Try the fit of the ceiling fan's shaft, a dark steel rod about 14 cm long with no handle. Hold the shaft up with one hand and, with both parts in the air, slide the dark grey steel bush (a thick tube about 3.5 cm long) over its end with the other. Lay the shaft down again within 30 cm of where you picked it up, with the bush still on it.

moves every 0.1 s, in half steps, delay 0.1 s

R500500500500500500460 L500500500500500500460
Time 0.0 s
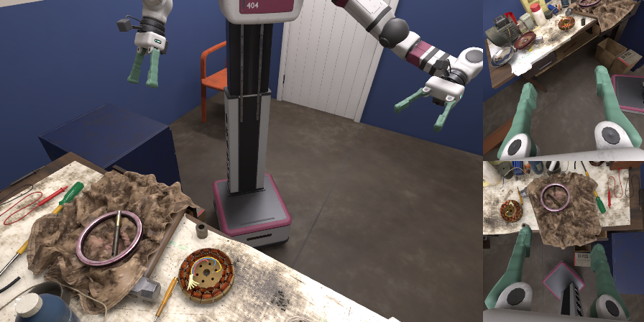C539 R433581428476584451431521569100e408491470 L620598416430554453444499583100e623562489

R496496491499498503460 L500500500506496504500
R491492478496496506460 L500500500513490509500
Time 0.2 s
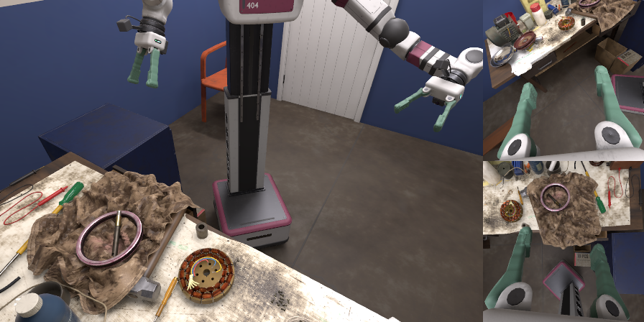C539 R433580428476584451431520569100e408491470 L620598416430554453443497582100e623562488

R481484456494492510500 L500500500524480517500
R468476433490488516460 L500498500535472523500
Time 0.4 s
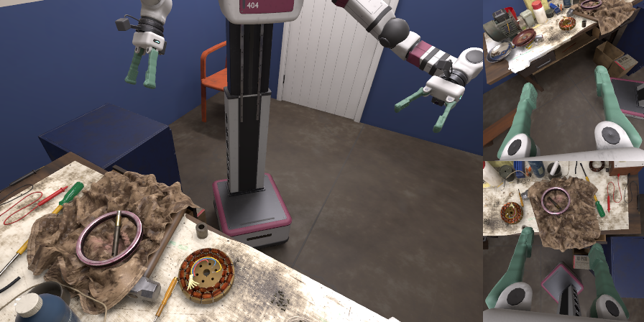C539 R431579423474582448428519567087e408491470 L620598416430553453438486577094e623562489

R461470419491486522460 L500500500539470526500
R452466414494486525460 L500500500540470527500
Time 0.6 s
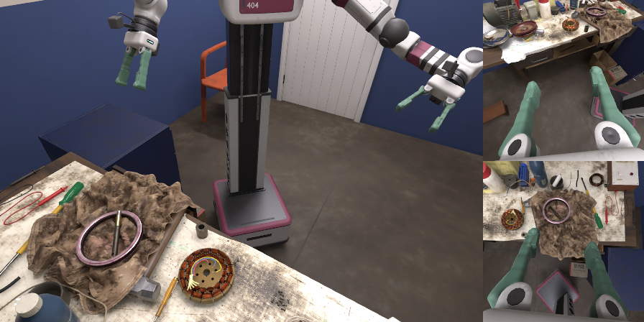C539 R427575414470578444423515562070e404496472 L621598416430554453432469566077e623562489

R442468417500484527460 L498500501542468526500
R437472420502484528464 L497498499542468526500
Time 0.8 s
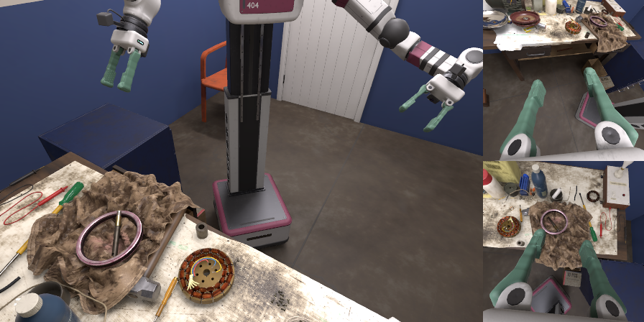C539 R420572404466574442418507557052e401503474 L620598416430554453429452551060e623562489

R440480427510484526500 L500500500540468527500
R447492437518482523500 L502500499540468527500
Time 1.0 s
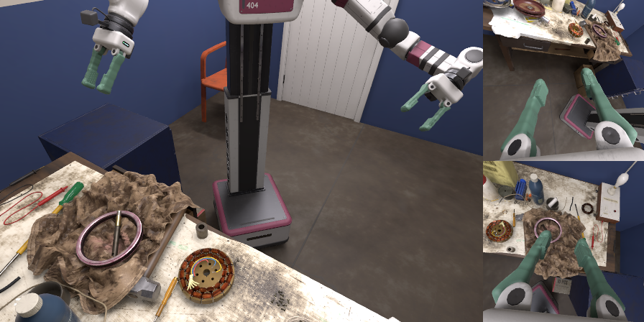C539 R413569396463573443415497552034e399513473 L620598416430554453429437533060e623562489

R459506447521478516500 L502500499542470526500
R471516458523476511500 L500500500542470526500
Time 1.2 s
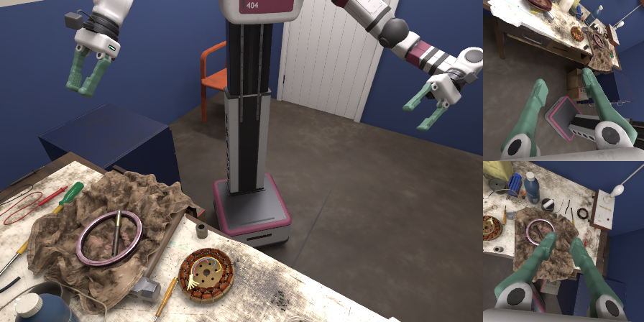C539 R409570390463576447411487544025e399522471 L620598416430554453434426514060e623562488

R484524468523474507500 L500500500540468527500
R494528474524474504500 L501500502540468527500
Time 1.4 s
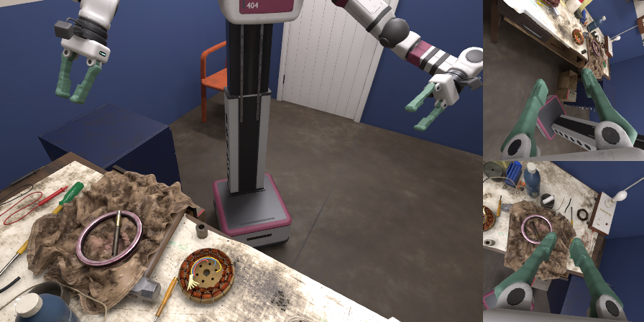C539 R407572386466580451408481534025e400528468 L620598416430554453442419494060e623562489

R505530478523472502500 L501500502541468529500
R513530480521472498500 L500500500543468528500
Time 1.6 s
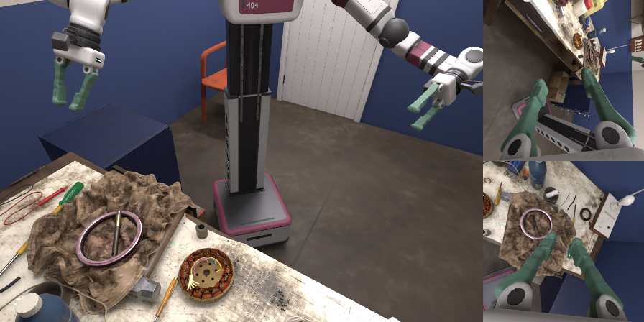C539 R407576384471584455405478522025e403534464 L620598416430553453453416475060e623562489

R518530482521472497500 L500500500542470526500
R525532483518470496500 L500500500540470527500
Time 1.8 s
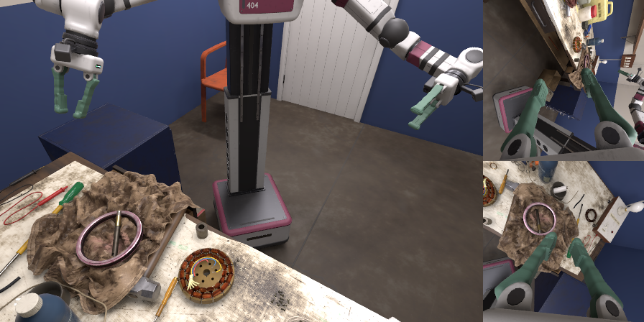C539 R409579382476588460403478509025e405538461 L620598416430554453466417456060e623562489

R528530484515470495500 L500500500540468527500
R530526488514472493500 L500500500542468526500
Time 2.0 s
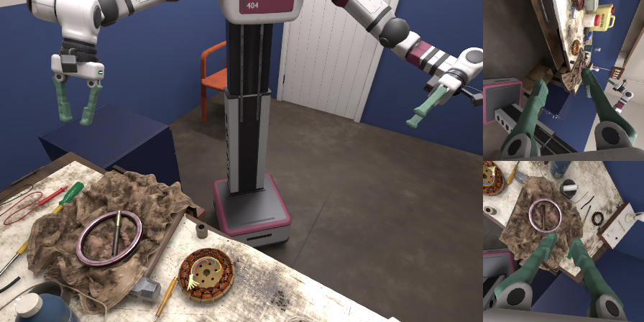C539 R412583380483591463402480497025e408541458 L620598416430553453481422440060e623562489

R525520492511476495500 L501500502535472523500
R518514496507484497500 L500498500527480518500
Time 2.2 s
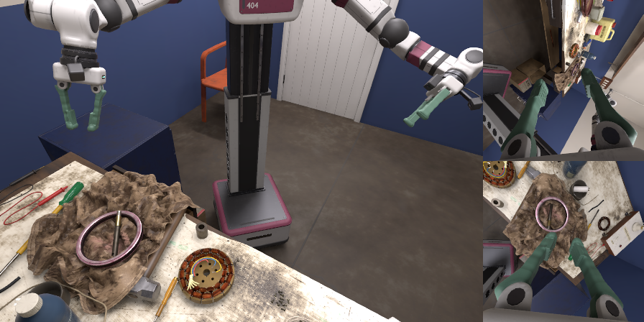C539 R415585379488593466402483486025e410544455 L620598416430554453495431428060e623562489

R510506497504492498500 L498500501517488512500
R504502498 L498500501
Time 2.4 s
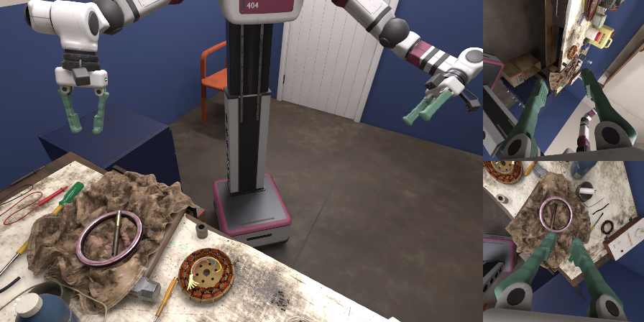C539 R416586378490594467403484482025e411544454 L620599416430554453503436423060e623562489

R500500500
R500498500500500500500
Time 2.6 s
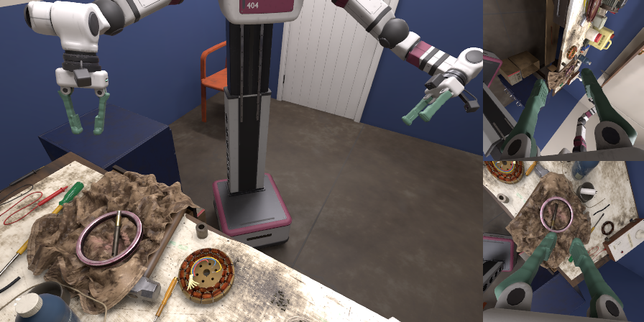C539 R416586378490594467403484482025e411544454 L620598416430554453503436423060e623562489

hold
hold
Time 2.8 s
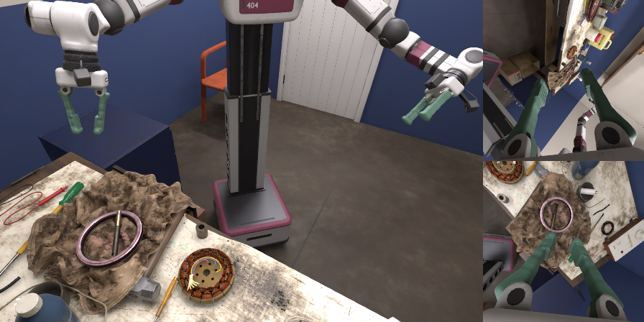C539 R416586378490594467403484482025e411544454 L620598416430554453503436423060e623562489

R500504500 L500502500
R500510500e498510501 L500510500e500510500
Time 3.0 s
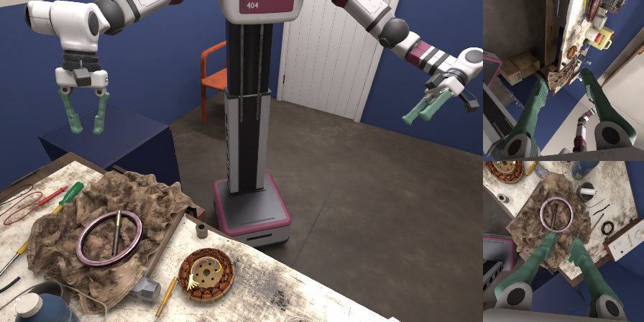C539 R416586378490594467403484482025e411544454 L620599416430554453503436423060e623562489

R499520503e498520501 L500520500e500522500
R501530502e498530501 L500530500e501532502
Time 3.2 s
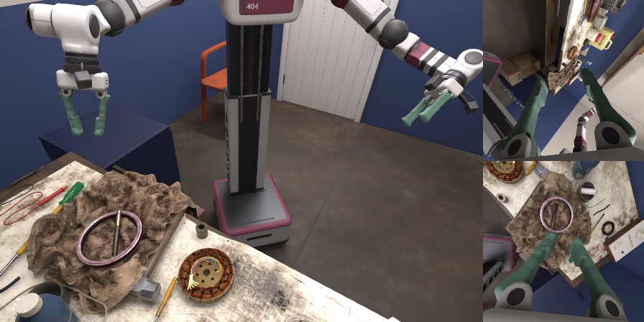C539 R416588379490594467403484482025e411547454 L620601416430554453503436423060e623564489

R500538500e500538500 L502538499e500538500
R499546498e500544500 L502546499e499542498
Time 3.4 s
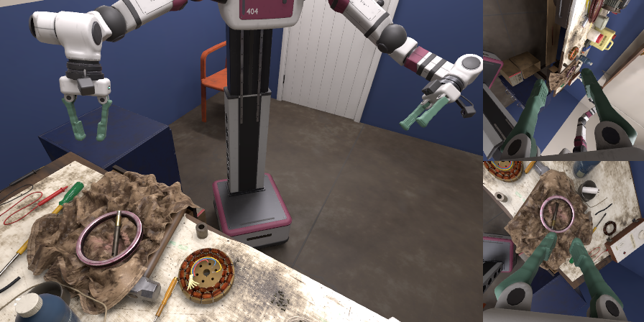C539 R416593379490594467403484482025e411551454 L620605416430554453503436423060e623569489

R500552500e501548502 L500552500e496544497
R500550500e501546502 L500550500e497542499
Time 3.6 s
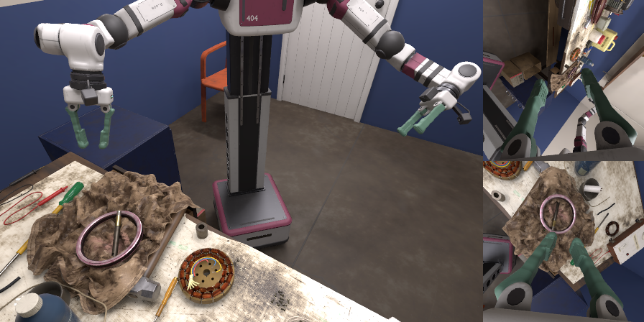C539 R416599379490594468403484482025e411556454 L620611416430554453503436423060e623574488

R500542500e500542500 L500542500e500542500
R500542500e500542500 L500542500e500542500
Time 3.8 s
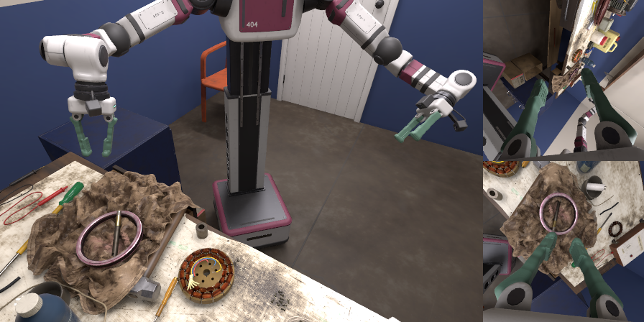C539 R416604378490594468403484482025e411561454 L620616416430554453503436423060e623578488

R500540500e500540500 L500540500e501542502
R500540500e500540500 L500540500e501542502
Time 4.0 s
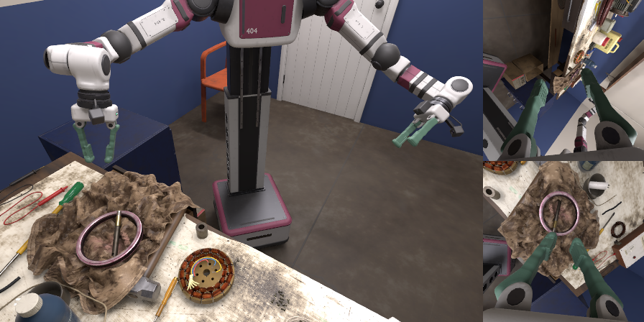C539 R416609379490594467403484482025e411566454 L620621416430554453503436423060e623583488

R500540500e500540500 L500542500e501542502
R501542502e500542500 L500542500e500542500
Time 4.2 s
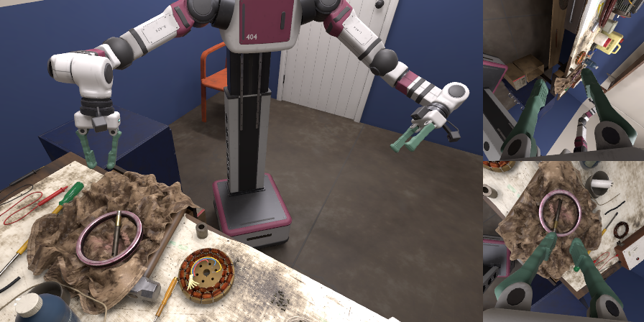C539 R416613378490594467403484482025e411571454 L620626416430554453503436423060e623588488

R501542502e500542500 L500542500e500542500
R500542500e500542500 L500542500e500542500
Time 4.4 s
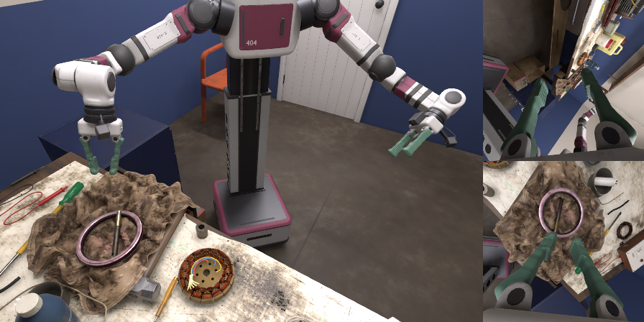C539 R416618379490594468403484482025e411576454 L620630416430554453503436423060e623592488

R500542500e500542500 L500542500e500542500
R500542500e500542500 L500540500e501542502
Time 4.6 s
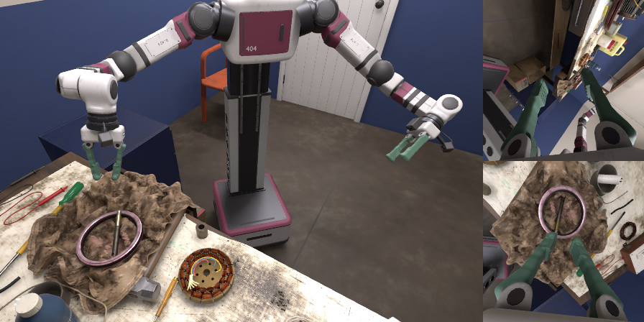C539 R416623379490594467403484482025e411580454 L620635416430554453503436423060e623597488

R500540500e500540500 L500538500e501542502
R500540500e500540500 L501542502e501542502
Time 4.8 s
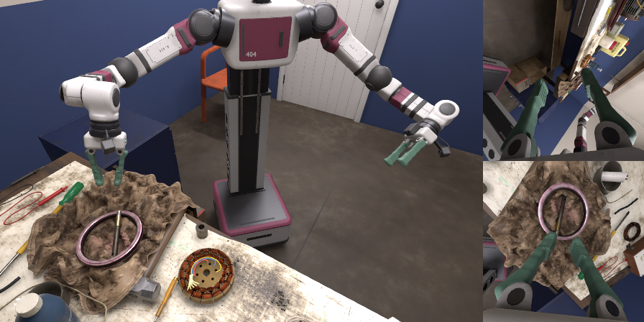C539 R416627379490594467403484482025e411585454 L620640416430554453503436423060e623602488

R500540500e500540500 L501542502e500542500
R500540500e500540500 L500542500e500542500
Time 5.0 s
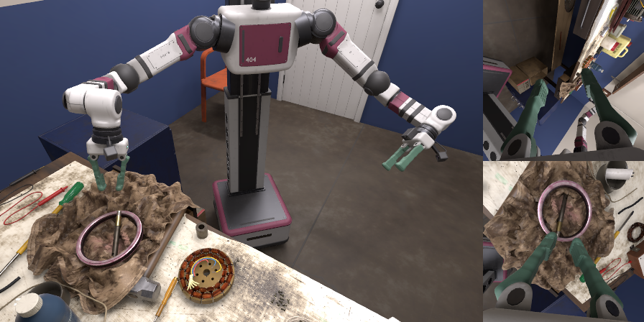C539 R416633379490594467403484482025e411590454 L620646416430554453503436423060e623607488

R500542500e500542500 L500542500e500542500
R500540500e500540500 L500540500e500542500
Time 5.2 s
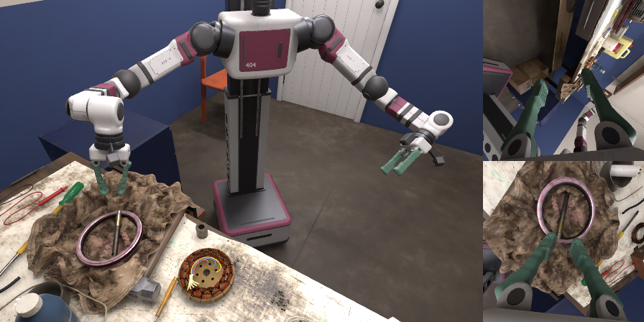C539 R416637378490594467403484482025e411594454 L620649416430554453503436423060e623611488

R500536500e500538500 L500534500e502540504
R500526500e497532499 L500526500e503538505
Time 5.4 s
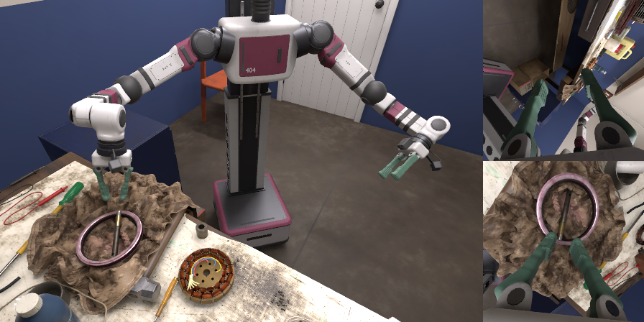C539 R416641378490594467403484482025e411599454 L620653416430554453503436423060e623616488

R501516502e497520499 L500516500e502526504
hold
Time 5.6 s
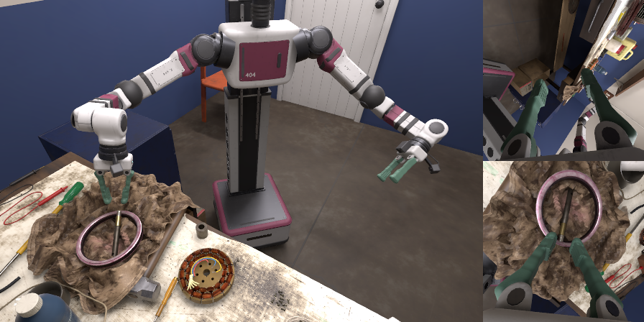C539 R416643379491594467403484482025e411601454 L620655416430554453503436423060e623619489

hold
hold
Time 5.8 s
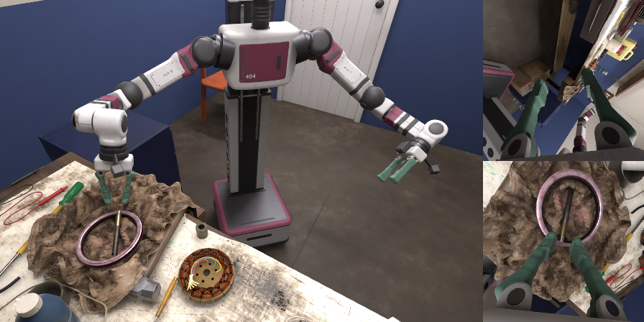C539 R416643379490594467403484482025e411601454 L620655416430554453503436423060e623619489

hold
L500502500
hold
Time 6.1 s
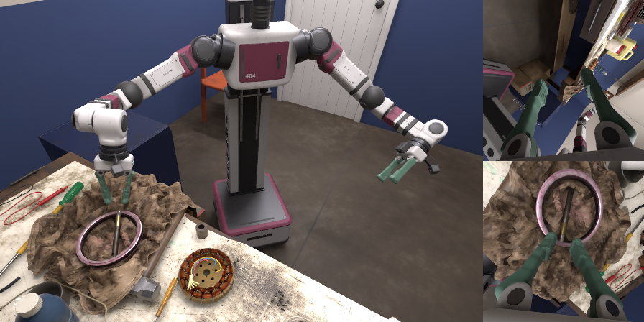C539 R416643379490594467403484482025e411601454 L620655416430554453503436423060e623619489

hold
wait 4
R498512496
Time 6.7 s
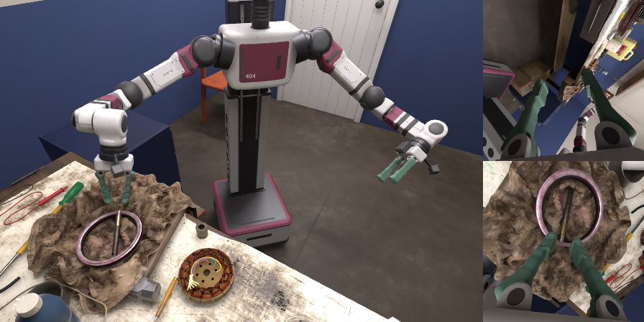C539 R416643379490594467403484482025e411601454 L620655416430554453503436423060e623619489

R497526493
R494540487
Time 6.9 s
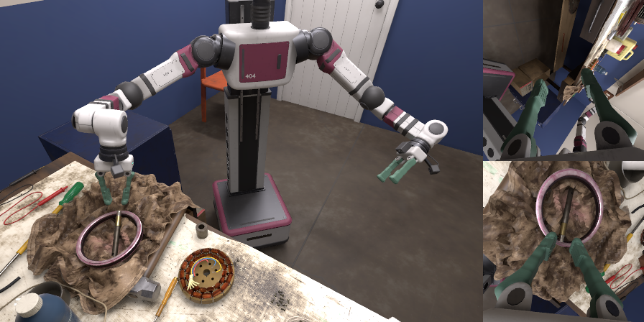C539 R416646378490594468403484482025e412603454 L620655416430554453503436423060e623619489

R493550486500498500500
R495546485
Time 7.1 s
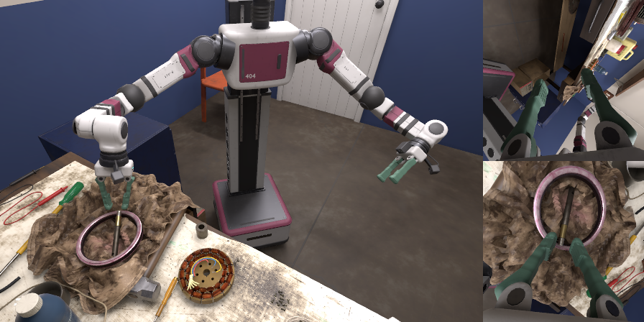C539 R415650377491594468403484482025e414606453 L620655416430554453503436423060e623619489

R496538487
R497530490
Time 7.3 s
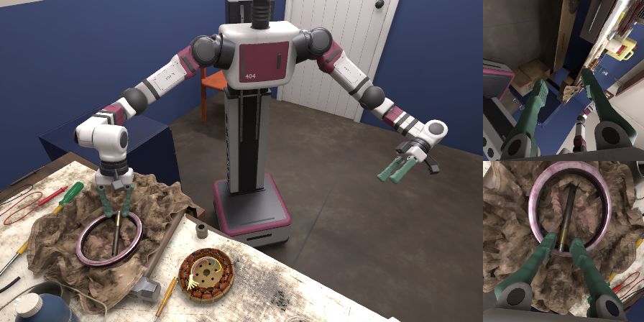C539 R415655375491594468403484481025e415608452 L620655416430554453503436423060e623619489

R499524494
hold
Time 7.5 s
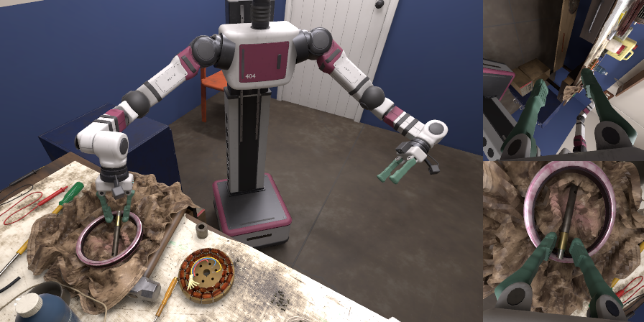C539 R414658374491594468403484481025e417609451 L620655416430554453503436423060e623619489

R500504500
R500502500500500500475
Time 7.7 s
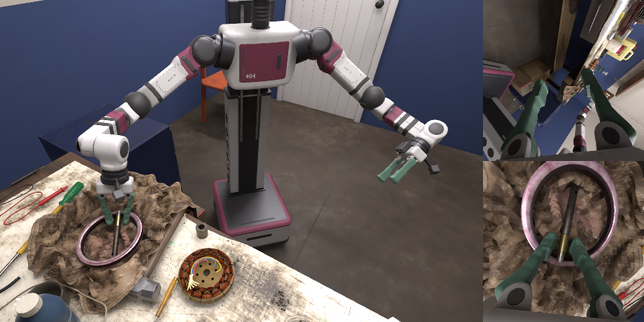C539 R414659374491594467403484481024e417609451 L620655416430554453503436423060e623619489

hold
hold
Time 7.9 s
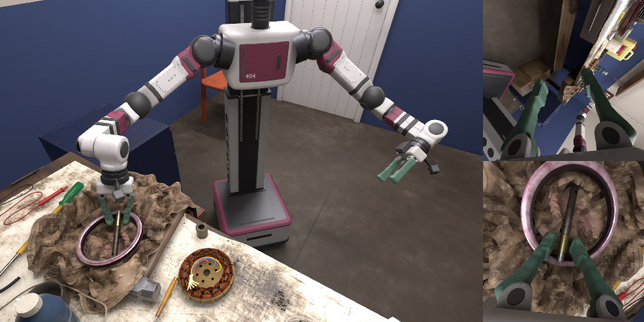C539 R414659374491594468403484482024e417609451 L620655416430554453503436423060e623619489

hold
hold
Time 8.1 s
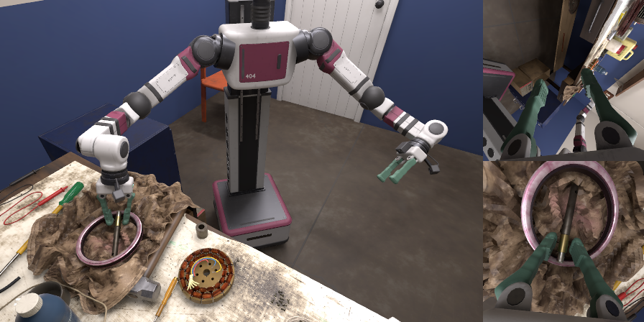C539 R414659374491594468403484481019e417609451 L620655416430554453503436423060e623619489

hold
hold
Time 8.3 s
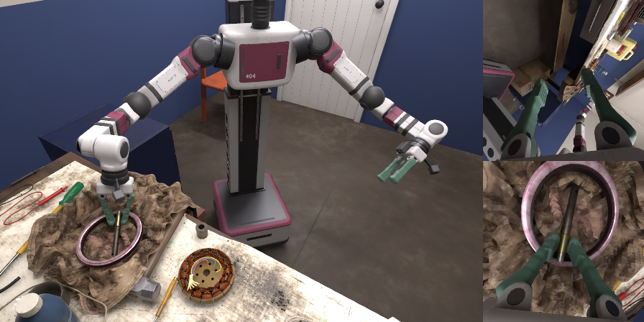C539 R414659374491594468403484481015e417609451 L620655416430554453503436423060e623619489

hold
hold
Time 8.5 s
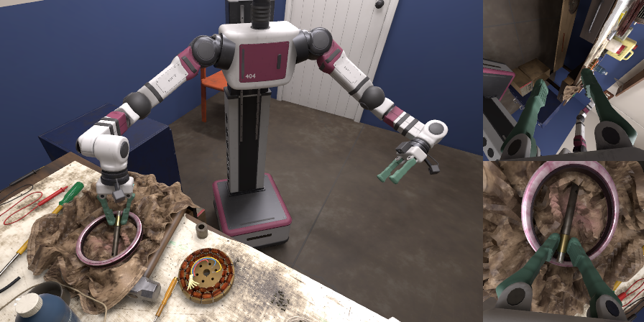C539 R414659374491594468403484481014e417609451 L620655416430554453503436423060e623619489

hold
R500498500 L497500499
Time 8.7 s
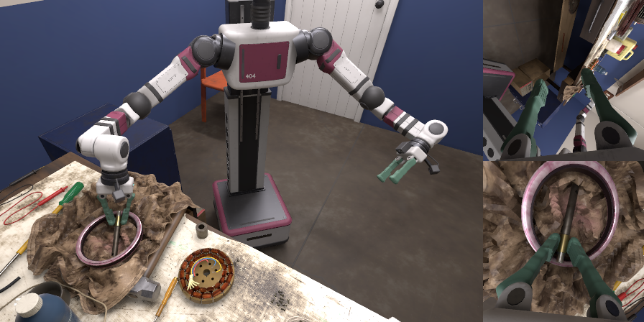C539 R414659374491594468403484481014e417609451 L620655416430554453503436423060e623619489

R500486500 L487502495500502500500
R500472500 L470506488500504500500
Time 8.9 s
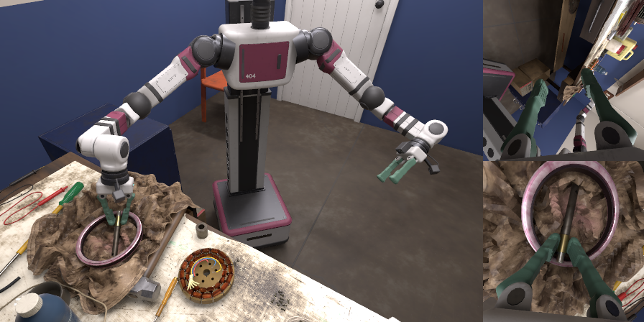C539 R414659374491594468403484481014e417608451 L620655416430554453502436423060e623619488

R501454497 L447510479500506500500
R499436494 L428514470500510500500
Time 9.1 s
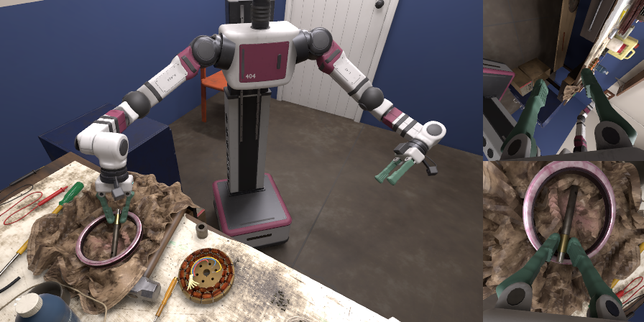C539 R414655374491594468403484481014e416606451 L615656414429554455501436423060e621621487

R500426491 L415512466498510501500
R502422490 L408508467497510499500
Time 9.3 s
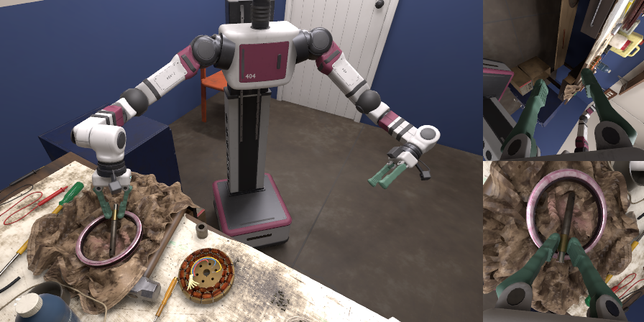C539 R414647373491594468403484481014e415602449 L607658410427553457498436423060e616624484

R502422490 L410504470497510499500
R502428490 L418500473496508500500
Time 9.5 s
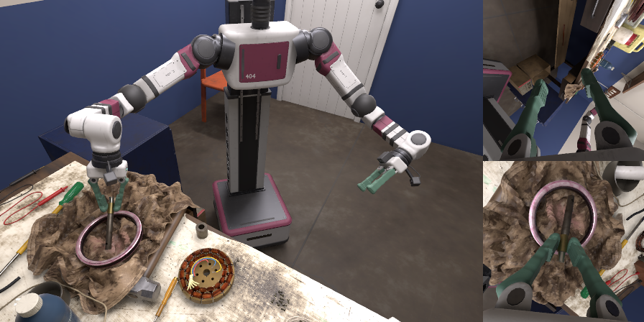C539 R415638371491594468403484481014e415598447 L596659406426554460495435424060e612626482

R500446491 L439500480496506502500
R500462496 L462500490498504501500
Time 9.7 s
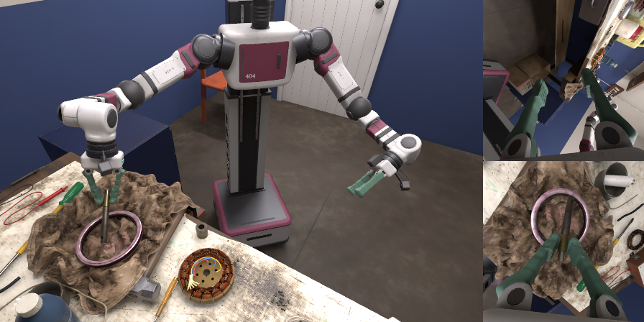C539 R415631370491594468403484481014e416595445 L587659403424553461492434425060e608628480

R501480497 L482498495
hold
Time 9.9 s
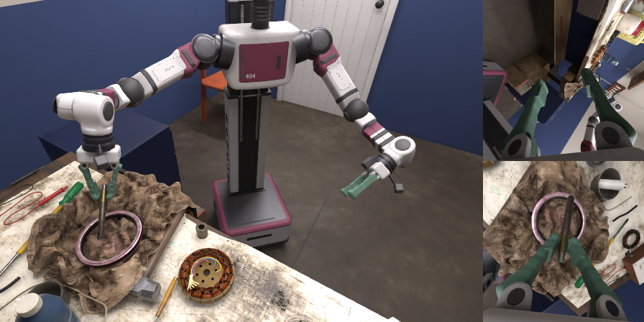C539 R415628370491594468403484481014e416594444 L584659402424553462492434425060e607628480

hold
hold
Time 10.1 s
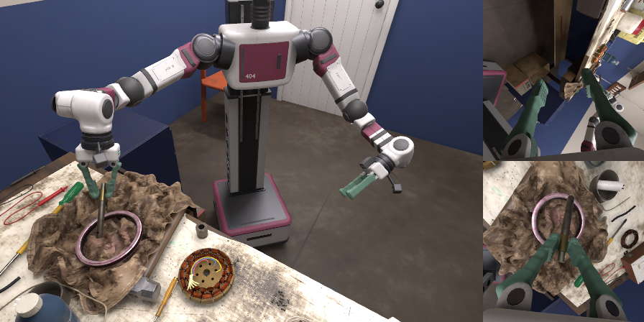C539 R415628370491594468403484481014e416594444 L584659402424553462492434425060e607628480

hold
R516498506501498497500 L493500499
R534498510502498495500 L482500495
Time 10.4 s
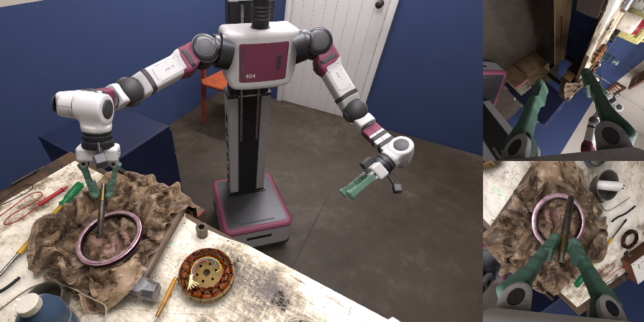C539 R415628370491594468403485481014e416594444 L584659402424553462492434425060e607628480

R559496516502496490500 L467498492498502501500
R579496522502492486500 L455494486499502503500
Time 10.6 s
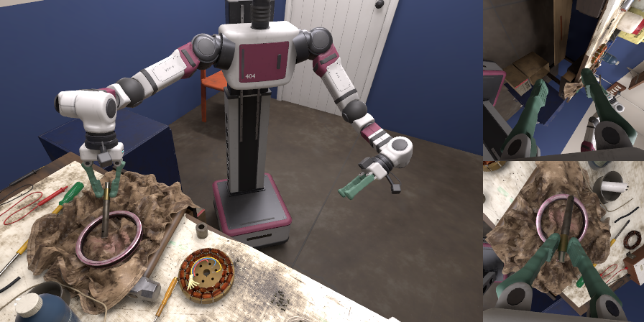C539 R420628371494595468403487480014e416595445 L581659401424552462492434426060e605629479

R587498524504490485500 L445492482499502503500
R591498527505492482500 L435490480
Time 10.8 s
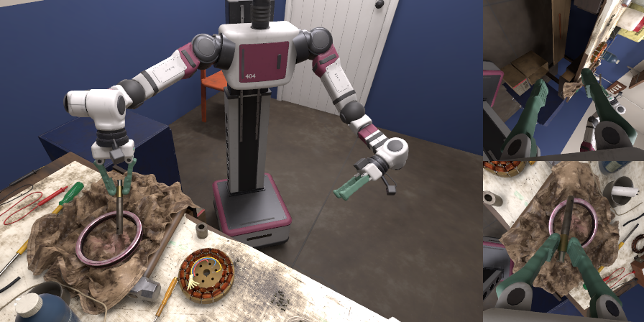C539 R429627374500595469403492477014e417597445 L576658400423552463492433426060e602630477

R593498526505492482500 L430488480498502501500
R595498525505490482500 L430484483497502504500
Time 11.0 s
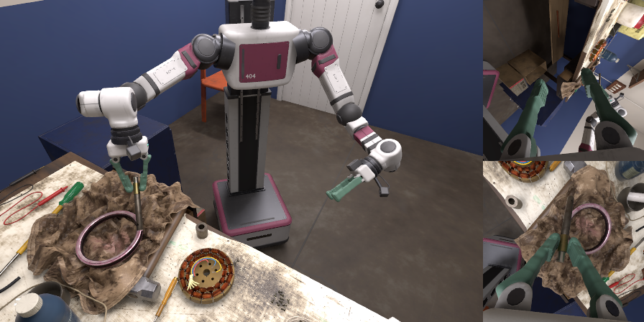C539 R439627377507595471403499474014e419599444 L568657397422551463491433426060e598631476

R595500525505490482500 L431482482495500504500
R595500527503490483500 L432480484
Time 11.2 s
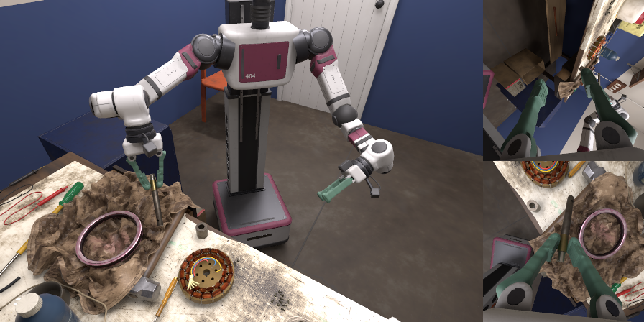C539 R450627379514595473405505470014e421602443 L560655395421549463492432427060e594632474

R595502527503492483500 L430476485497500504500
R595506525505492482500 L431474487495500504500
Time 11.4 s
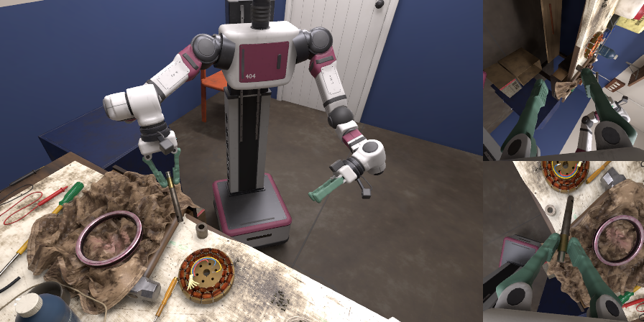C539 R460628383520595474406511467014e424606441 L552653393421548462493431428060e590632473

R595508525505490482500 L432472488495500504500
R593510526504490480500 L435470489495500504500
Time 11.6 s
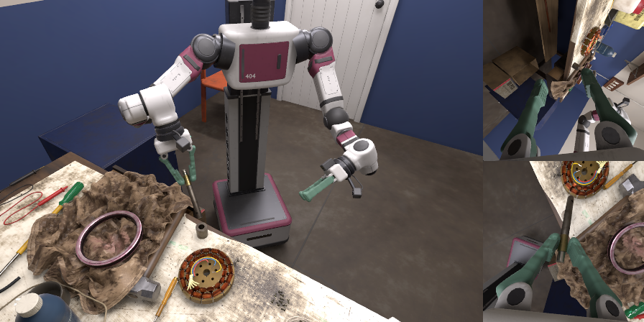C539 R471629385527593477408518465014e429610440 L544650392420546461494430429060e585633472

R593512526504490480500 L435468489494500505500
R591514527503492483500 L436466491494498505500
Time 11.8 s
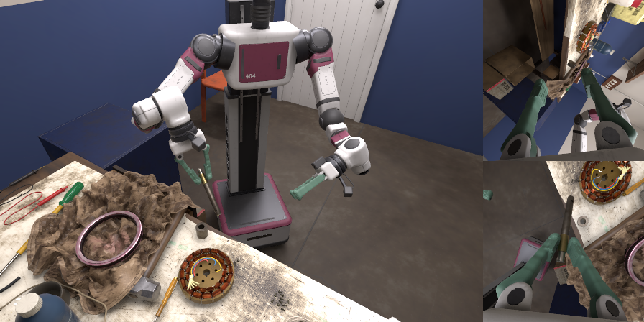C539 R481630388534592480411525462014e434614439 L537647390420544460495428430060e581633470

R588512526504492485500 L446470495495498504500
R582510522504492485500 L456474497495500504500
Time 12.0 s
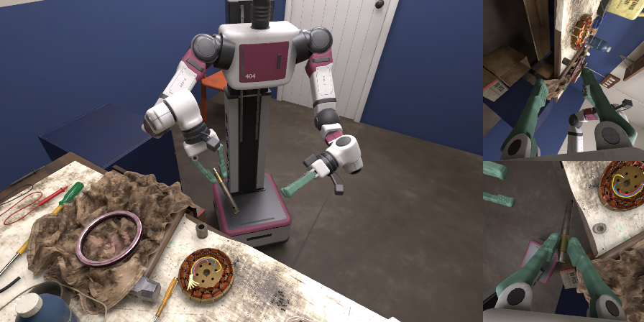C539 R491632391540590482414531459014e440618438 L530643389419542459497427432060e577633470

R562508517501494488500 L470482497497500504500
R537504511501496493500 L481488498
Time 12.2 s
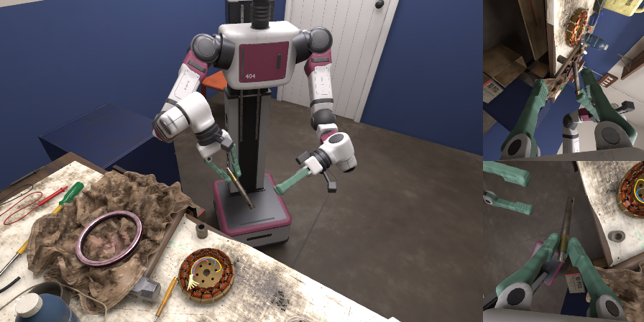C539 R500633394545588484417536457014e445621438 L525640389418540458498426433060e575633469

R519502506 L491492500
hold
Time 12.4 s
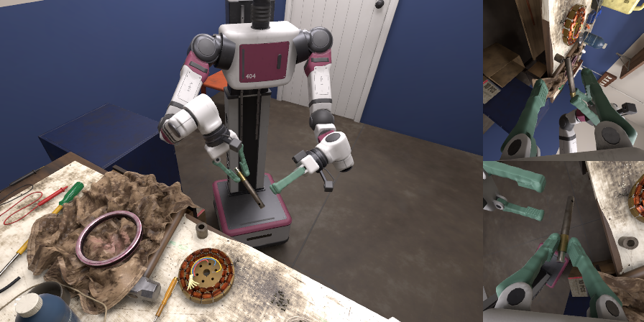C539 R503634395547587485418537457014e447622438 L524639389419540458498426433060e574633469

R503498501499500498500
hold
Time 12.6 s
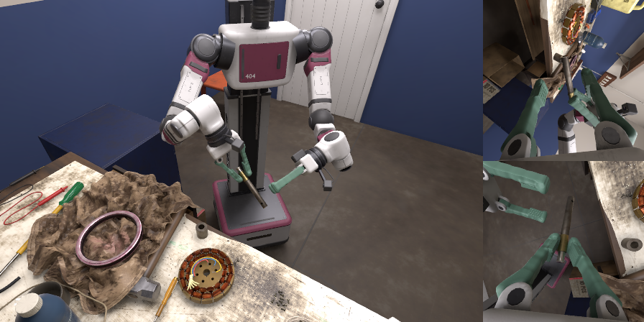C539 R504634395548587485418538457014e447622439 L524639389418540458498426433060e574633469

L498500501
hold
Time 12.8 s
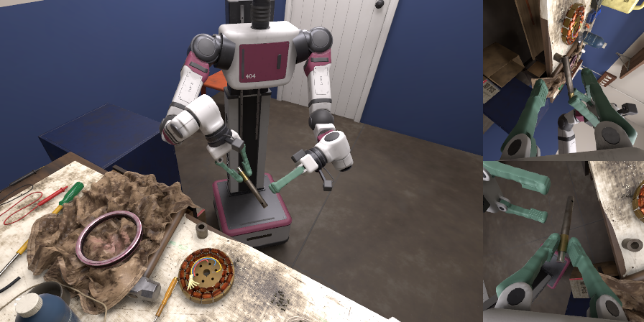C539 R504634395548587485418538457014e447622439 L524639389418540458498426433060e574633469

hold
hold
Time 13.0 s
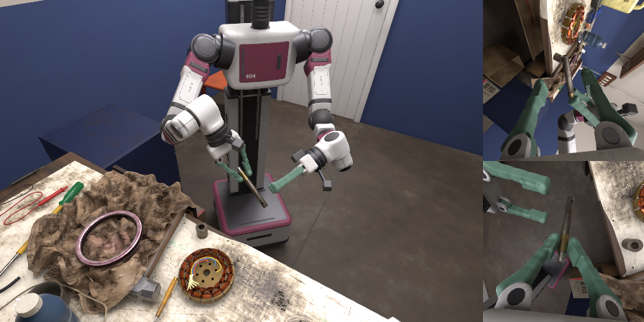C539 R504634395548587485418538457014e447622439 L524639389418540458498426433060e574633469

L490502494496500500474
L477506485492502497500
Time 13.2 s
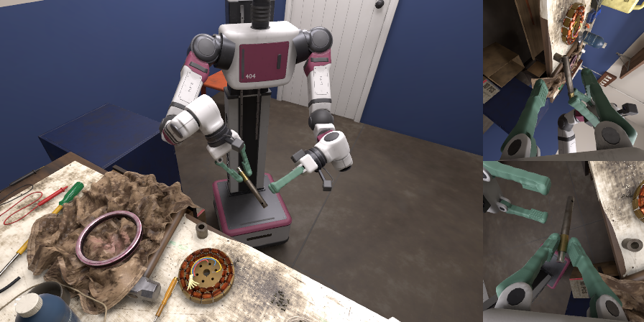C539 R504634395548587485418538457014e447622439 L522640387418539457498424435060e573632469

L465510477491504495500
L458516474491502495500
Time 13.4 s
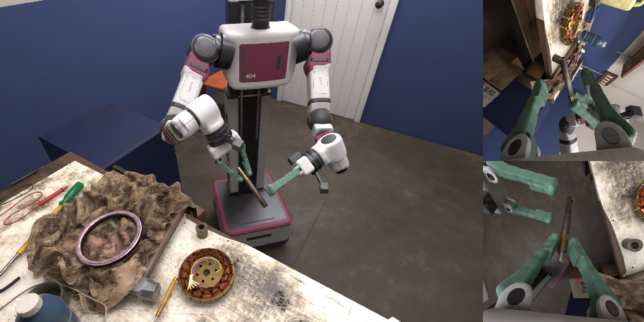C539 R504634395548587485418538457014e447622439 L519641385418539458496423437058e571630467

L464514480
L473510486
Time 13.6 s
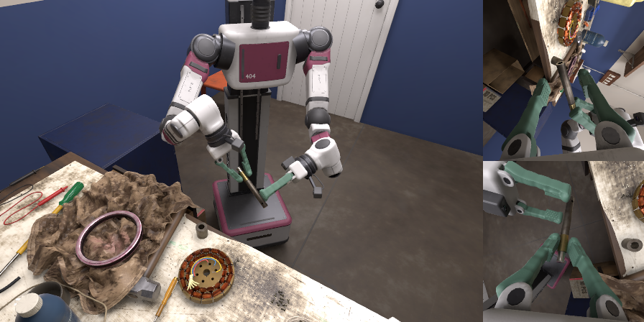C539 R504634395548587485418538457014e447622439 L514643383419539457495421438042e568629465

L488506493
hold
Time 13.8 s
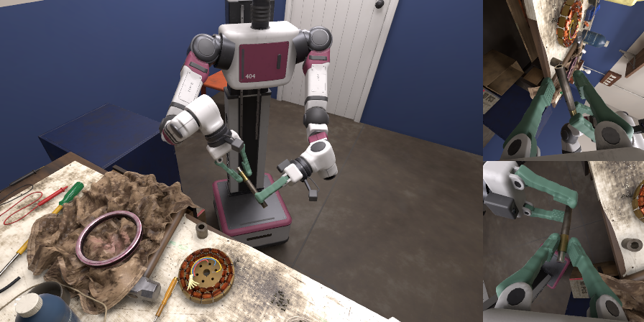C539 R504634395548587485418538457014e447622439 L513643382419539457495421438034e567628464

hold
L501500502500500500466
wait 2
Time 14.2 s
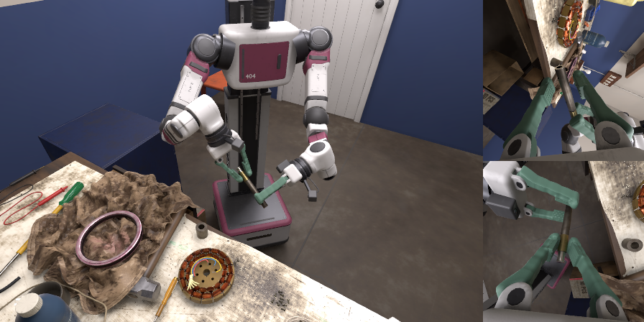C539 R504634395548587485418538457014e447622439 L513643382419539457495421438034e567628464

hold
hold
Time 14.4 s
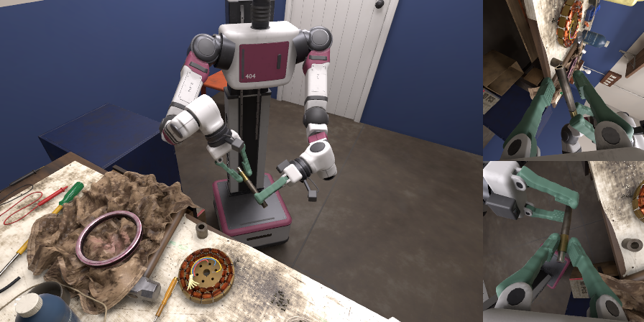C539 R504634395548587485418538457014e447622439 L513643382419539457495421438029e567628464

hold
hold
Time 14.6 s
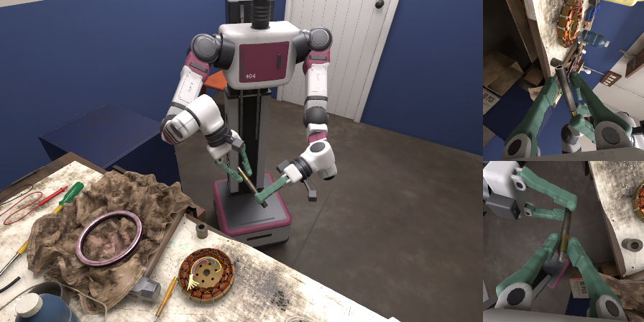C539 R504634395548587485418538457014e447622439 L513643382419539457495421438014e567628464

hold
hold
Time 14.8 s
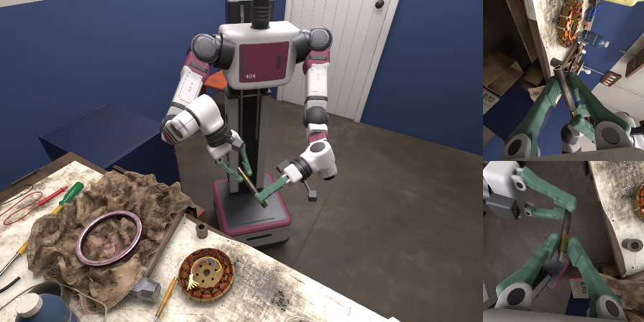C539 R504634395548586485418538457014e447622439 L513643382419539457495421438013e567628464

hold
hold
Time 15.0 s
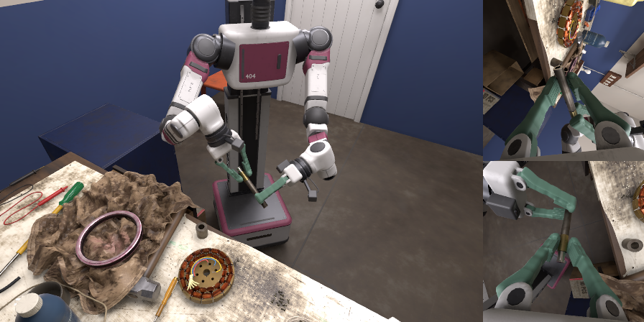C539 R504634395548586485418538457014e447622439 L513643382419539457495422438013e567628464

hold
R498500501500500500524
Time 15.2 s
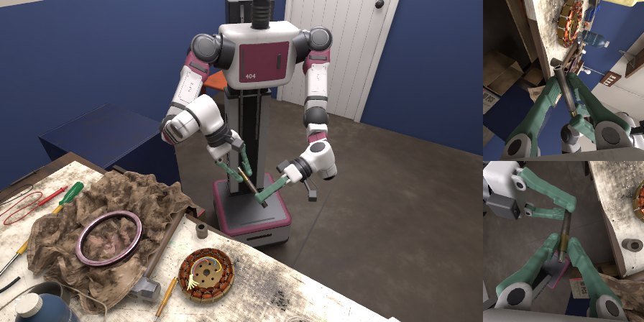C539 R504634395548586485418538457014e447622439 L513643382419539457495422438013e567628464

hold
hold
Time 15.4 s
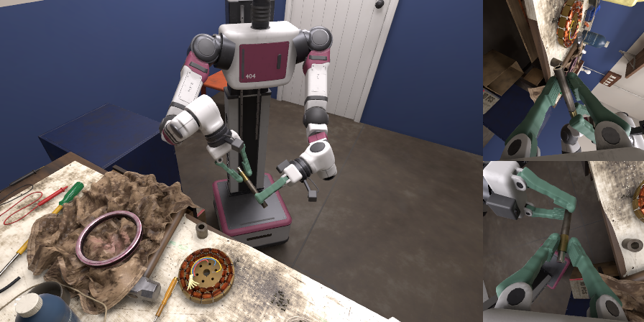C539 R504634395548586485418538457014e446622439 L513644382419539457495422438013e567628464

hold
hold
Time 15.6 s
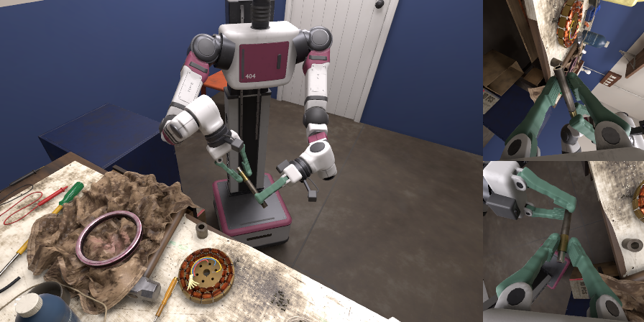C539 R503634395548586485418538457018e446622439 L513644382419539457495421438013e567628464

hold
hold
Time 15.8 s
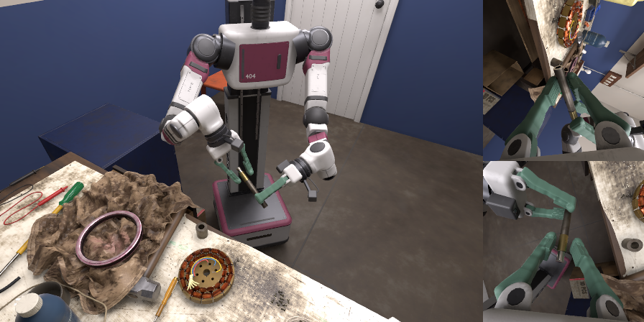C539 R503634395548586485418538457038e446622439 L513644382419539457495421438013e567628464

L500498500
R501494497
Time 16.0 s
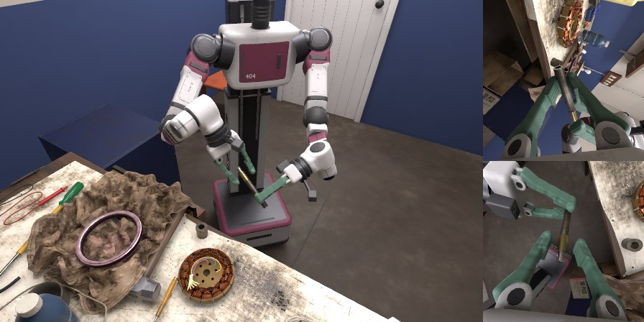C539 R503634395548586485418538457038e446622439 L513643382419539457495421438013e567628464

R499484489
R495470476
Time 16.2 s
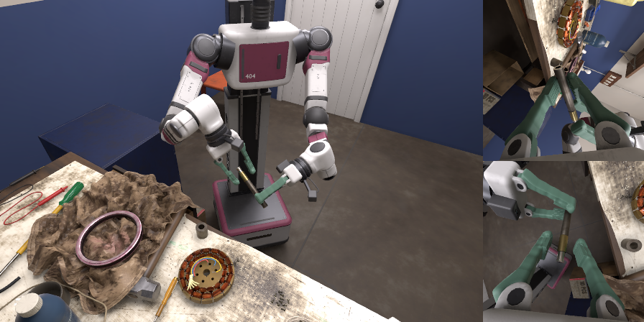C539 R503632393548586485418538457038e447621438 L513643382419539457495421438013e567628464

R490456461
R473470453497504504500 L501498502503500501500
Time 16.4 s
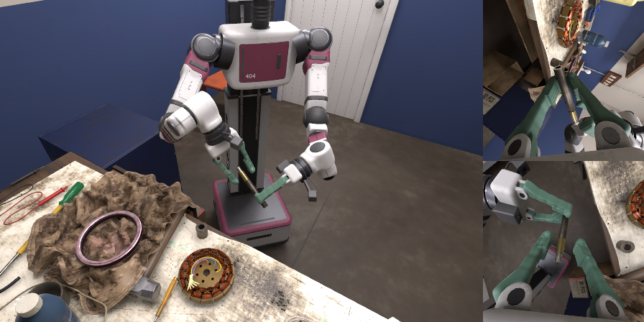C539 R502627389548586485418538457038e447616434 L513643382419539457495421438013e567628464

R445504455494512510500 L499496503506498504500
R433530463491518513514 L498494505512496507500
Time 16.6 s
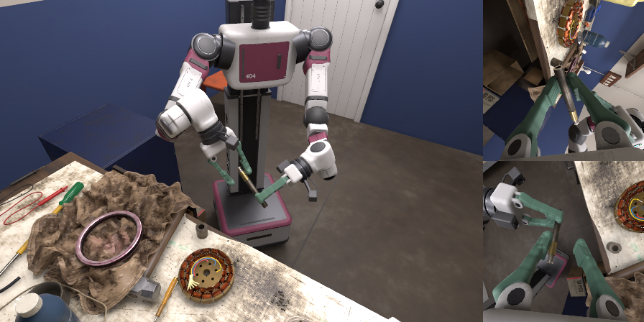C539 R497627384544588482415534459038e444614434 L513643382419539457496423437013e567628464

R438546477491522518500 L497492508520492510500
R449550487490524520500 L500488509527490514500
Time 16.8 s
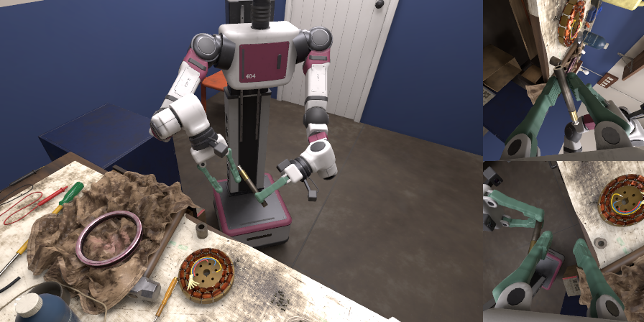C539 R490632381537590476410528465038e441615436 L513642383418539458501428431013e567628464

R459550493489524519500 L501488511529490515500
R461546497489524519500 L501488511530490516500
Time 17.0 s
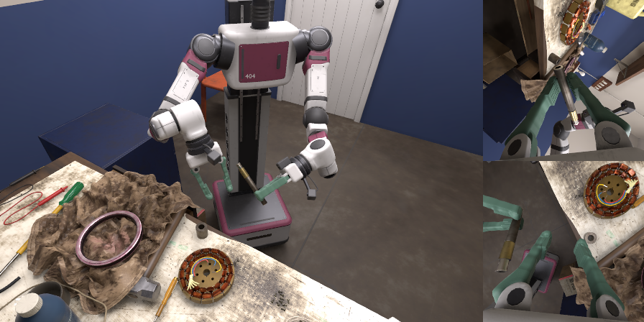C539 R485638380528591469406520473048e439618439 L513641384418539459508436423013e567628465

R460542500487524520500 L498486510530490516500
R461538501486524518500 L498486510529490515500
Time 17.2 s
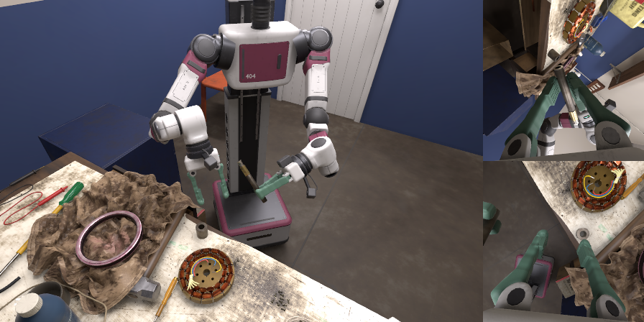C539 R480643380518591462402511481052e438621442 L513640385417539460515447417013e567629465

R462530500487522515500 L498488510527492514500
R470522501491516513500 L500492509522492514500
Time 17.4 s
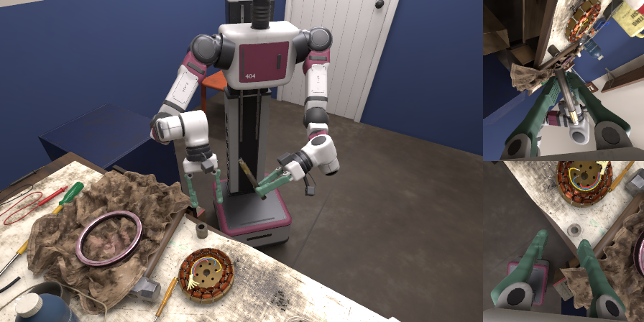C539 R476647380509590457401505489052e437624445 L512639386416539461521457412013e568629465

R480516501494510510500 L501494506515494508500
R491510500495506504500 L499496503509498505500
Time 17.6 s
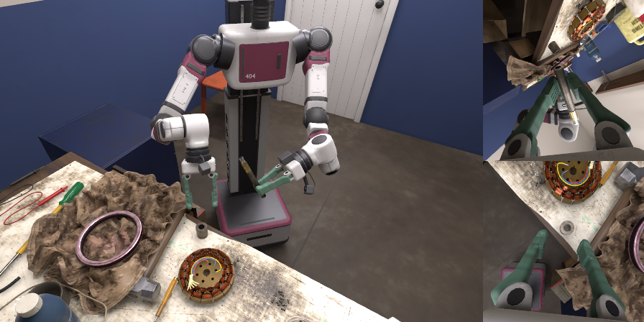C539 R474648380504589454400501493052e437626447 L512638386416538461525463410013e568629465

R496504502
hold
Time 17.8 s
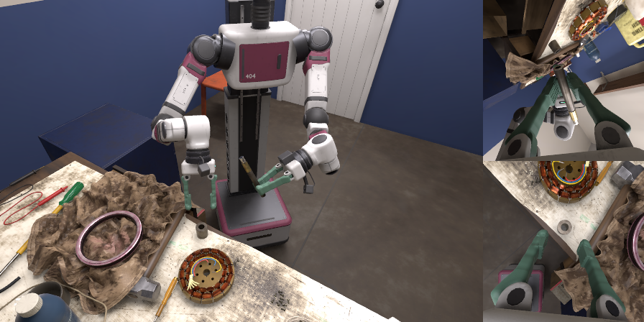C539 R473649380503588453400500494052e437626447 L512638386416538462525465410013e568629465

L501498502
hold
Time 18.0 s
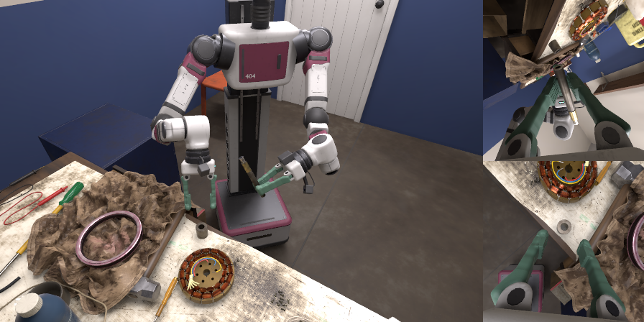C539 R473649380503588453400500494052e437626447 L512638387416538462525465410013e568629465

hold
hold
hold
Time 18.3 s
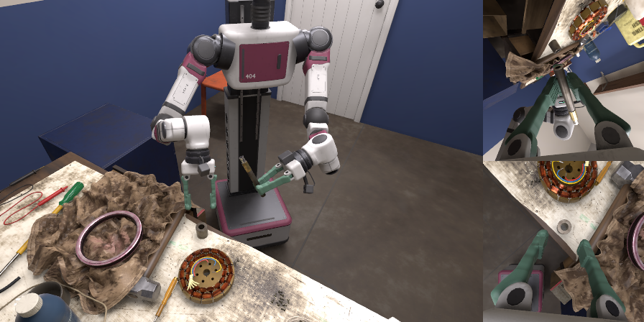C539 R473649380503588453400500494052e437626447 L512638387416538462525465410013e568629465

R499512494501502502497
R500526487
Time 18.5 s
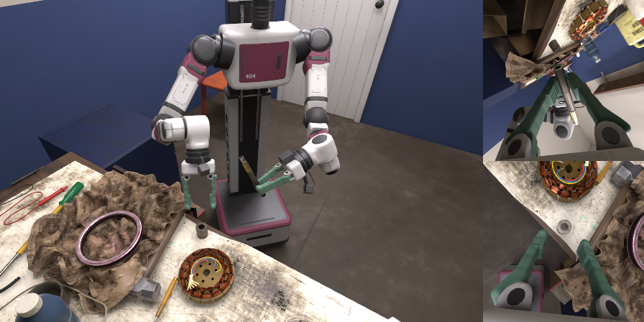C539 R473650379502588453400500495052e438627447 L512638387416538462525465410013e568629465

R502540481
R502550477
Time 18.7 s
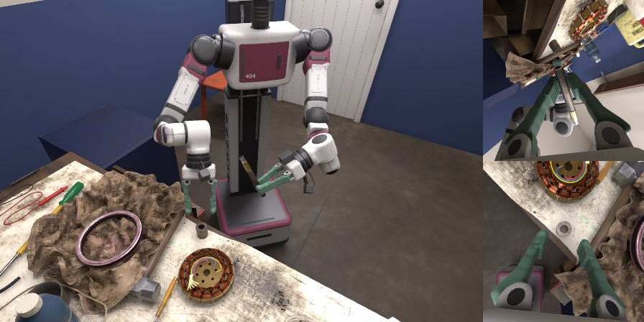C539 R473655377502589454400500495052e439628448 L512638387416538462525465410013e568629465

R502548477
R501542479
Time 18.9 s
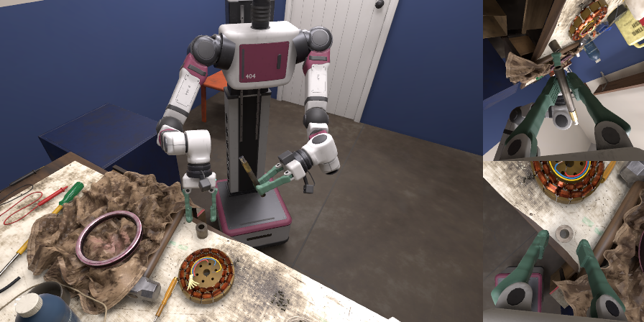C539 R473660374502589454400500495049e442630448 L512638387416538462525465410013e568629465

R500532482
R500524487
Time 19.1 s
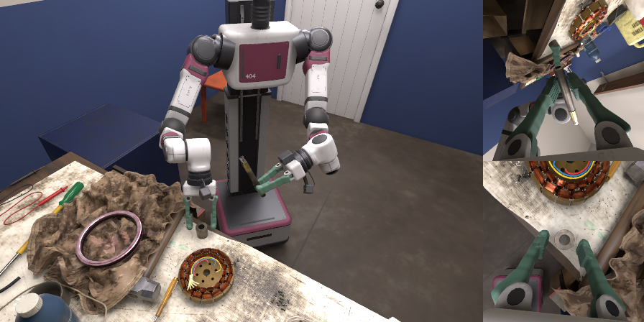C539 R473664372502589454400500495049e443630448 L512638387416538462525465410013e568629465

R499512494
hold
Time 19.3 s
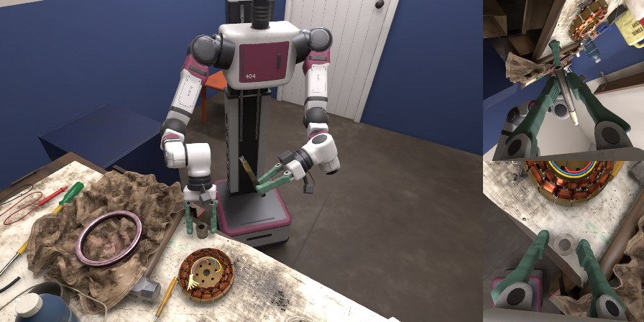C539 R473666371502589454400500495049e444631448 L512638387416538462525465410013e568629465

R501500502
R501500502500500500460
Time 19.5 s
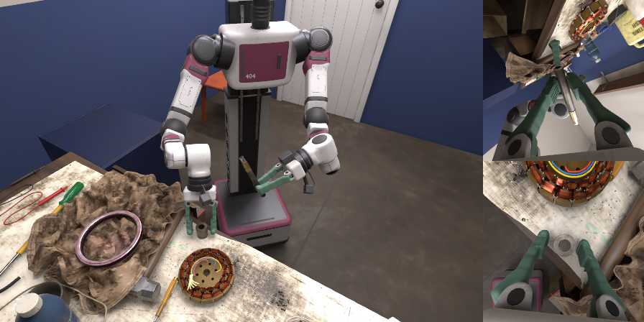C539 R473666371502589454400500495049e444631448 L512638387416538462525465410013e568629465

R500500500500500500460
R500500500500500500460
hold
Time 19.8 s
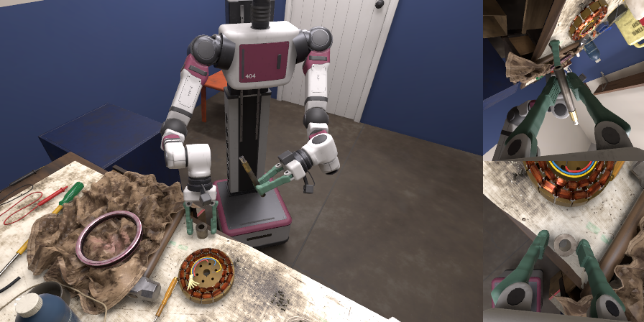C539 R473666371502589454400500495047e444631448 L512638387416538462525465410013e568629465

R501498502500500500460
R501498502500500500463
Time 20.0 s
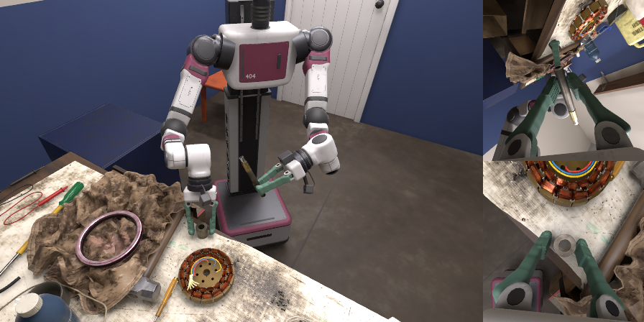C539 R473666371502589454400500495032e444631448 L512638387416538462525465410013e568629465

hold
hold
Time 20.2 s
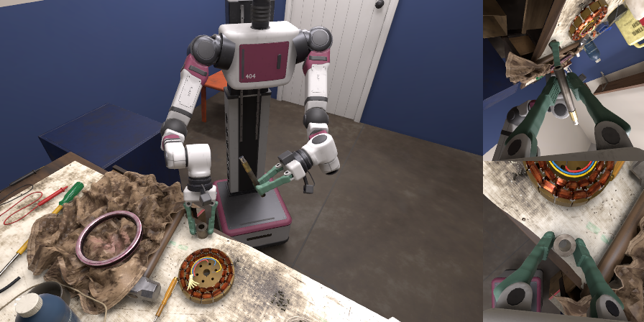C539 R473666371502589454400500495032e444631448 L512638387416538462525465410013e568629465

hold
hold
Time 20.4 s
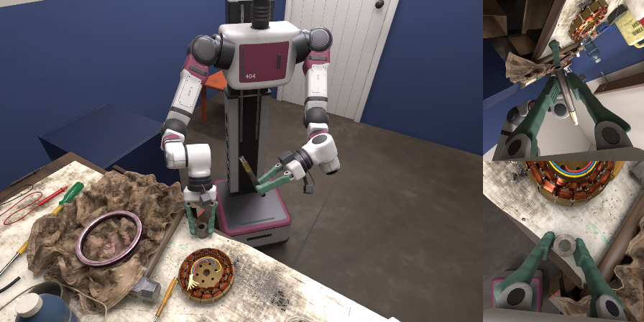C539 R473666371502589454400500495031e444631448 L512638387416538462525465410013e568629465

hold
hold
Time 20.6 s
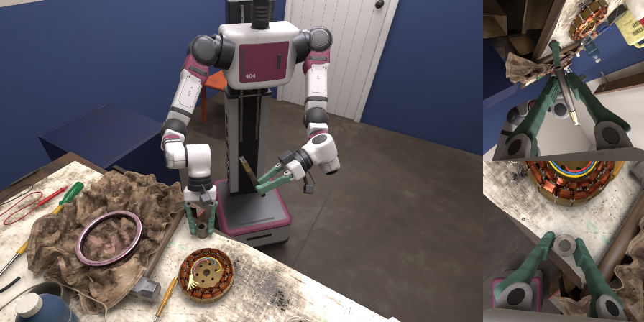C539 R473666371502589454400500495031e444631448 L512638387416538462525465410013e568629465

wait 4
R500482500 L499498503504498503500
R501464502 L500496504509496505500
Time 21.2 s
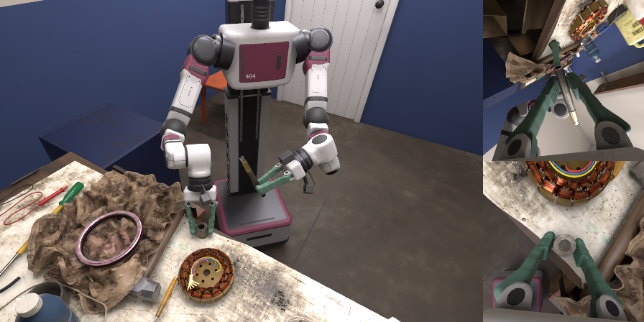C539 R473666371502589454400500495031e444630448 L512638387416538462525465410013e568629465

R502442504499500498500 L501494506512496507500
R504422505498498496500 L499492507515494508500
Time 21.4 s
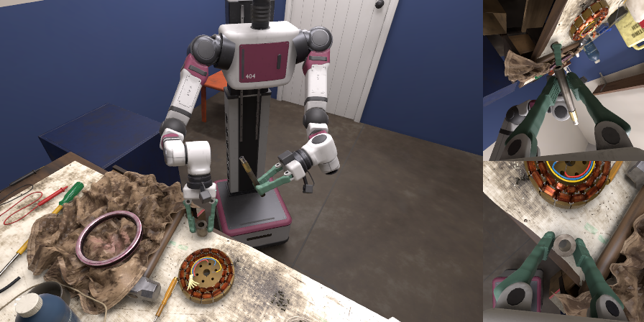C539 R474659371503588453400500495031e442628446 L512637387415537462528471408013e568629466

R512408506500492491500 L499490507520492510500
R520402508501486488500 L500490509524492513500
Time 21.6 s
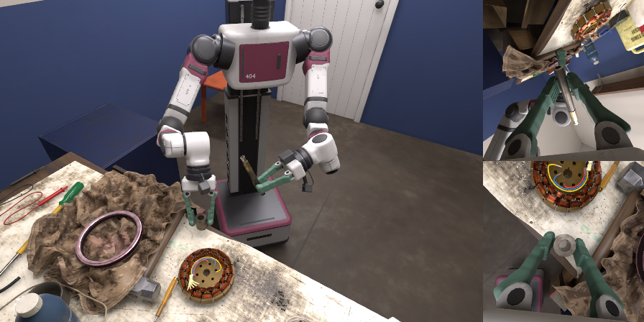C539 R474651372505588453400502494031e440624443 L512637388415537462531477408013e567630466

R523402511502484486500 L500490509521492512500
R524402513504484485500 L499490507518492509500
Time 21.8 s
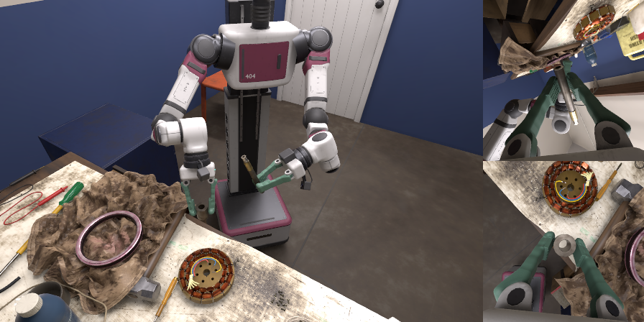C539 R477641373512588454401507488031e438618440 L512636388415537463535487407013e568630466

R524402513504484485500 L499494507514496506500
R523402511502484486500 L500496504509498505500
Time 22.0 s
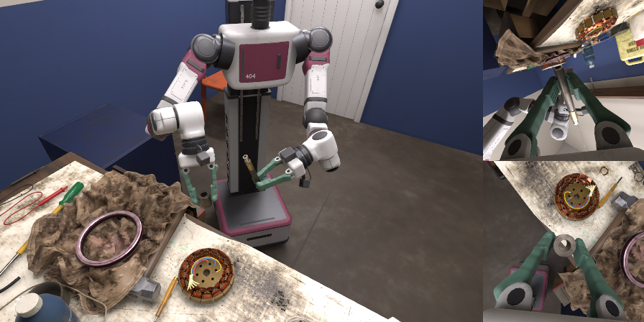C539 R479630374520588456402513482031e436612437 L512635389415536463538494408013e567630467

R523402511502484486500 L501496502504498503500
R529404515501484484500
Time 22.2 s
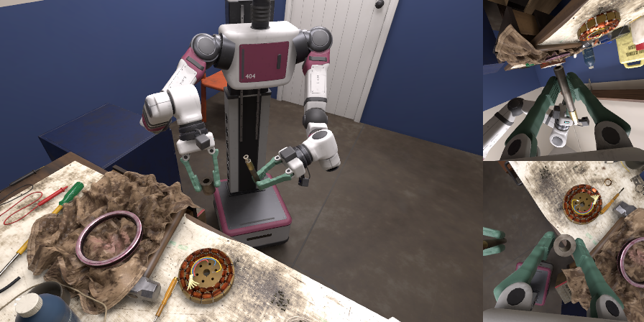C539 R482616375529586459405520475031e436606433 L512634389414536463538498408013e567630467

R547416524503484483500
R562434532503482483500
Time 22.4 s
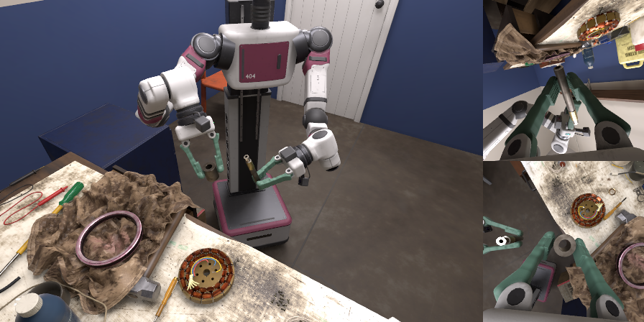C539 R485609377535585461407524471031e438601431 L512634389414536463538498408013e567630467

R573456536503482483500
R574478538503484483500
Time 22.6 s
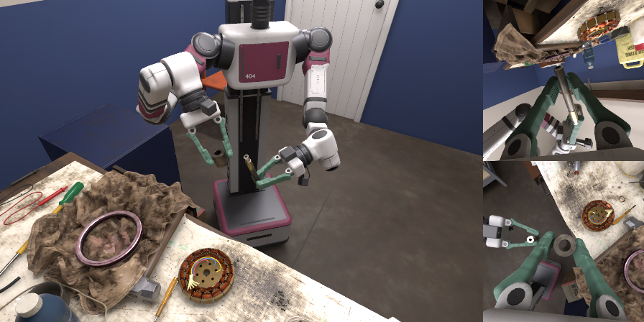C539 R493603381543583464411530465031e441600429 L512634389414536463538497408013e567630467

R551498527501490488500
R524512513500494496500
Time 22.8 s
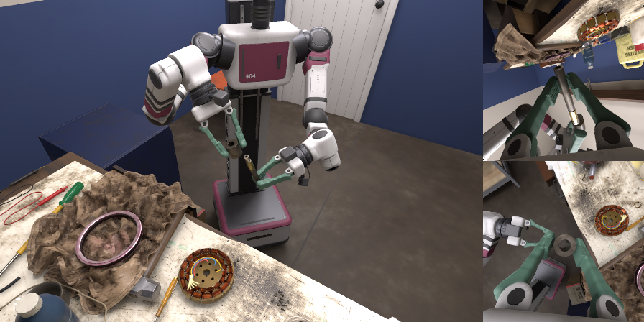C539 R501601385549581468415535460031e444602428 L512634389414536463539498408013e567630467

R507514505
R503506501
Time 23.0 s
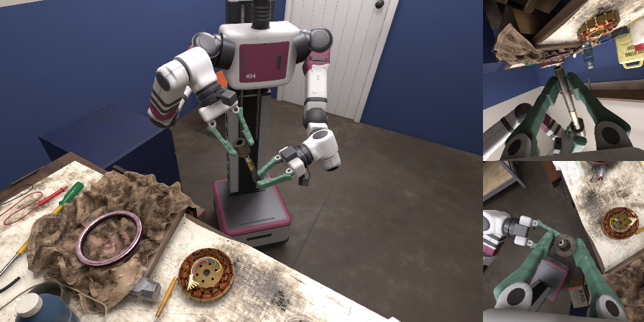C539 R502603386550580469416536459031e445603428 L512634389414536463539497408013e567630467

hold
R501498502
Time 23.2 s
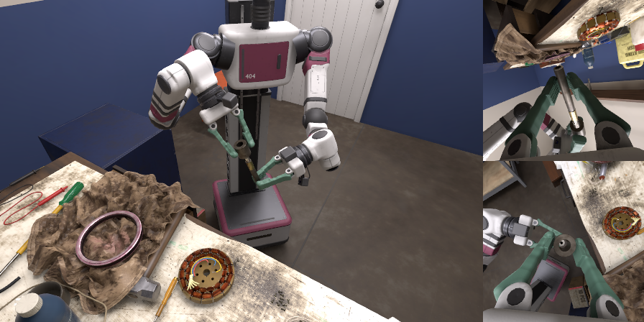C539 R502604385550580469416536459031e445603428 L512635389414536463538497408013e567630467

hold
hold
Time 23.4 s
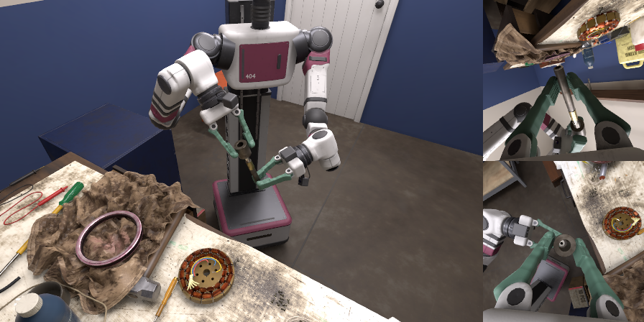C539 R503603386550580469416536459031e445603428 L512634389414536463538497408013e567630467

hold
hold
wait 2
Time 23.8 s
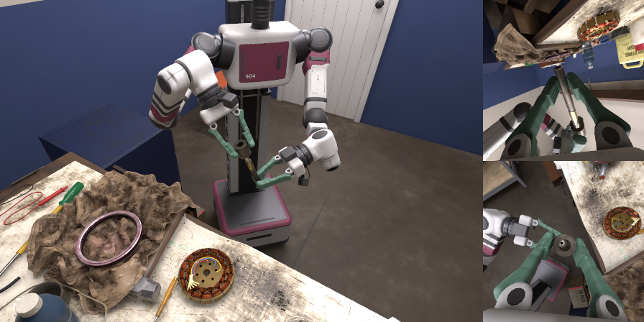C539 R502604386550580469416536459031e445603428 L512634389414536463538497408013e567630467

hold
hold
L501498502
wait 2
R501500502
R502502504501500502500
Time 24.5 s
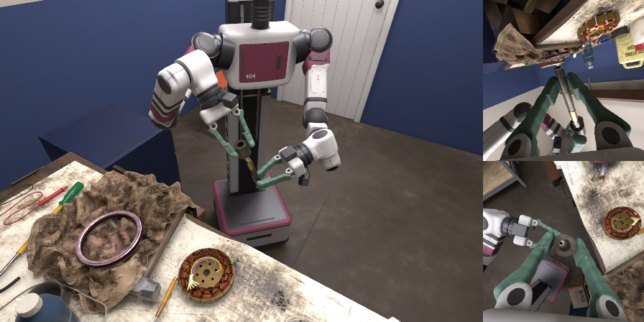C539 R503604386550581469416536459031e445604428 L512634390414536463538497408013e567630467

R504506505
R506510504
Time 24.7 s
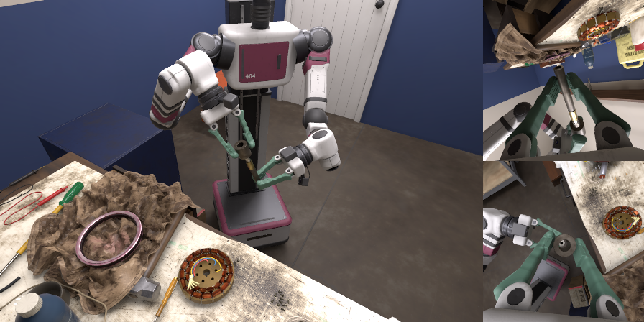C539 R503605386550581469416536459031e445604428 L512634389414536463538497408013e567630467

R506514504
R506514504
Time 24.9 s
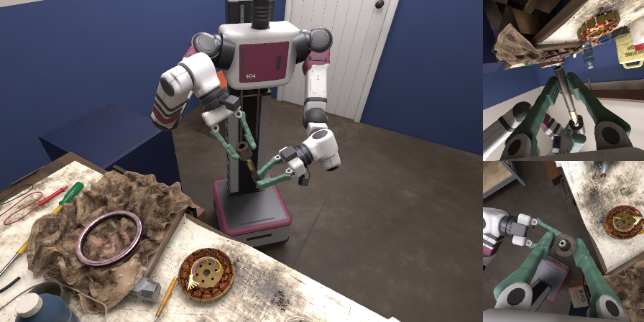C539 R504606386550581469416536459031e446605429 L512634389414536463538497408013e567630467

R506514504
R506514504
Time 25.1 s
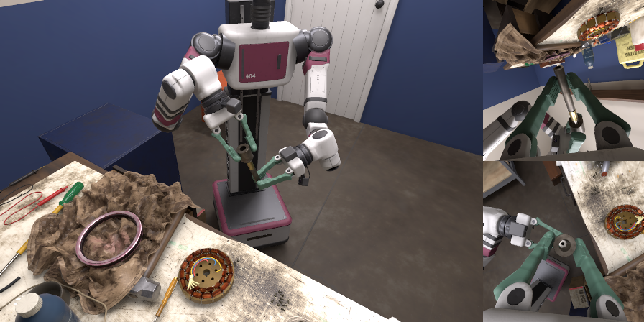C539 R504608386550581469416536459031e446607429 L512634389414536463538497408013e568630467

R504512503
R504510503
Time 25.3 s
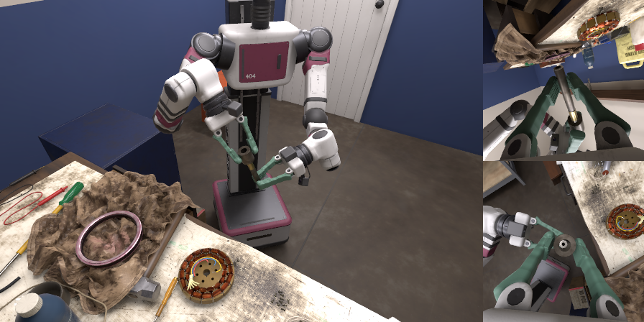C539 R505610387550581469416536459031e447608430 L512634389414536463538497408013e568630467

R504506503
hold
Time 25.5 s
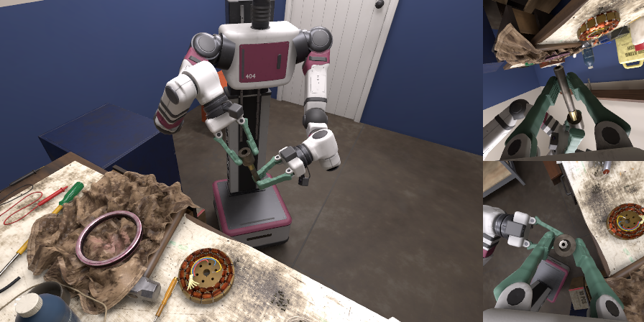C539 R505611387550581469416536459031e447609430 L512634389414536463538497408013e567630467

hold
R504508503
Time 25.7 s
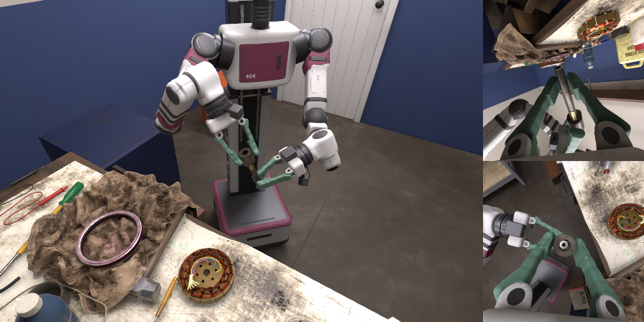C539 R505611387550581469416536459031e447609430 L512634389414536463538497408013e567630467

R506518504
R509526505
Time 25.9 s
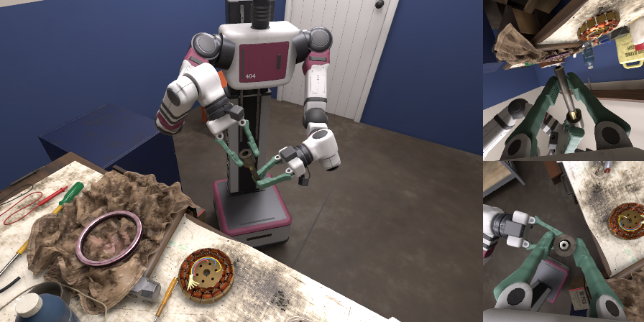C539 R506613387550581469416536459031e447611431 L512634390414536463538497408013e567630467

R512530506
R512530507
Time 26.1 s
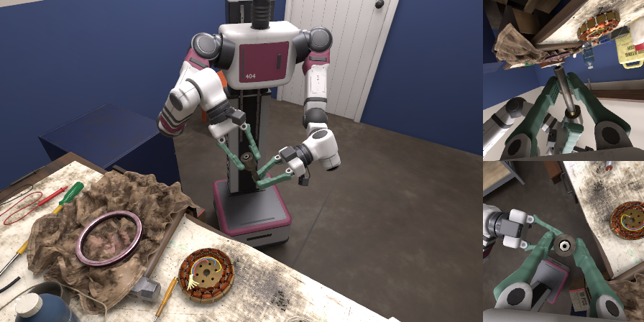C539 R507616387550581469416536459031e448614432 L512634389414536463538497408013e567630467

R512530506
R512526506
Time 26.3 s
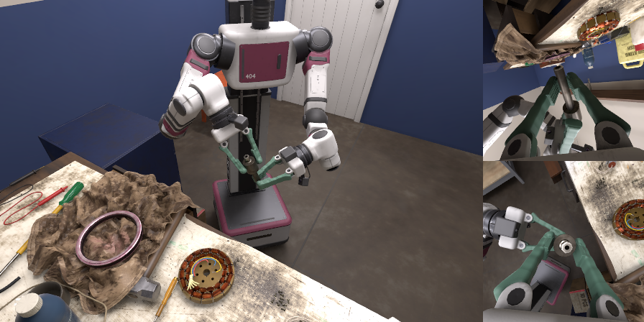C539 R509620388550581469416536459031e449617434 L512634389414536463538497408013e567630467

R509520505
R504512503
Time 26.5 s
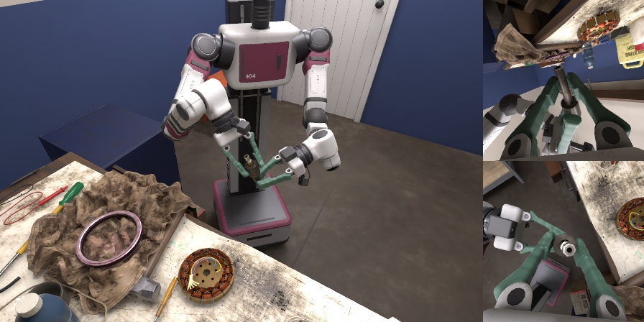C539 R510623388550581469416536459031e450619435 L512634389414536463538497408013e567630467

R501502502
hold
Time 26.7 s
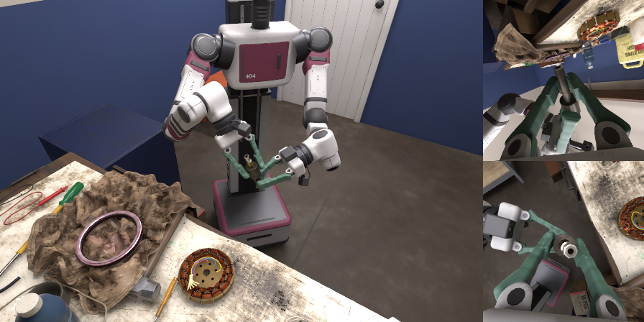C539 R510623388550581469416536459031e450619435 L512634389414536463538497408013e567630467

hold
L500498500497502499500
L501498497491504495500
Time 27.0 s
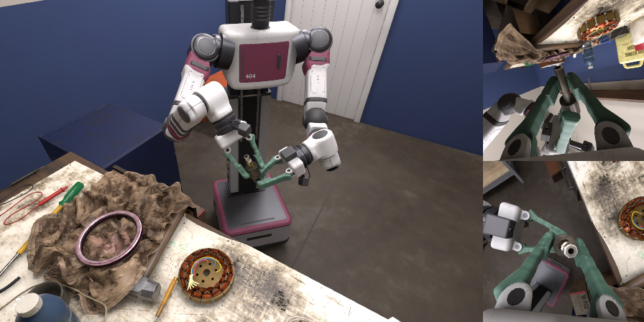C539 R510623388550581469416536459031e450619435 L512634389414536463538497408013e568630466

L504498494482508491500
L505498491475510490500
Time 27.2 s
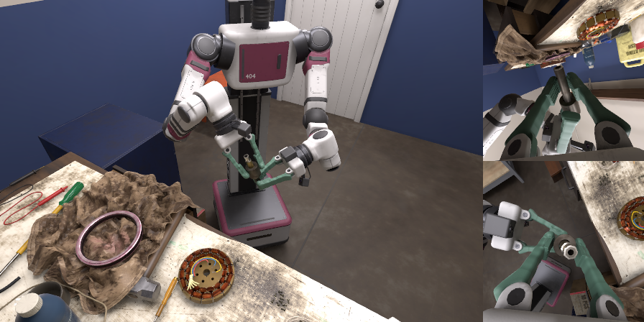C539 R510623388550581469416536459031e450619435 L512634389414536463536492407013e568629466

L506496488472512487500
L506494486471512485500
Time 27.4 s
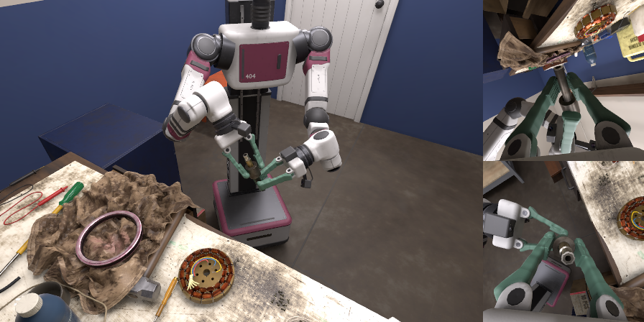C539 R510623388550581469416536459030e450619435 L513634388414536464531481407013e569628465

L505494487469512486500
R499498503501500502500 L505492487469512486500
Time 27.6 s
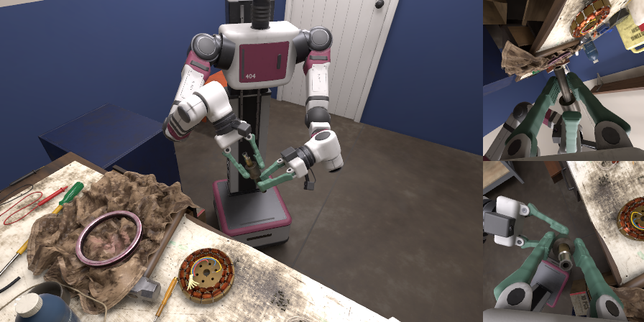C539 R510623388550581468416536459030e450619435 L513634386415537464525469408013e569627463

L503492488471512485500
L503490488469512486500
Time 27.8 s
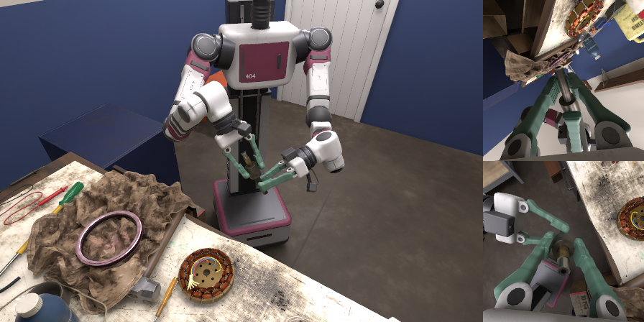C539 R510623388549581468416535460030e451619435 L514633385415538464519457412013e569625462

L504490489469512486500
L504488489471512485500
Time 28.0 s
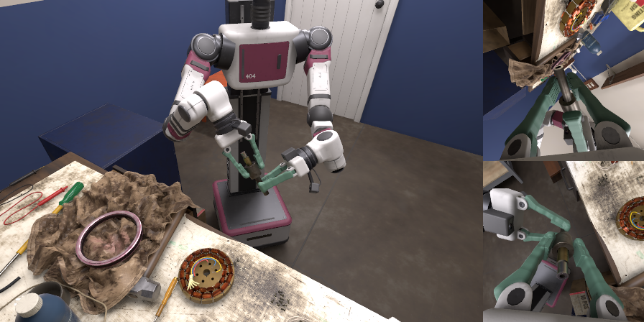C539 R510623388549581468416535460030e450619435 L514632383415538463512446417013e570624461

L502488490469512486500
L499488489470512488500
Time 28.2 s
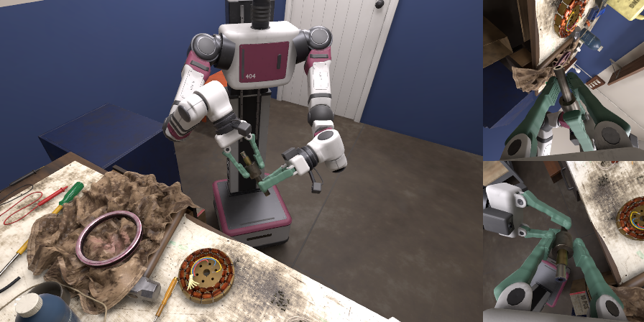C539 R510623388549581468416535460030e450619435 L514631382416539463504436423013e570622460

L500488491472512487500
R501500502 L500486491469512486500
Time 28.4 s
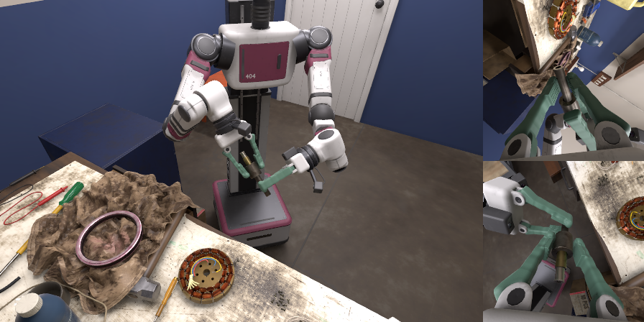C539 R510623388549581468416535460030e450619435 L514630381416539463497428431013e570621459

L498486492469512486500
L497484495472512487500
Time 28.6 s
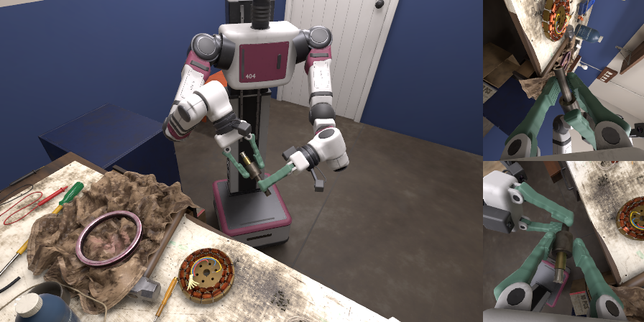C539 R510623388549581468416535460030e450619435 L514629379417540462489420441013e570620458

L497484495472512487500
L497484495469514486500
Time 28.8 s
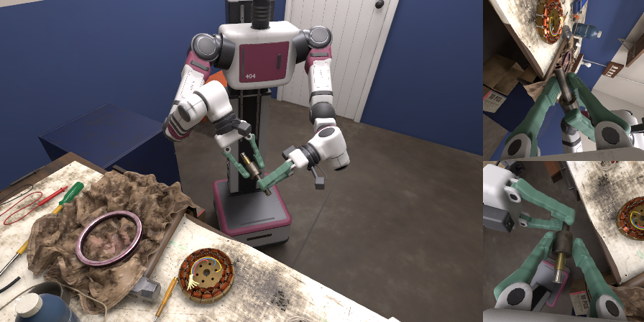C539 R510623388549581468416535460029e450619435 L514627379417540461482415450013e570619457

L496484495469514486500
L496484497472512487500
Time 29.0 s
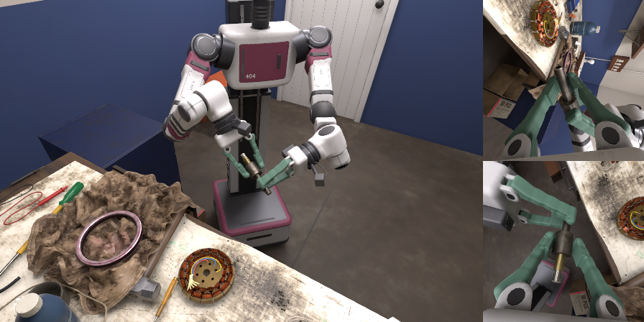C539 R510623388549581468416535460029e450619435 L514626378417540461474411462013e570618456

L495484498472512489500
L496486500475512490500
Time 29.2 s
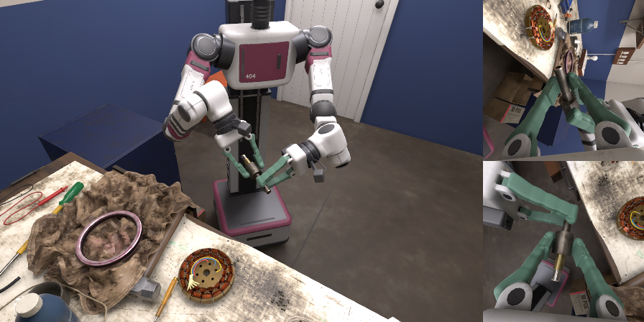C539 R510623388549581468416535460029e450619435 L513624377417540460467409477013e570617456

L496488500480508492500
L496492502488504494500
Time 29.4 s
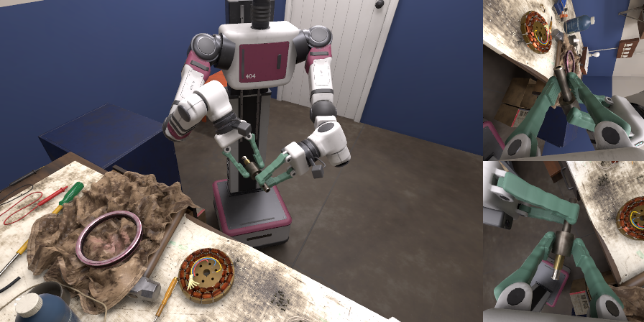C539 R510623388549581468416535460029e450619435 L513623377418540460463408484013e570617456

L498494501495502498500
L499496503
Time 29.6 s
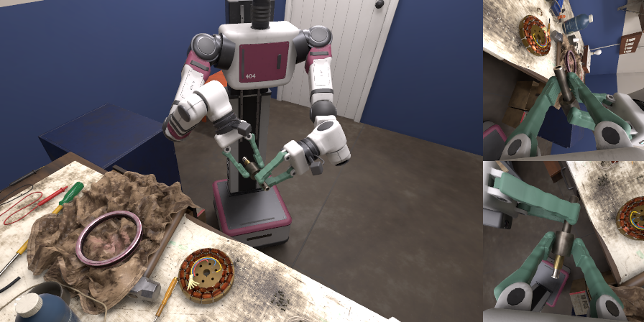C539 R510623388549581468416535460029e450619435 L513623377418540460461409487013e570617456

hold
hold
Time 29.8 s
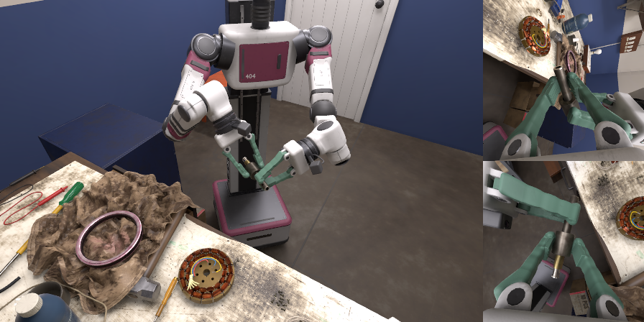C539 R510623388549581468416535459029e450619435 L513623377418540460461409488013e570617456

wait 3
L498498501501500502527
hold
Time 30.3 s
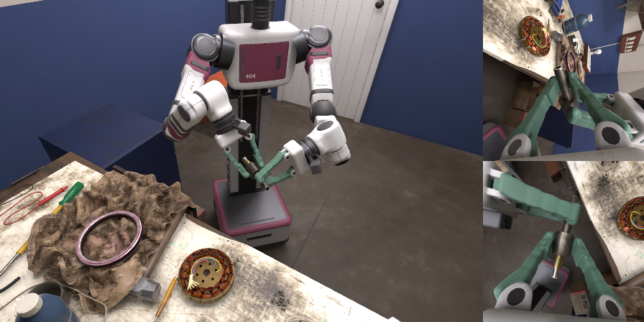C539 R510623388549581468416535460029e450619435 L513623377418540460461409488013e570617456

hold
L499496503
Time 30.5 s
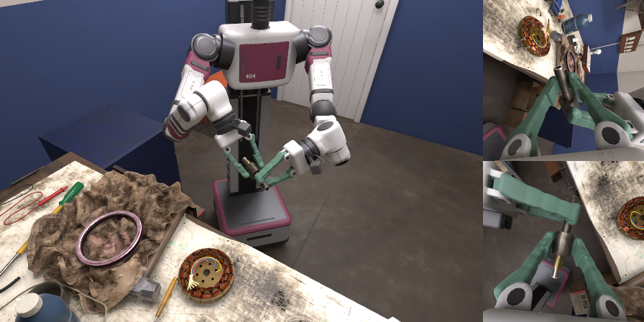C539 R510623388549581468416535460029e450619435 L513623377418540460462408488014e570617456

hold
hold
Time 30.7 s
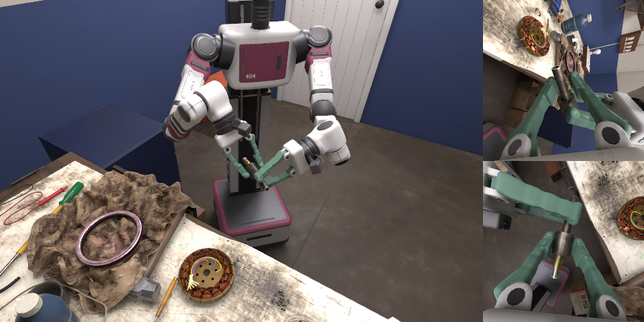C539 R510623388549581469416535460029e451619435 L513622377417540460462408488027e569617456

hold
hold
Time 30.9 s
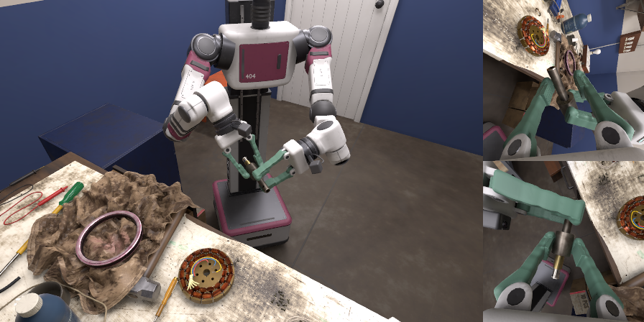C539 R510623388549581469416535460029e451619435 L513622377417540460462408488040e569617456

R493498499 L509498505
R481504494497504499500 L520492510
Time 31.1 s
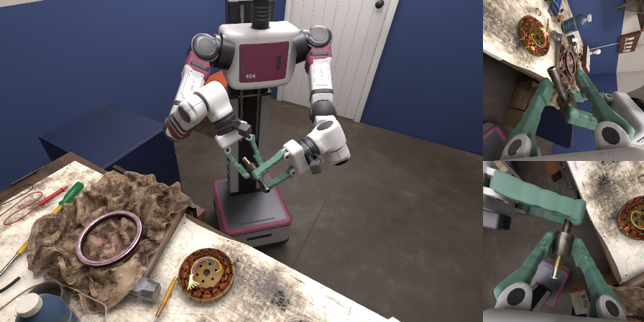C539 R509623388549581469416535460029e450619435 L513622378417540460462408488040e570617456

R465510483496510502500 L532484516
R452514474495518507500 L543478524
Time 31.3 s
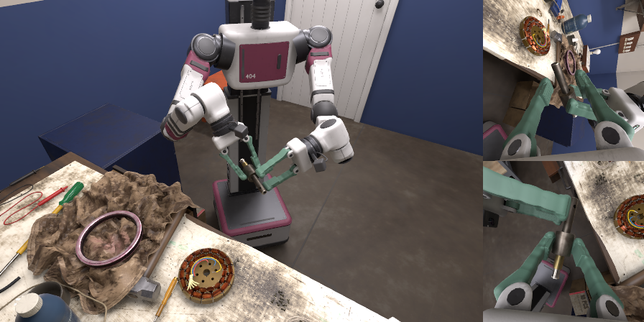C539 R506625386547581466414534462029e447619436 L517621379418540460462408488040e572619457

R443516470495526509500 L545478525
R440518469496530511500 L538480519
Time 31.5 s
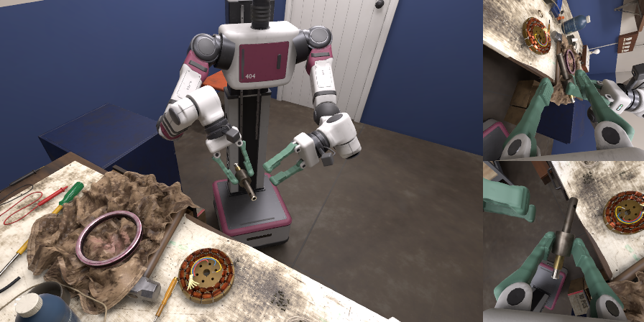C539 R498627382539583459409530473029e444619437 L523618382418540459462408488040e576620458

R440520467495530513500 L524488513
R441520466495532513500 L509494505
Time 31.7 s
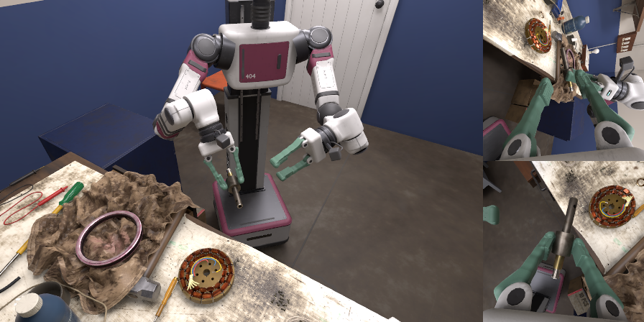C539 R493629379532583455405526481029e441618438 L525617383418540459462408488040e578621459

R439526465497532512500
R433532463499532512500
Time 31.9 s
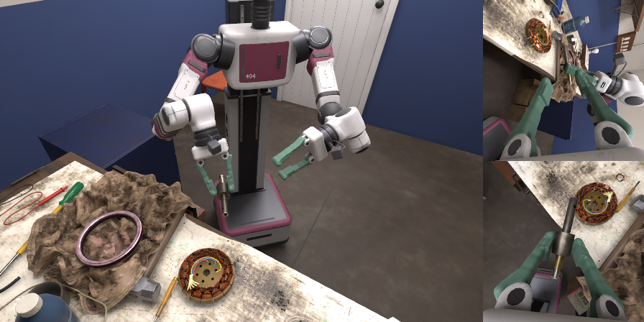C539 R484633374520585450402520495029e440619439 L525616383418540460462408488040e578620459

R431536462499530512500
R431542462500528513500
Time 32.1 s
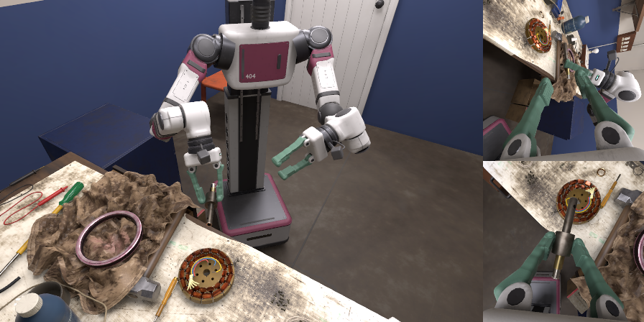C539 R478637370513585449402517504029e439619440 L525616383418540460462408488040e578620459

R433546463499528512500
R439550465500526509500 L501500502
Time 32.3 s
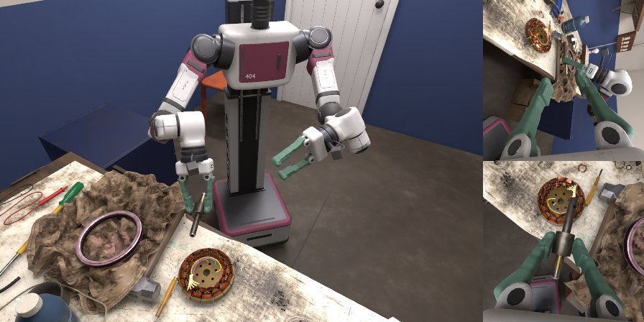C539 R470642366503585448402512515029e439619440 L525616383418540460462408488040e578620459

R452554474500520509500
R471556485499512507500
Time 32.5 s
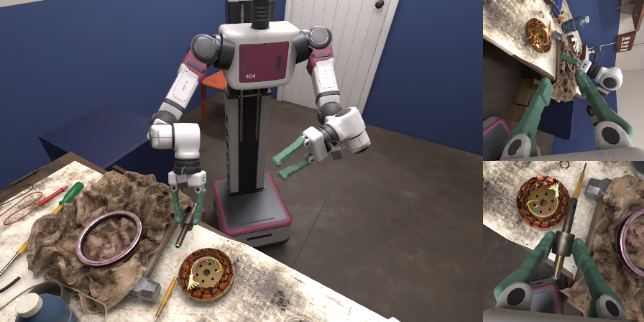C539 R465649363496586449403509523029e439620441 L525617383418540460462408488040e578621459

R486556494
R496556500
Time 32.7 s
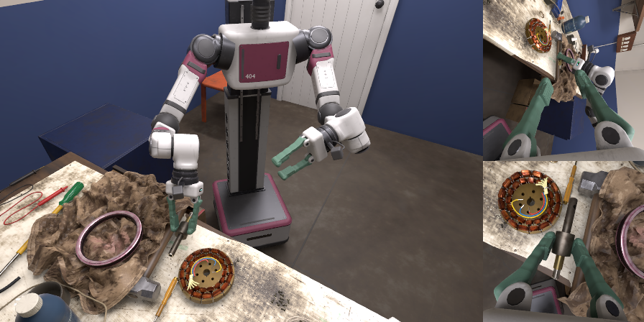C539 R463655361494586449403508525029e440623442 L525617383418540460462408488040e578621459

R501546502
R503534501
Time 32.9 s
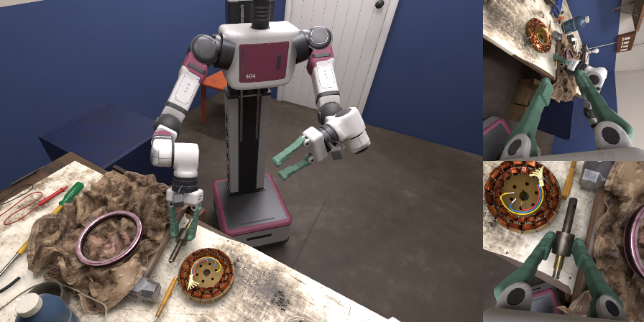C539 R462661361494586449403508525029e441625444 L525617383418540460462408488040e578621459

R503522501
R501512502
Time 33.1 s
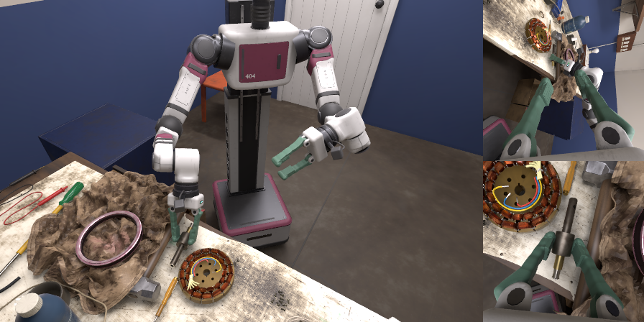C539 R463664361494586449403508524029e442626444 L525617383418540460462408488040e578621459

R502506504
hold
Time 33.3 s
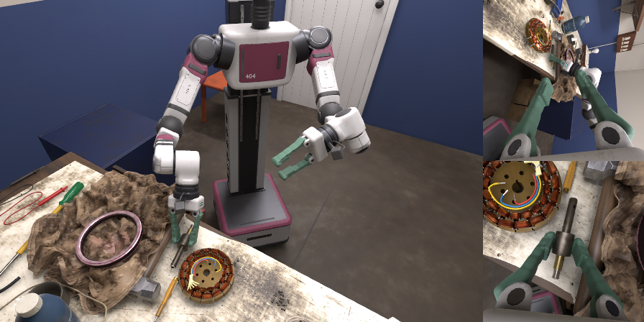C539 R463665361494586449403508524029e442626444 L525617383418540460462408488040e578621459

hold
hold
R500498500500502500514
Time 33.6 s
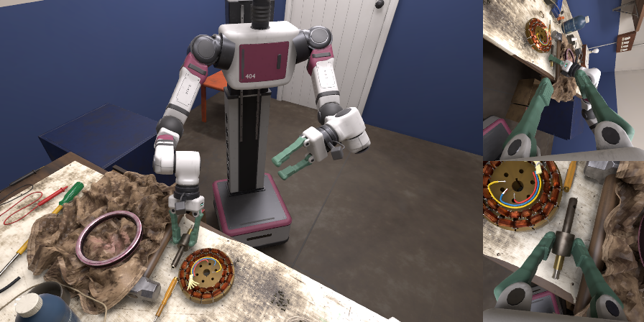C539 R463665362494586449403508524029e442627445 L525617383417540460462408488040e578621459

hold
hold
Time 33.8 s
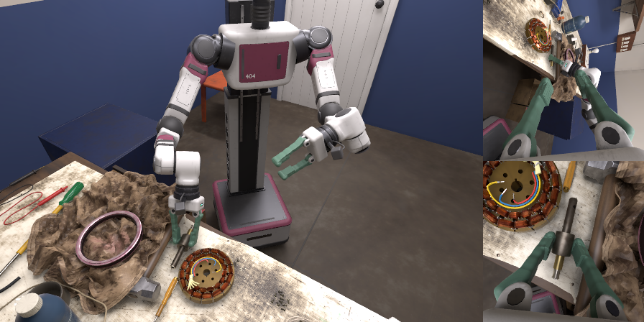C539 R463665361493586449404508525029e442626444 L525617383418540460462408488040e578621459

hold
hold
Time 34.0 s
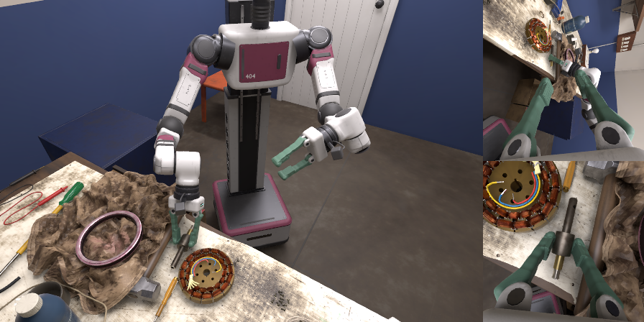C539 R463665361494586449404508525033e442626444 L525617383417540460462408488040e578620459

hold
hold
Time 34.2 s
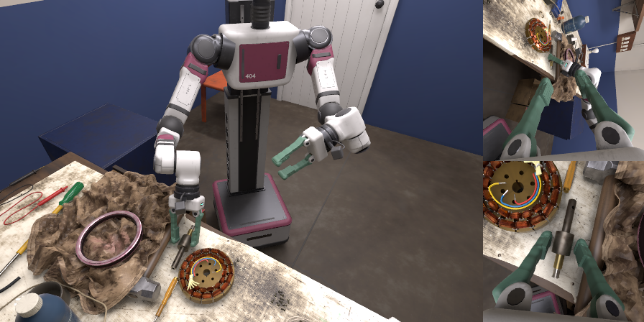C539 R463665362494585448404508525043e442626444 L525616384417540460462408488040e578620459

hold
R499494503
R500480504
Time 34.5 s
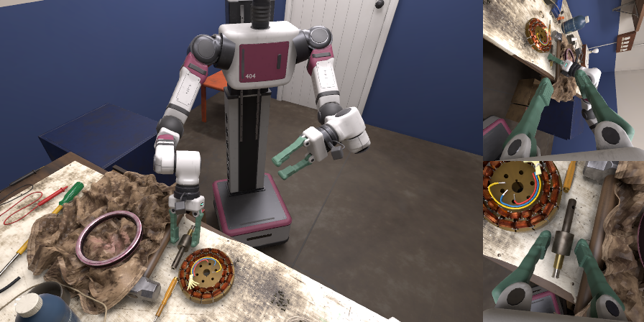C539 R463664362494586449404508525043e442626444 L525617383417540460462408488040e578621459

R502460508
R502438513
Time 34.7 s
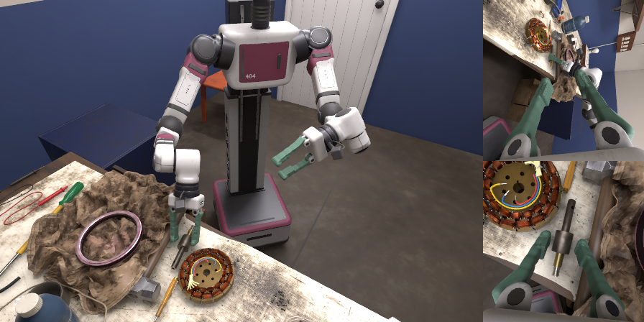C539 R463662362494586449404508525043e441625444 L525617383417540460462408488040e578621459

R502426519
R502422523
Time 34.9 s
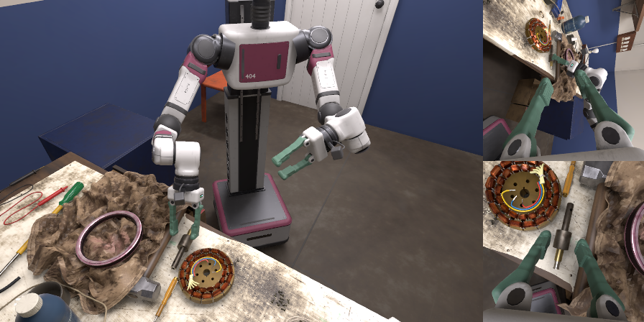C539 R463654364494585448404508525043e438623443 L525617383417540460462408488040e578621459

R502434523
R501456515
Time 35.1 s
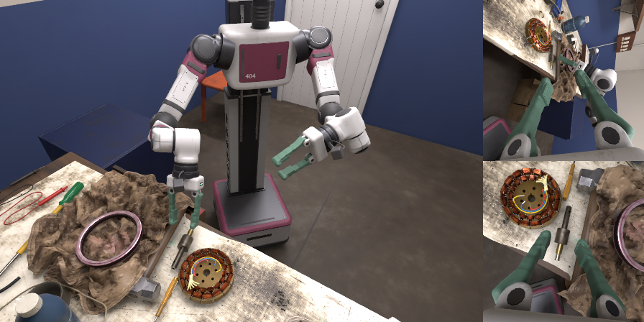C539 R463644367494585448404508525043e436620442 L525616384417540460462408488040e578620459

R501476506
R502488504
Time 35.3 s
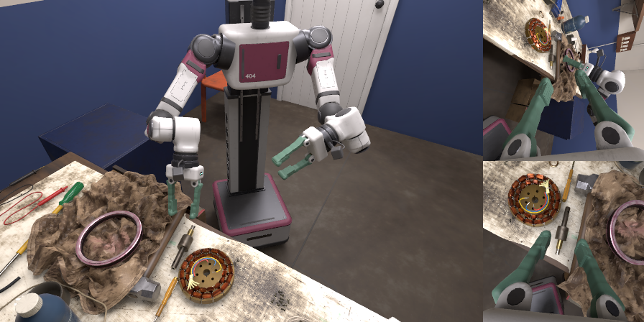C539 R463642368494585448404508525043e436619442 L525616384417540460462408488040e578621459

hold
R500498500
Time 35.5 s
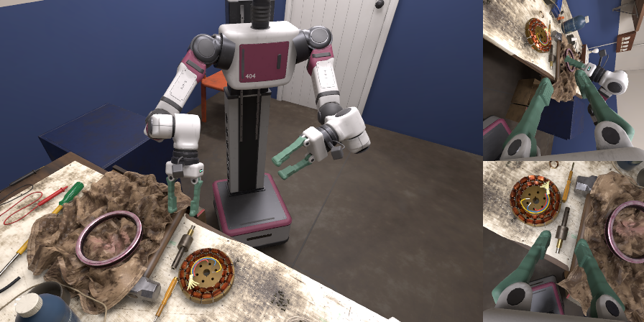C539 R463641368494585448404508525043e436619441 L525617383417540460462408488040e578621459

hold
hold
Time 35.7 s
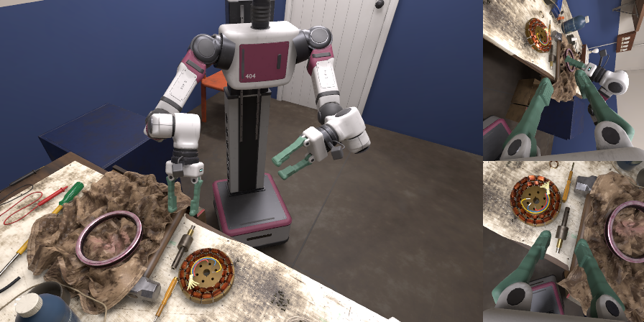C539 R463641368493586449404508525043e436618441 L525617383417540460462408488040e578621459

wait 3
R500502500
hold
hold
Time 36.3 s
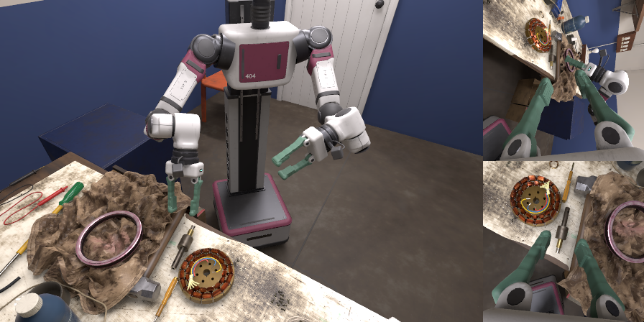C539 R463641368493586449404508525043e436619441 L525616383417540460462408488040e578621459

hold
hold
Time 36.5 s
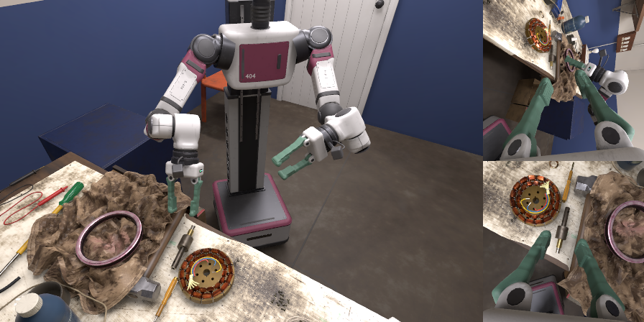C539 R463641368493586449404508525043e436619441 L525617383417540460462408488040e578621459

hold
hold
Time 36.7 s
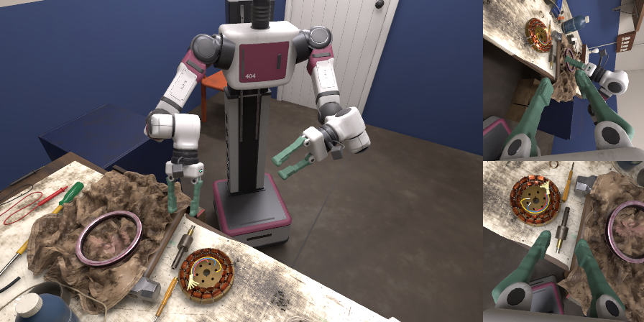C539 R463641368493586449404508525043e436619441 L525617383417540460462408488040e578621459

hold
hold
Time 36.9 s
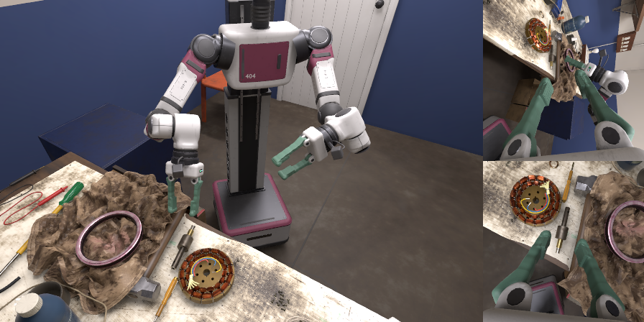C539 R463641368494586449404508525043e436619441 L525617383417540460462408488040e578621459

hold
hold
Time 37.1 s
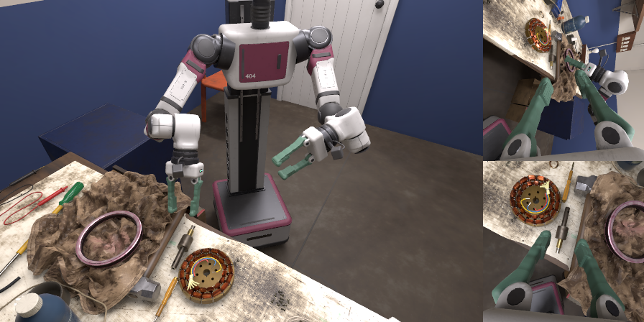C539 R463641368494586449404508525043e436619441 L525617383417540460462408488040e578621459

done
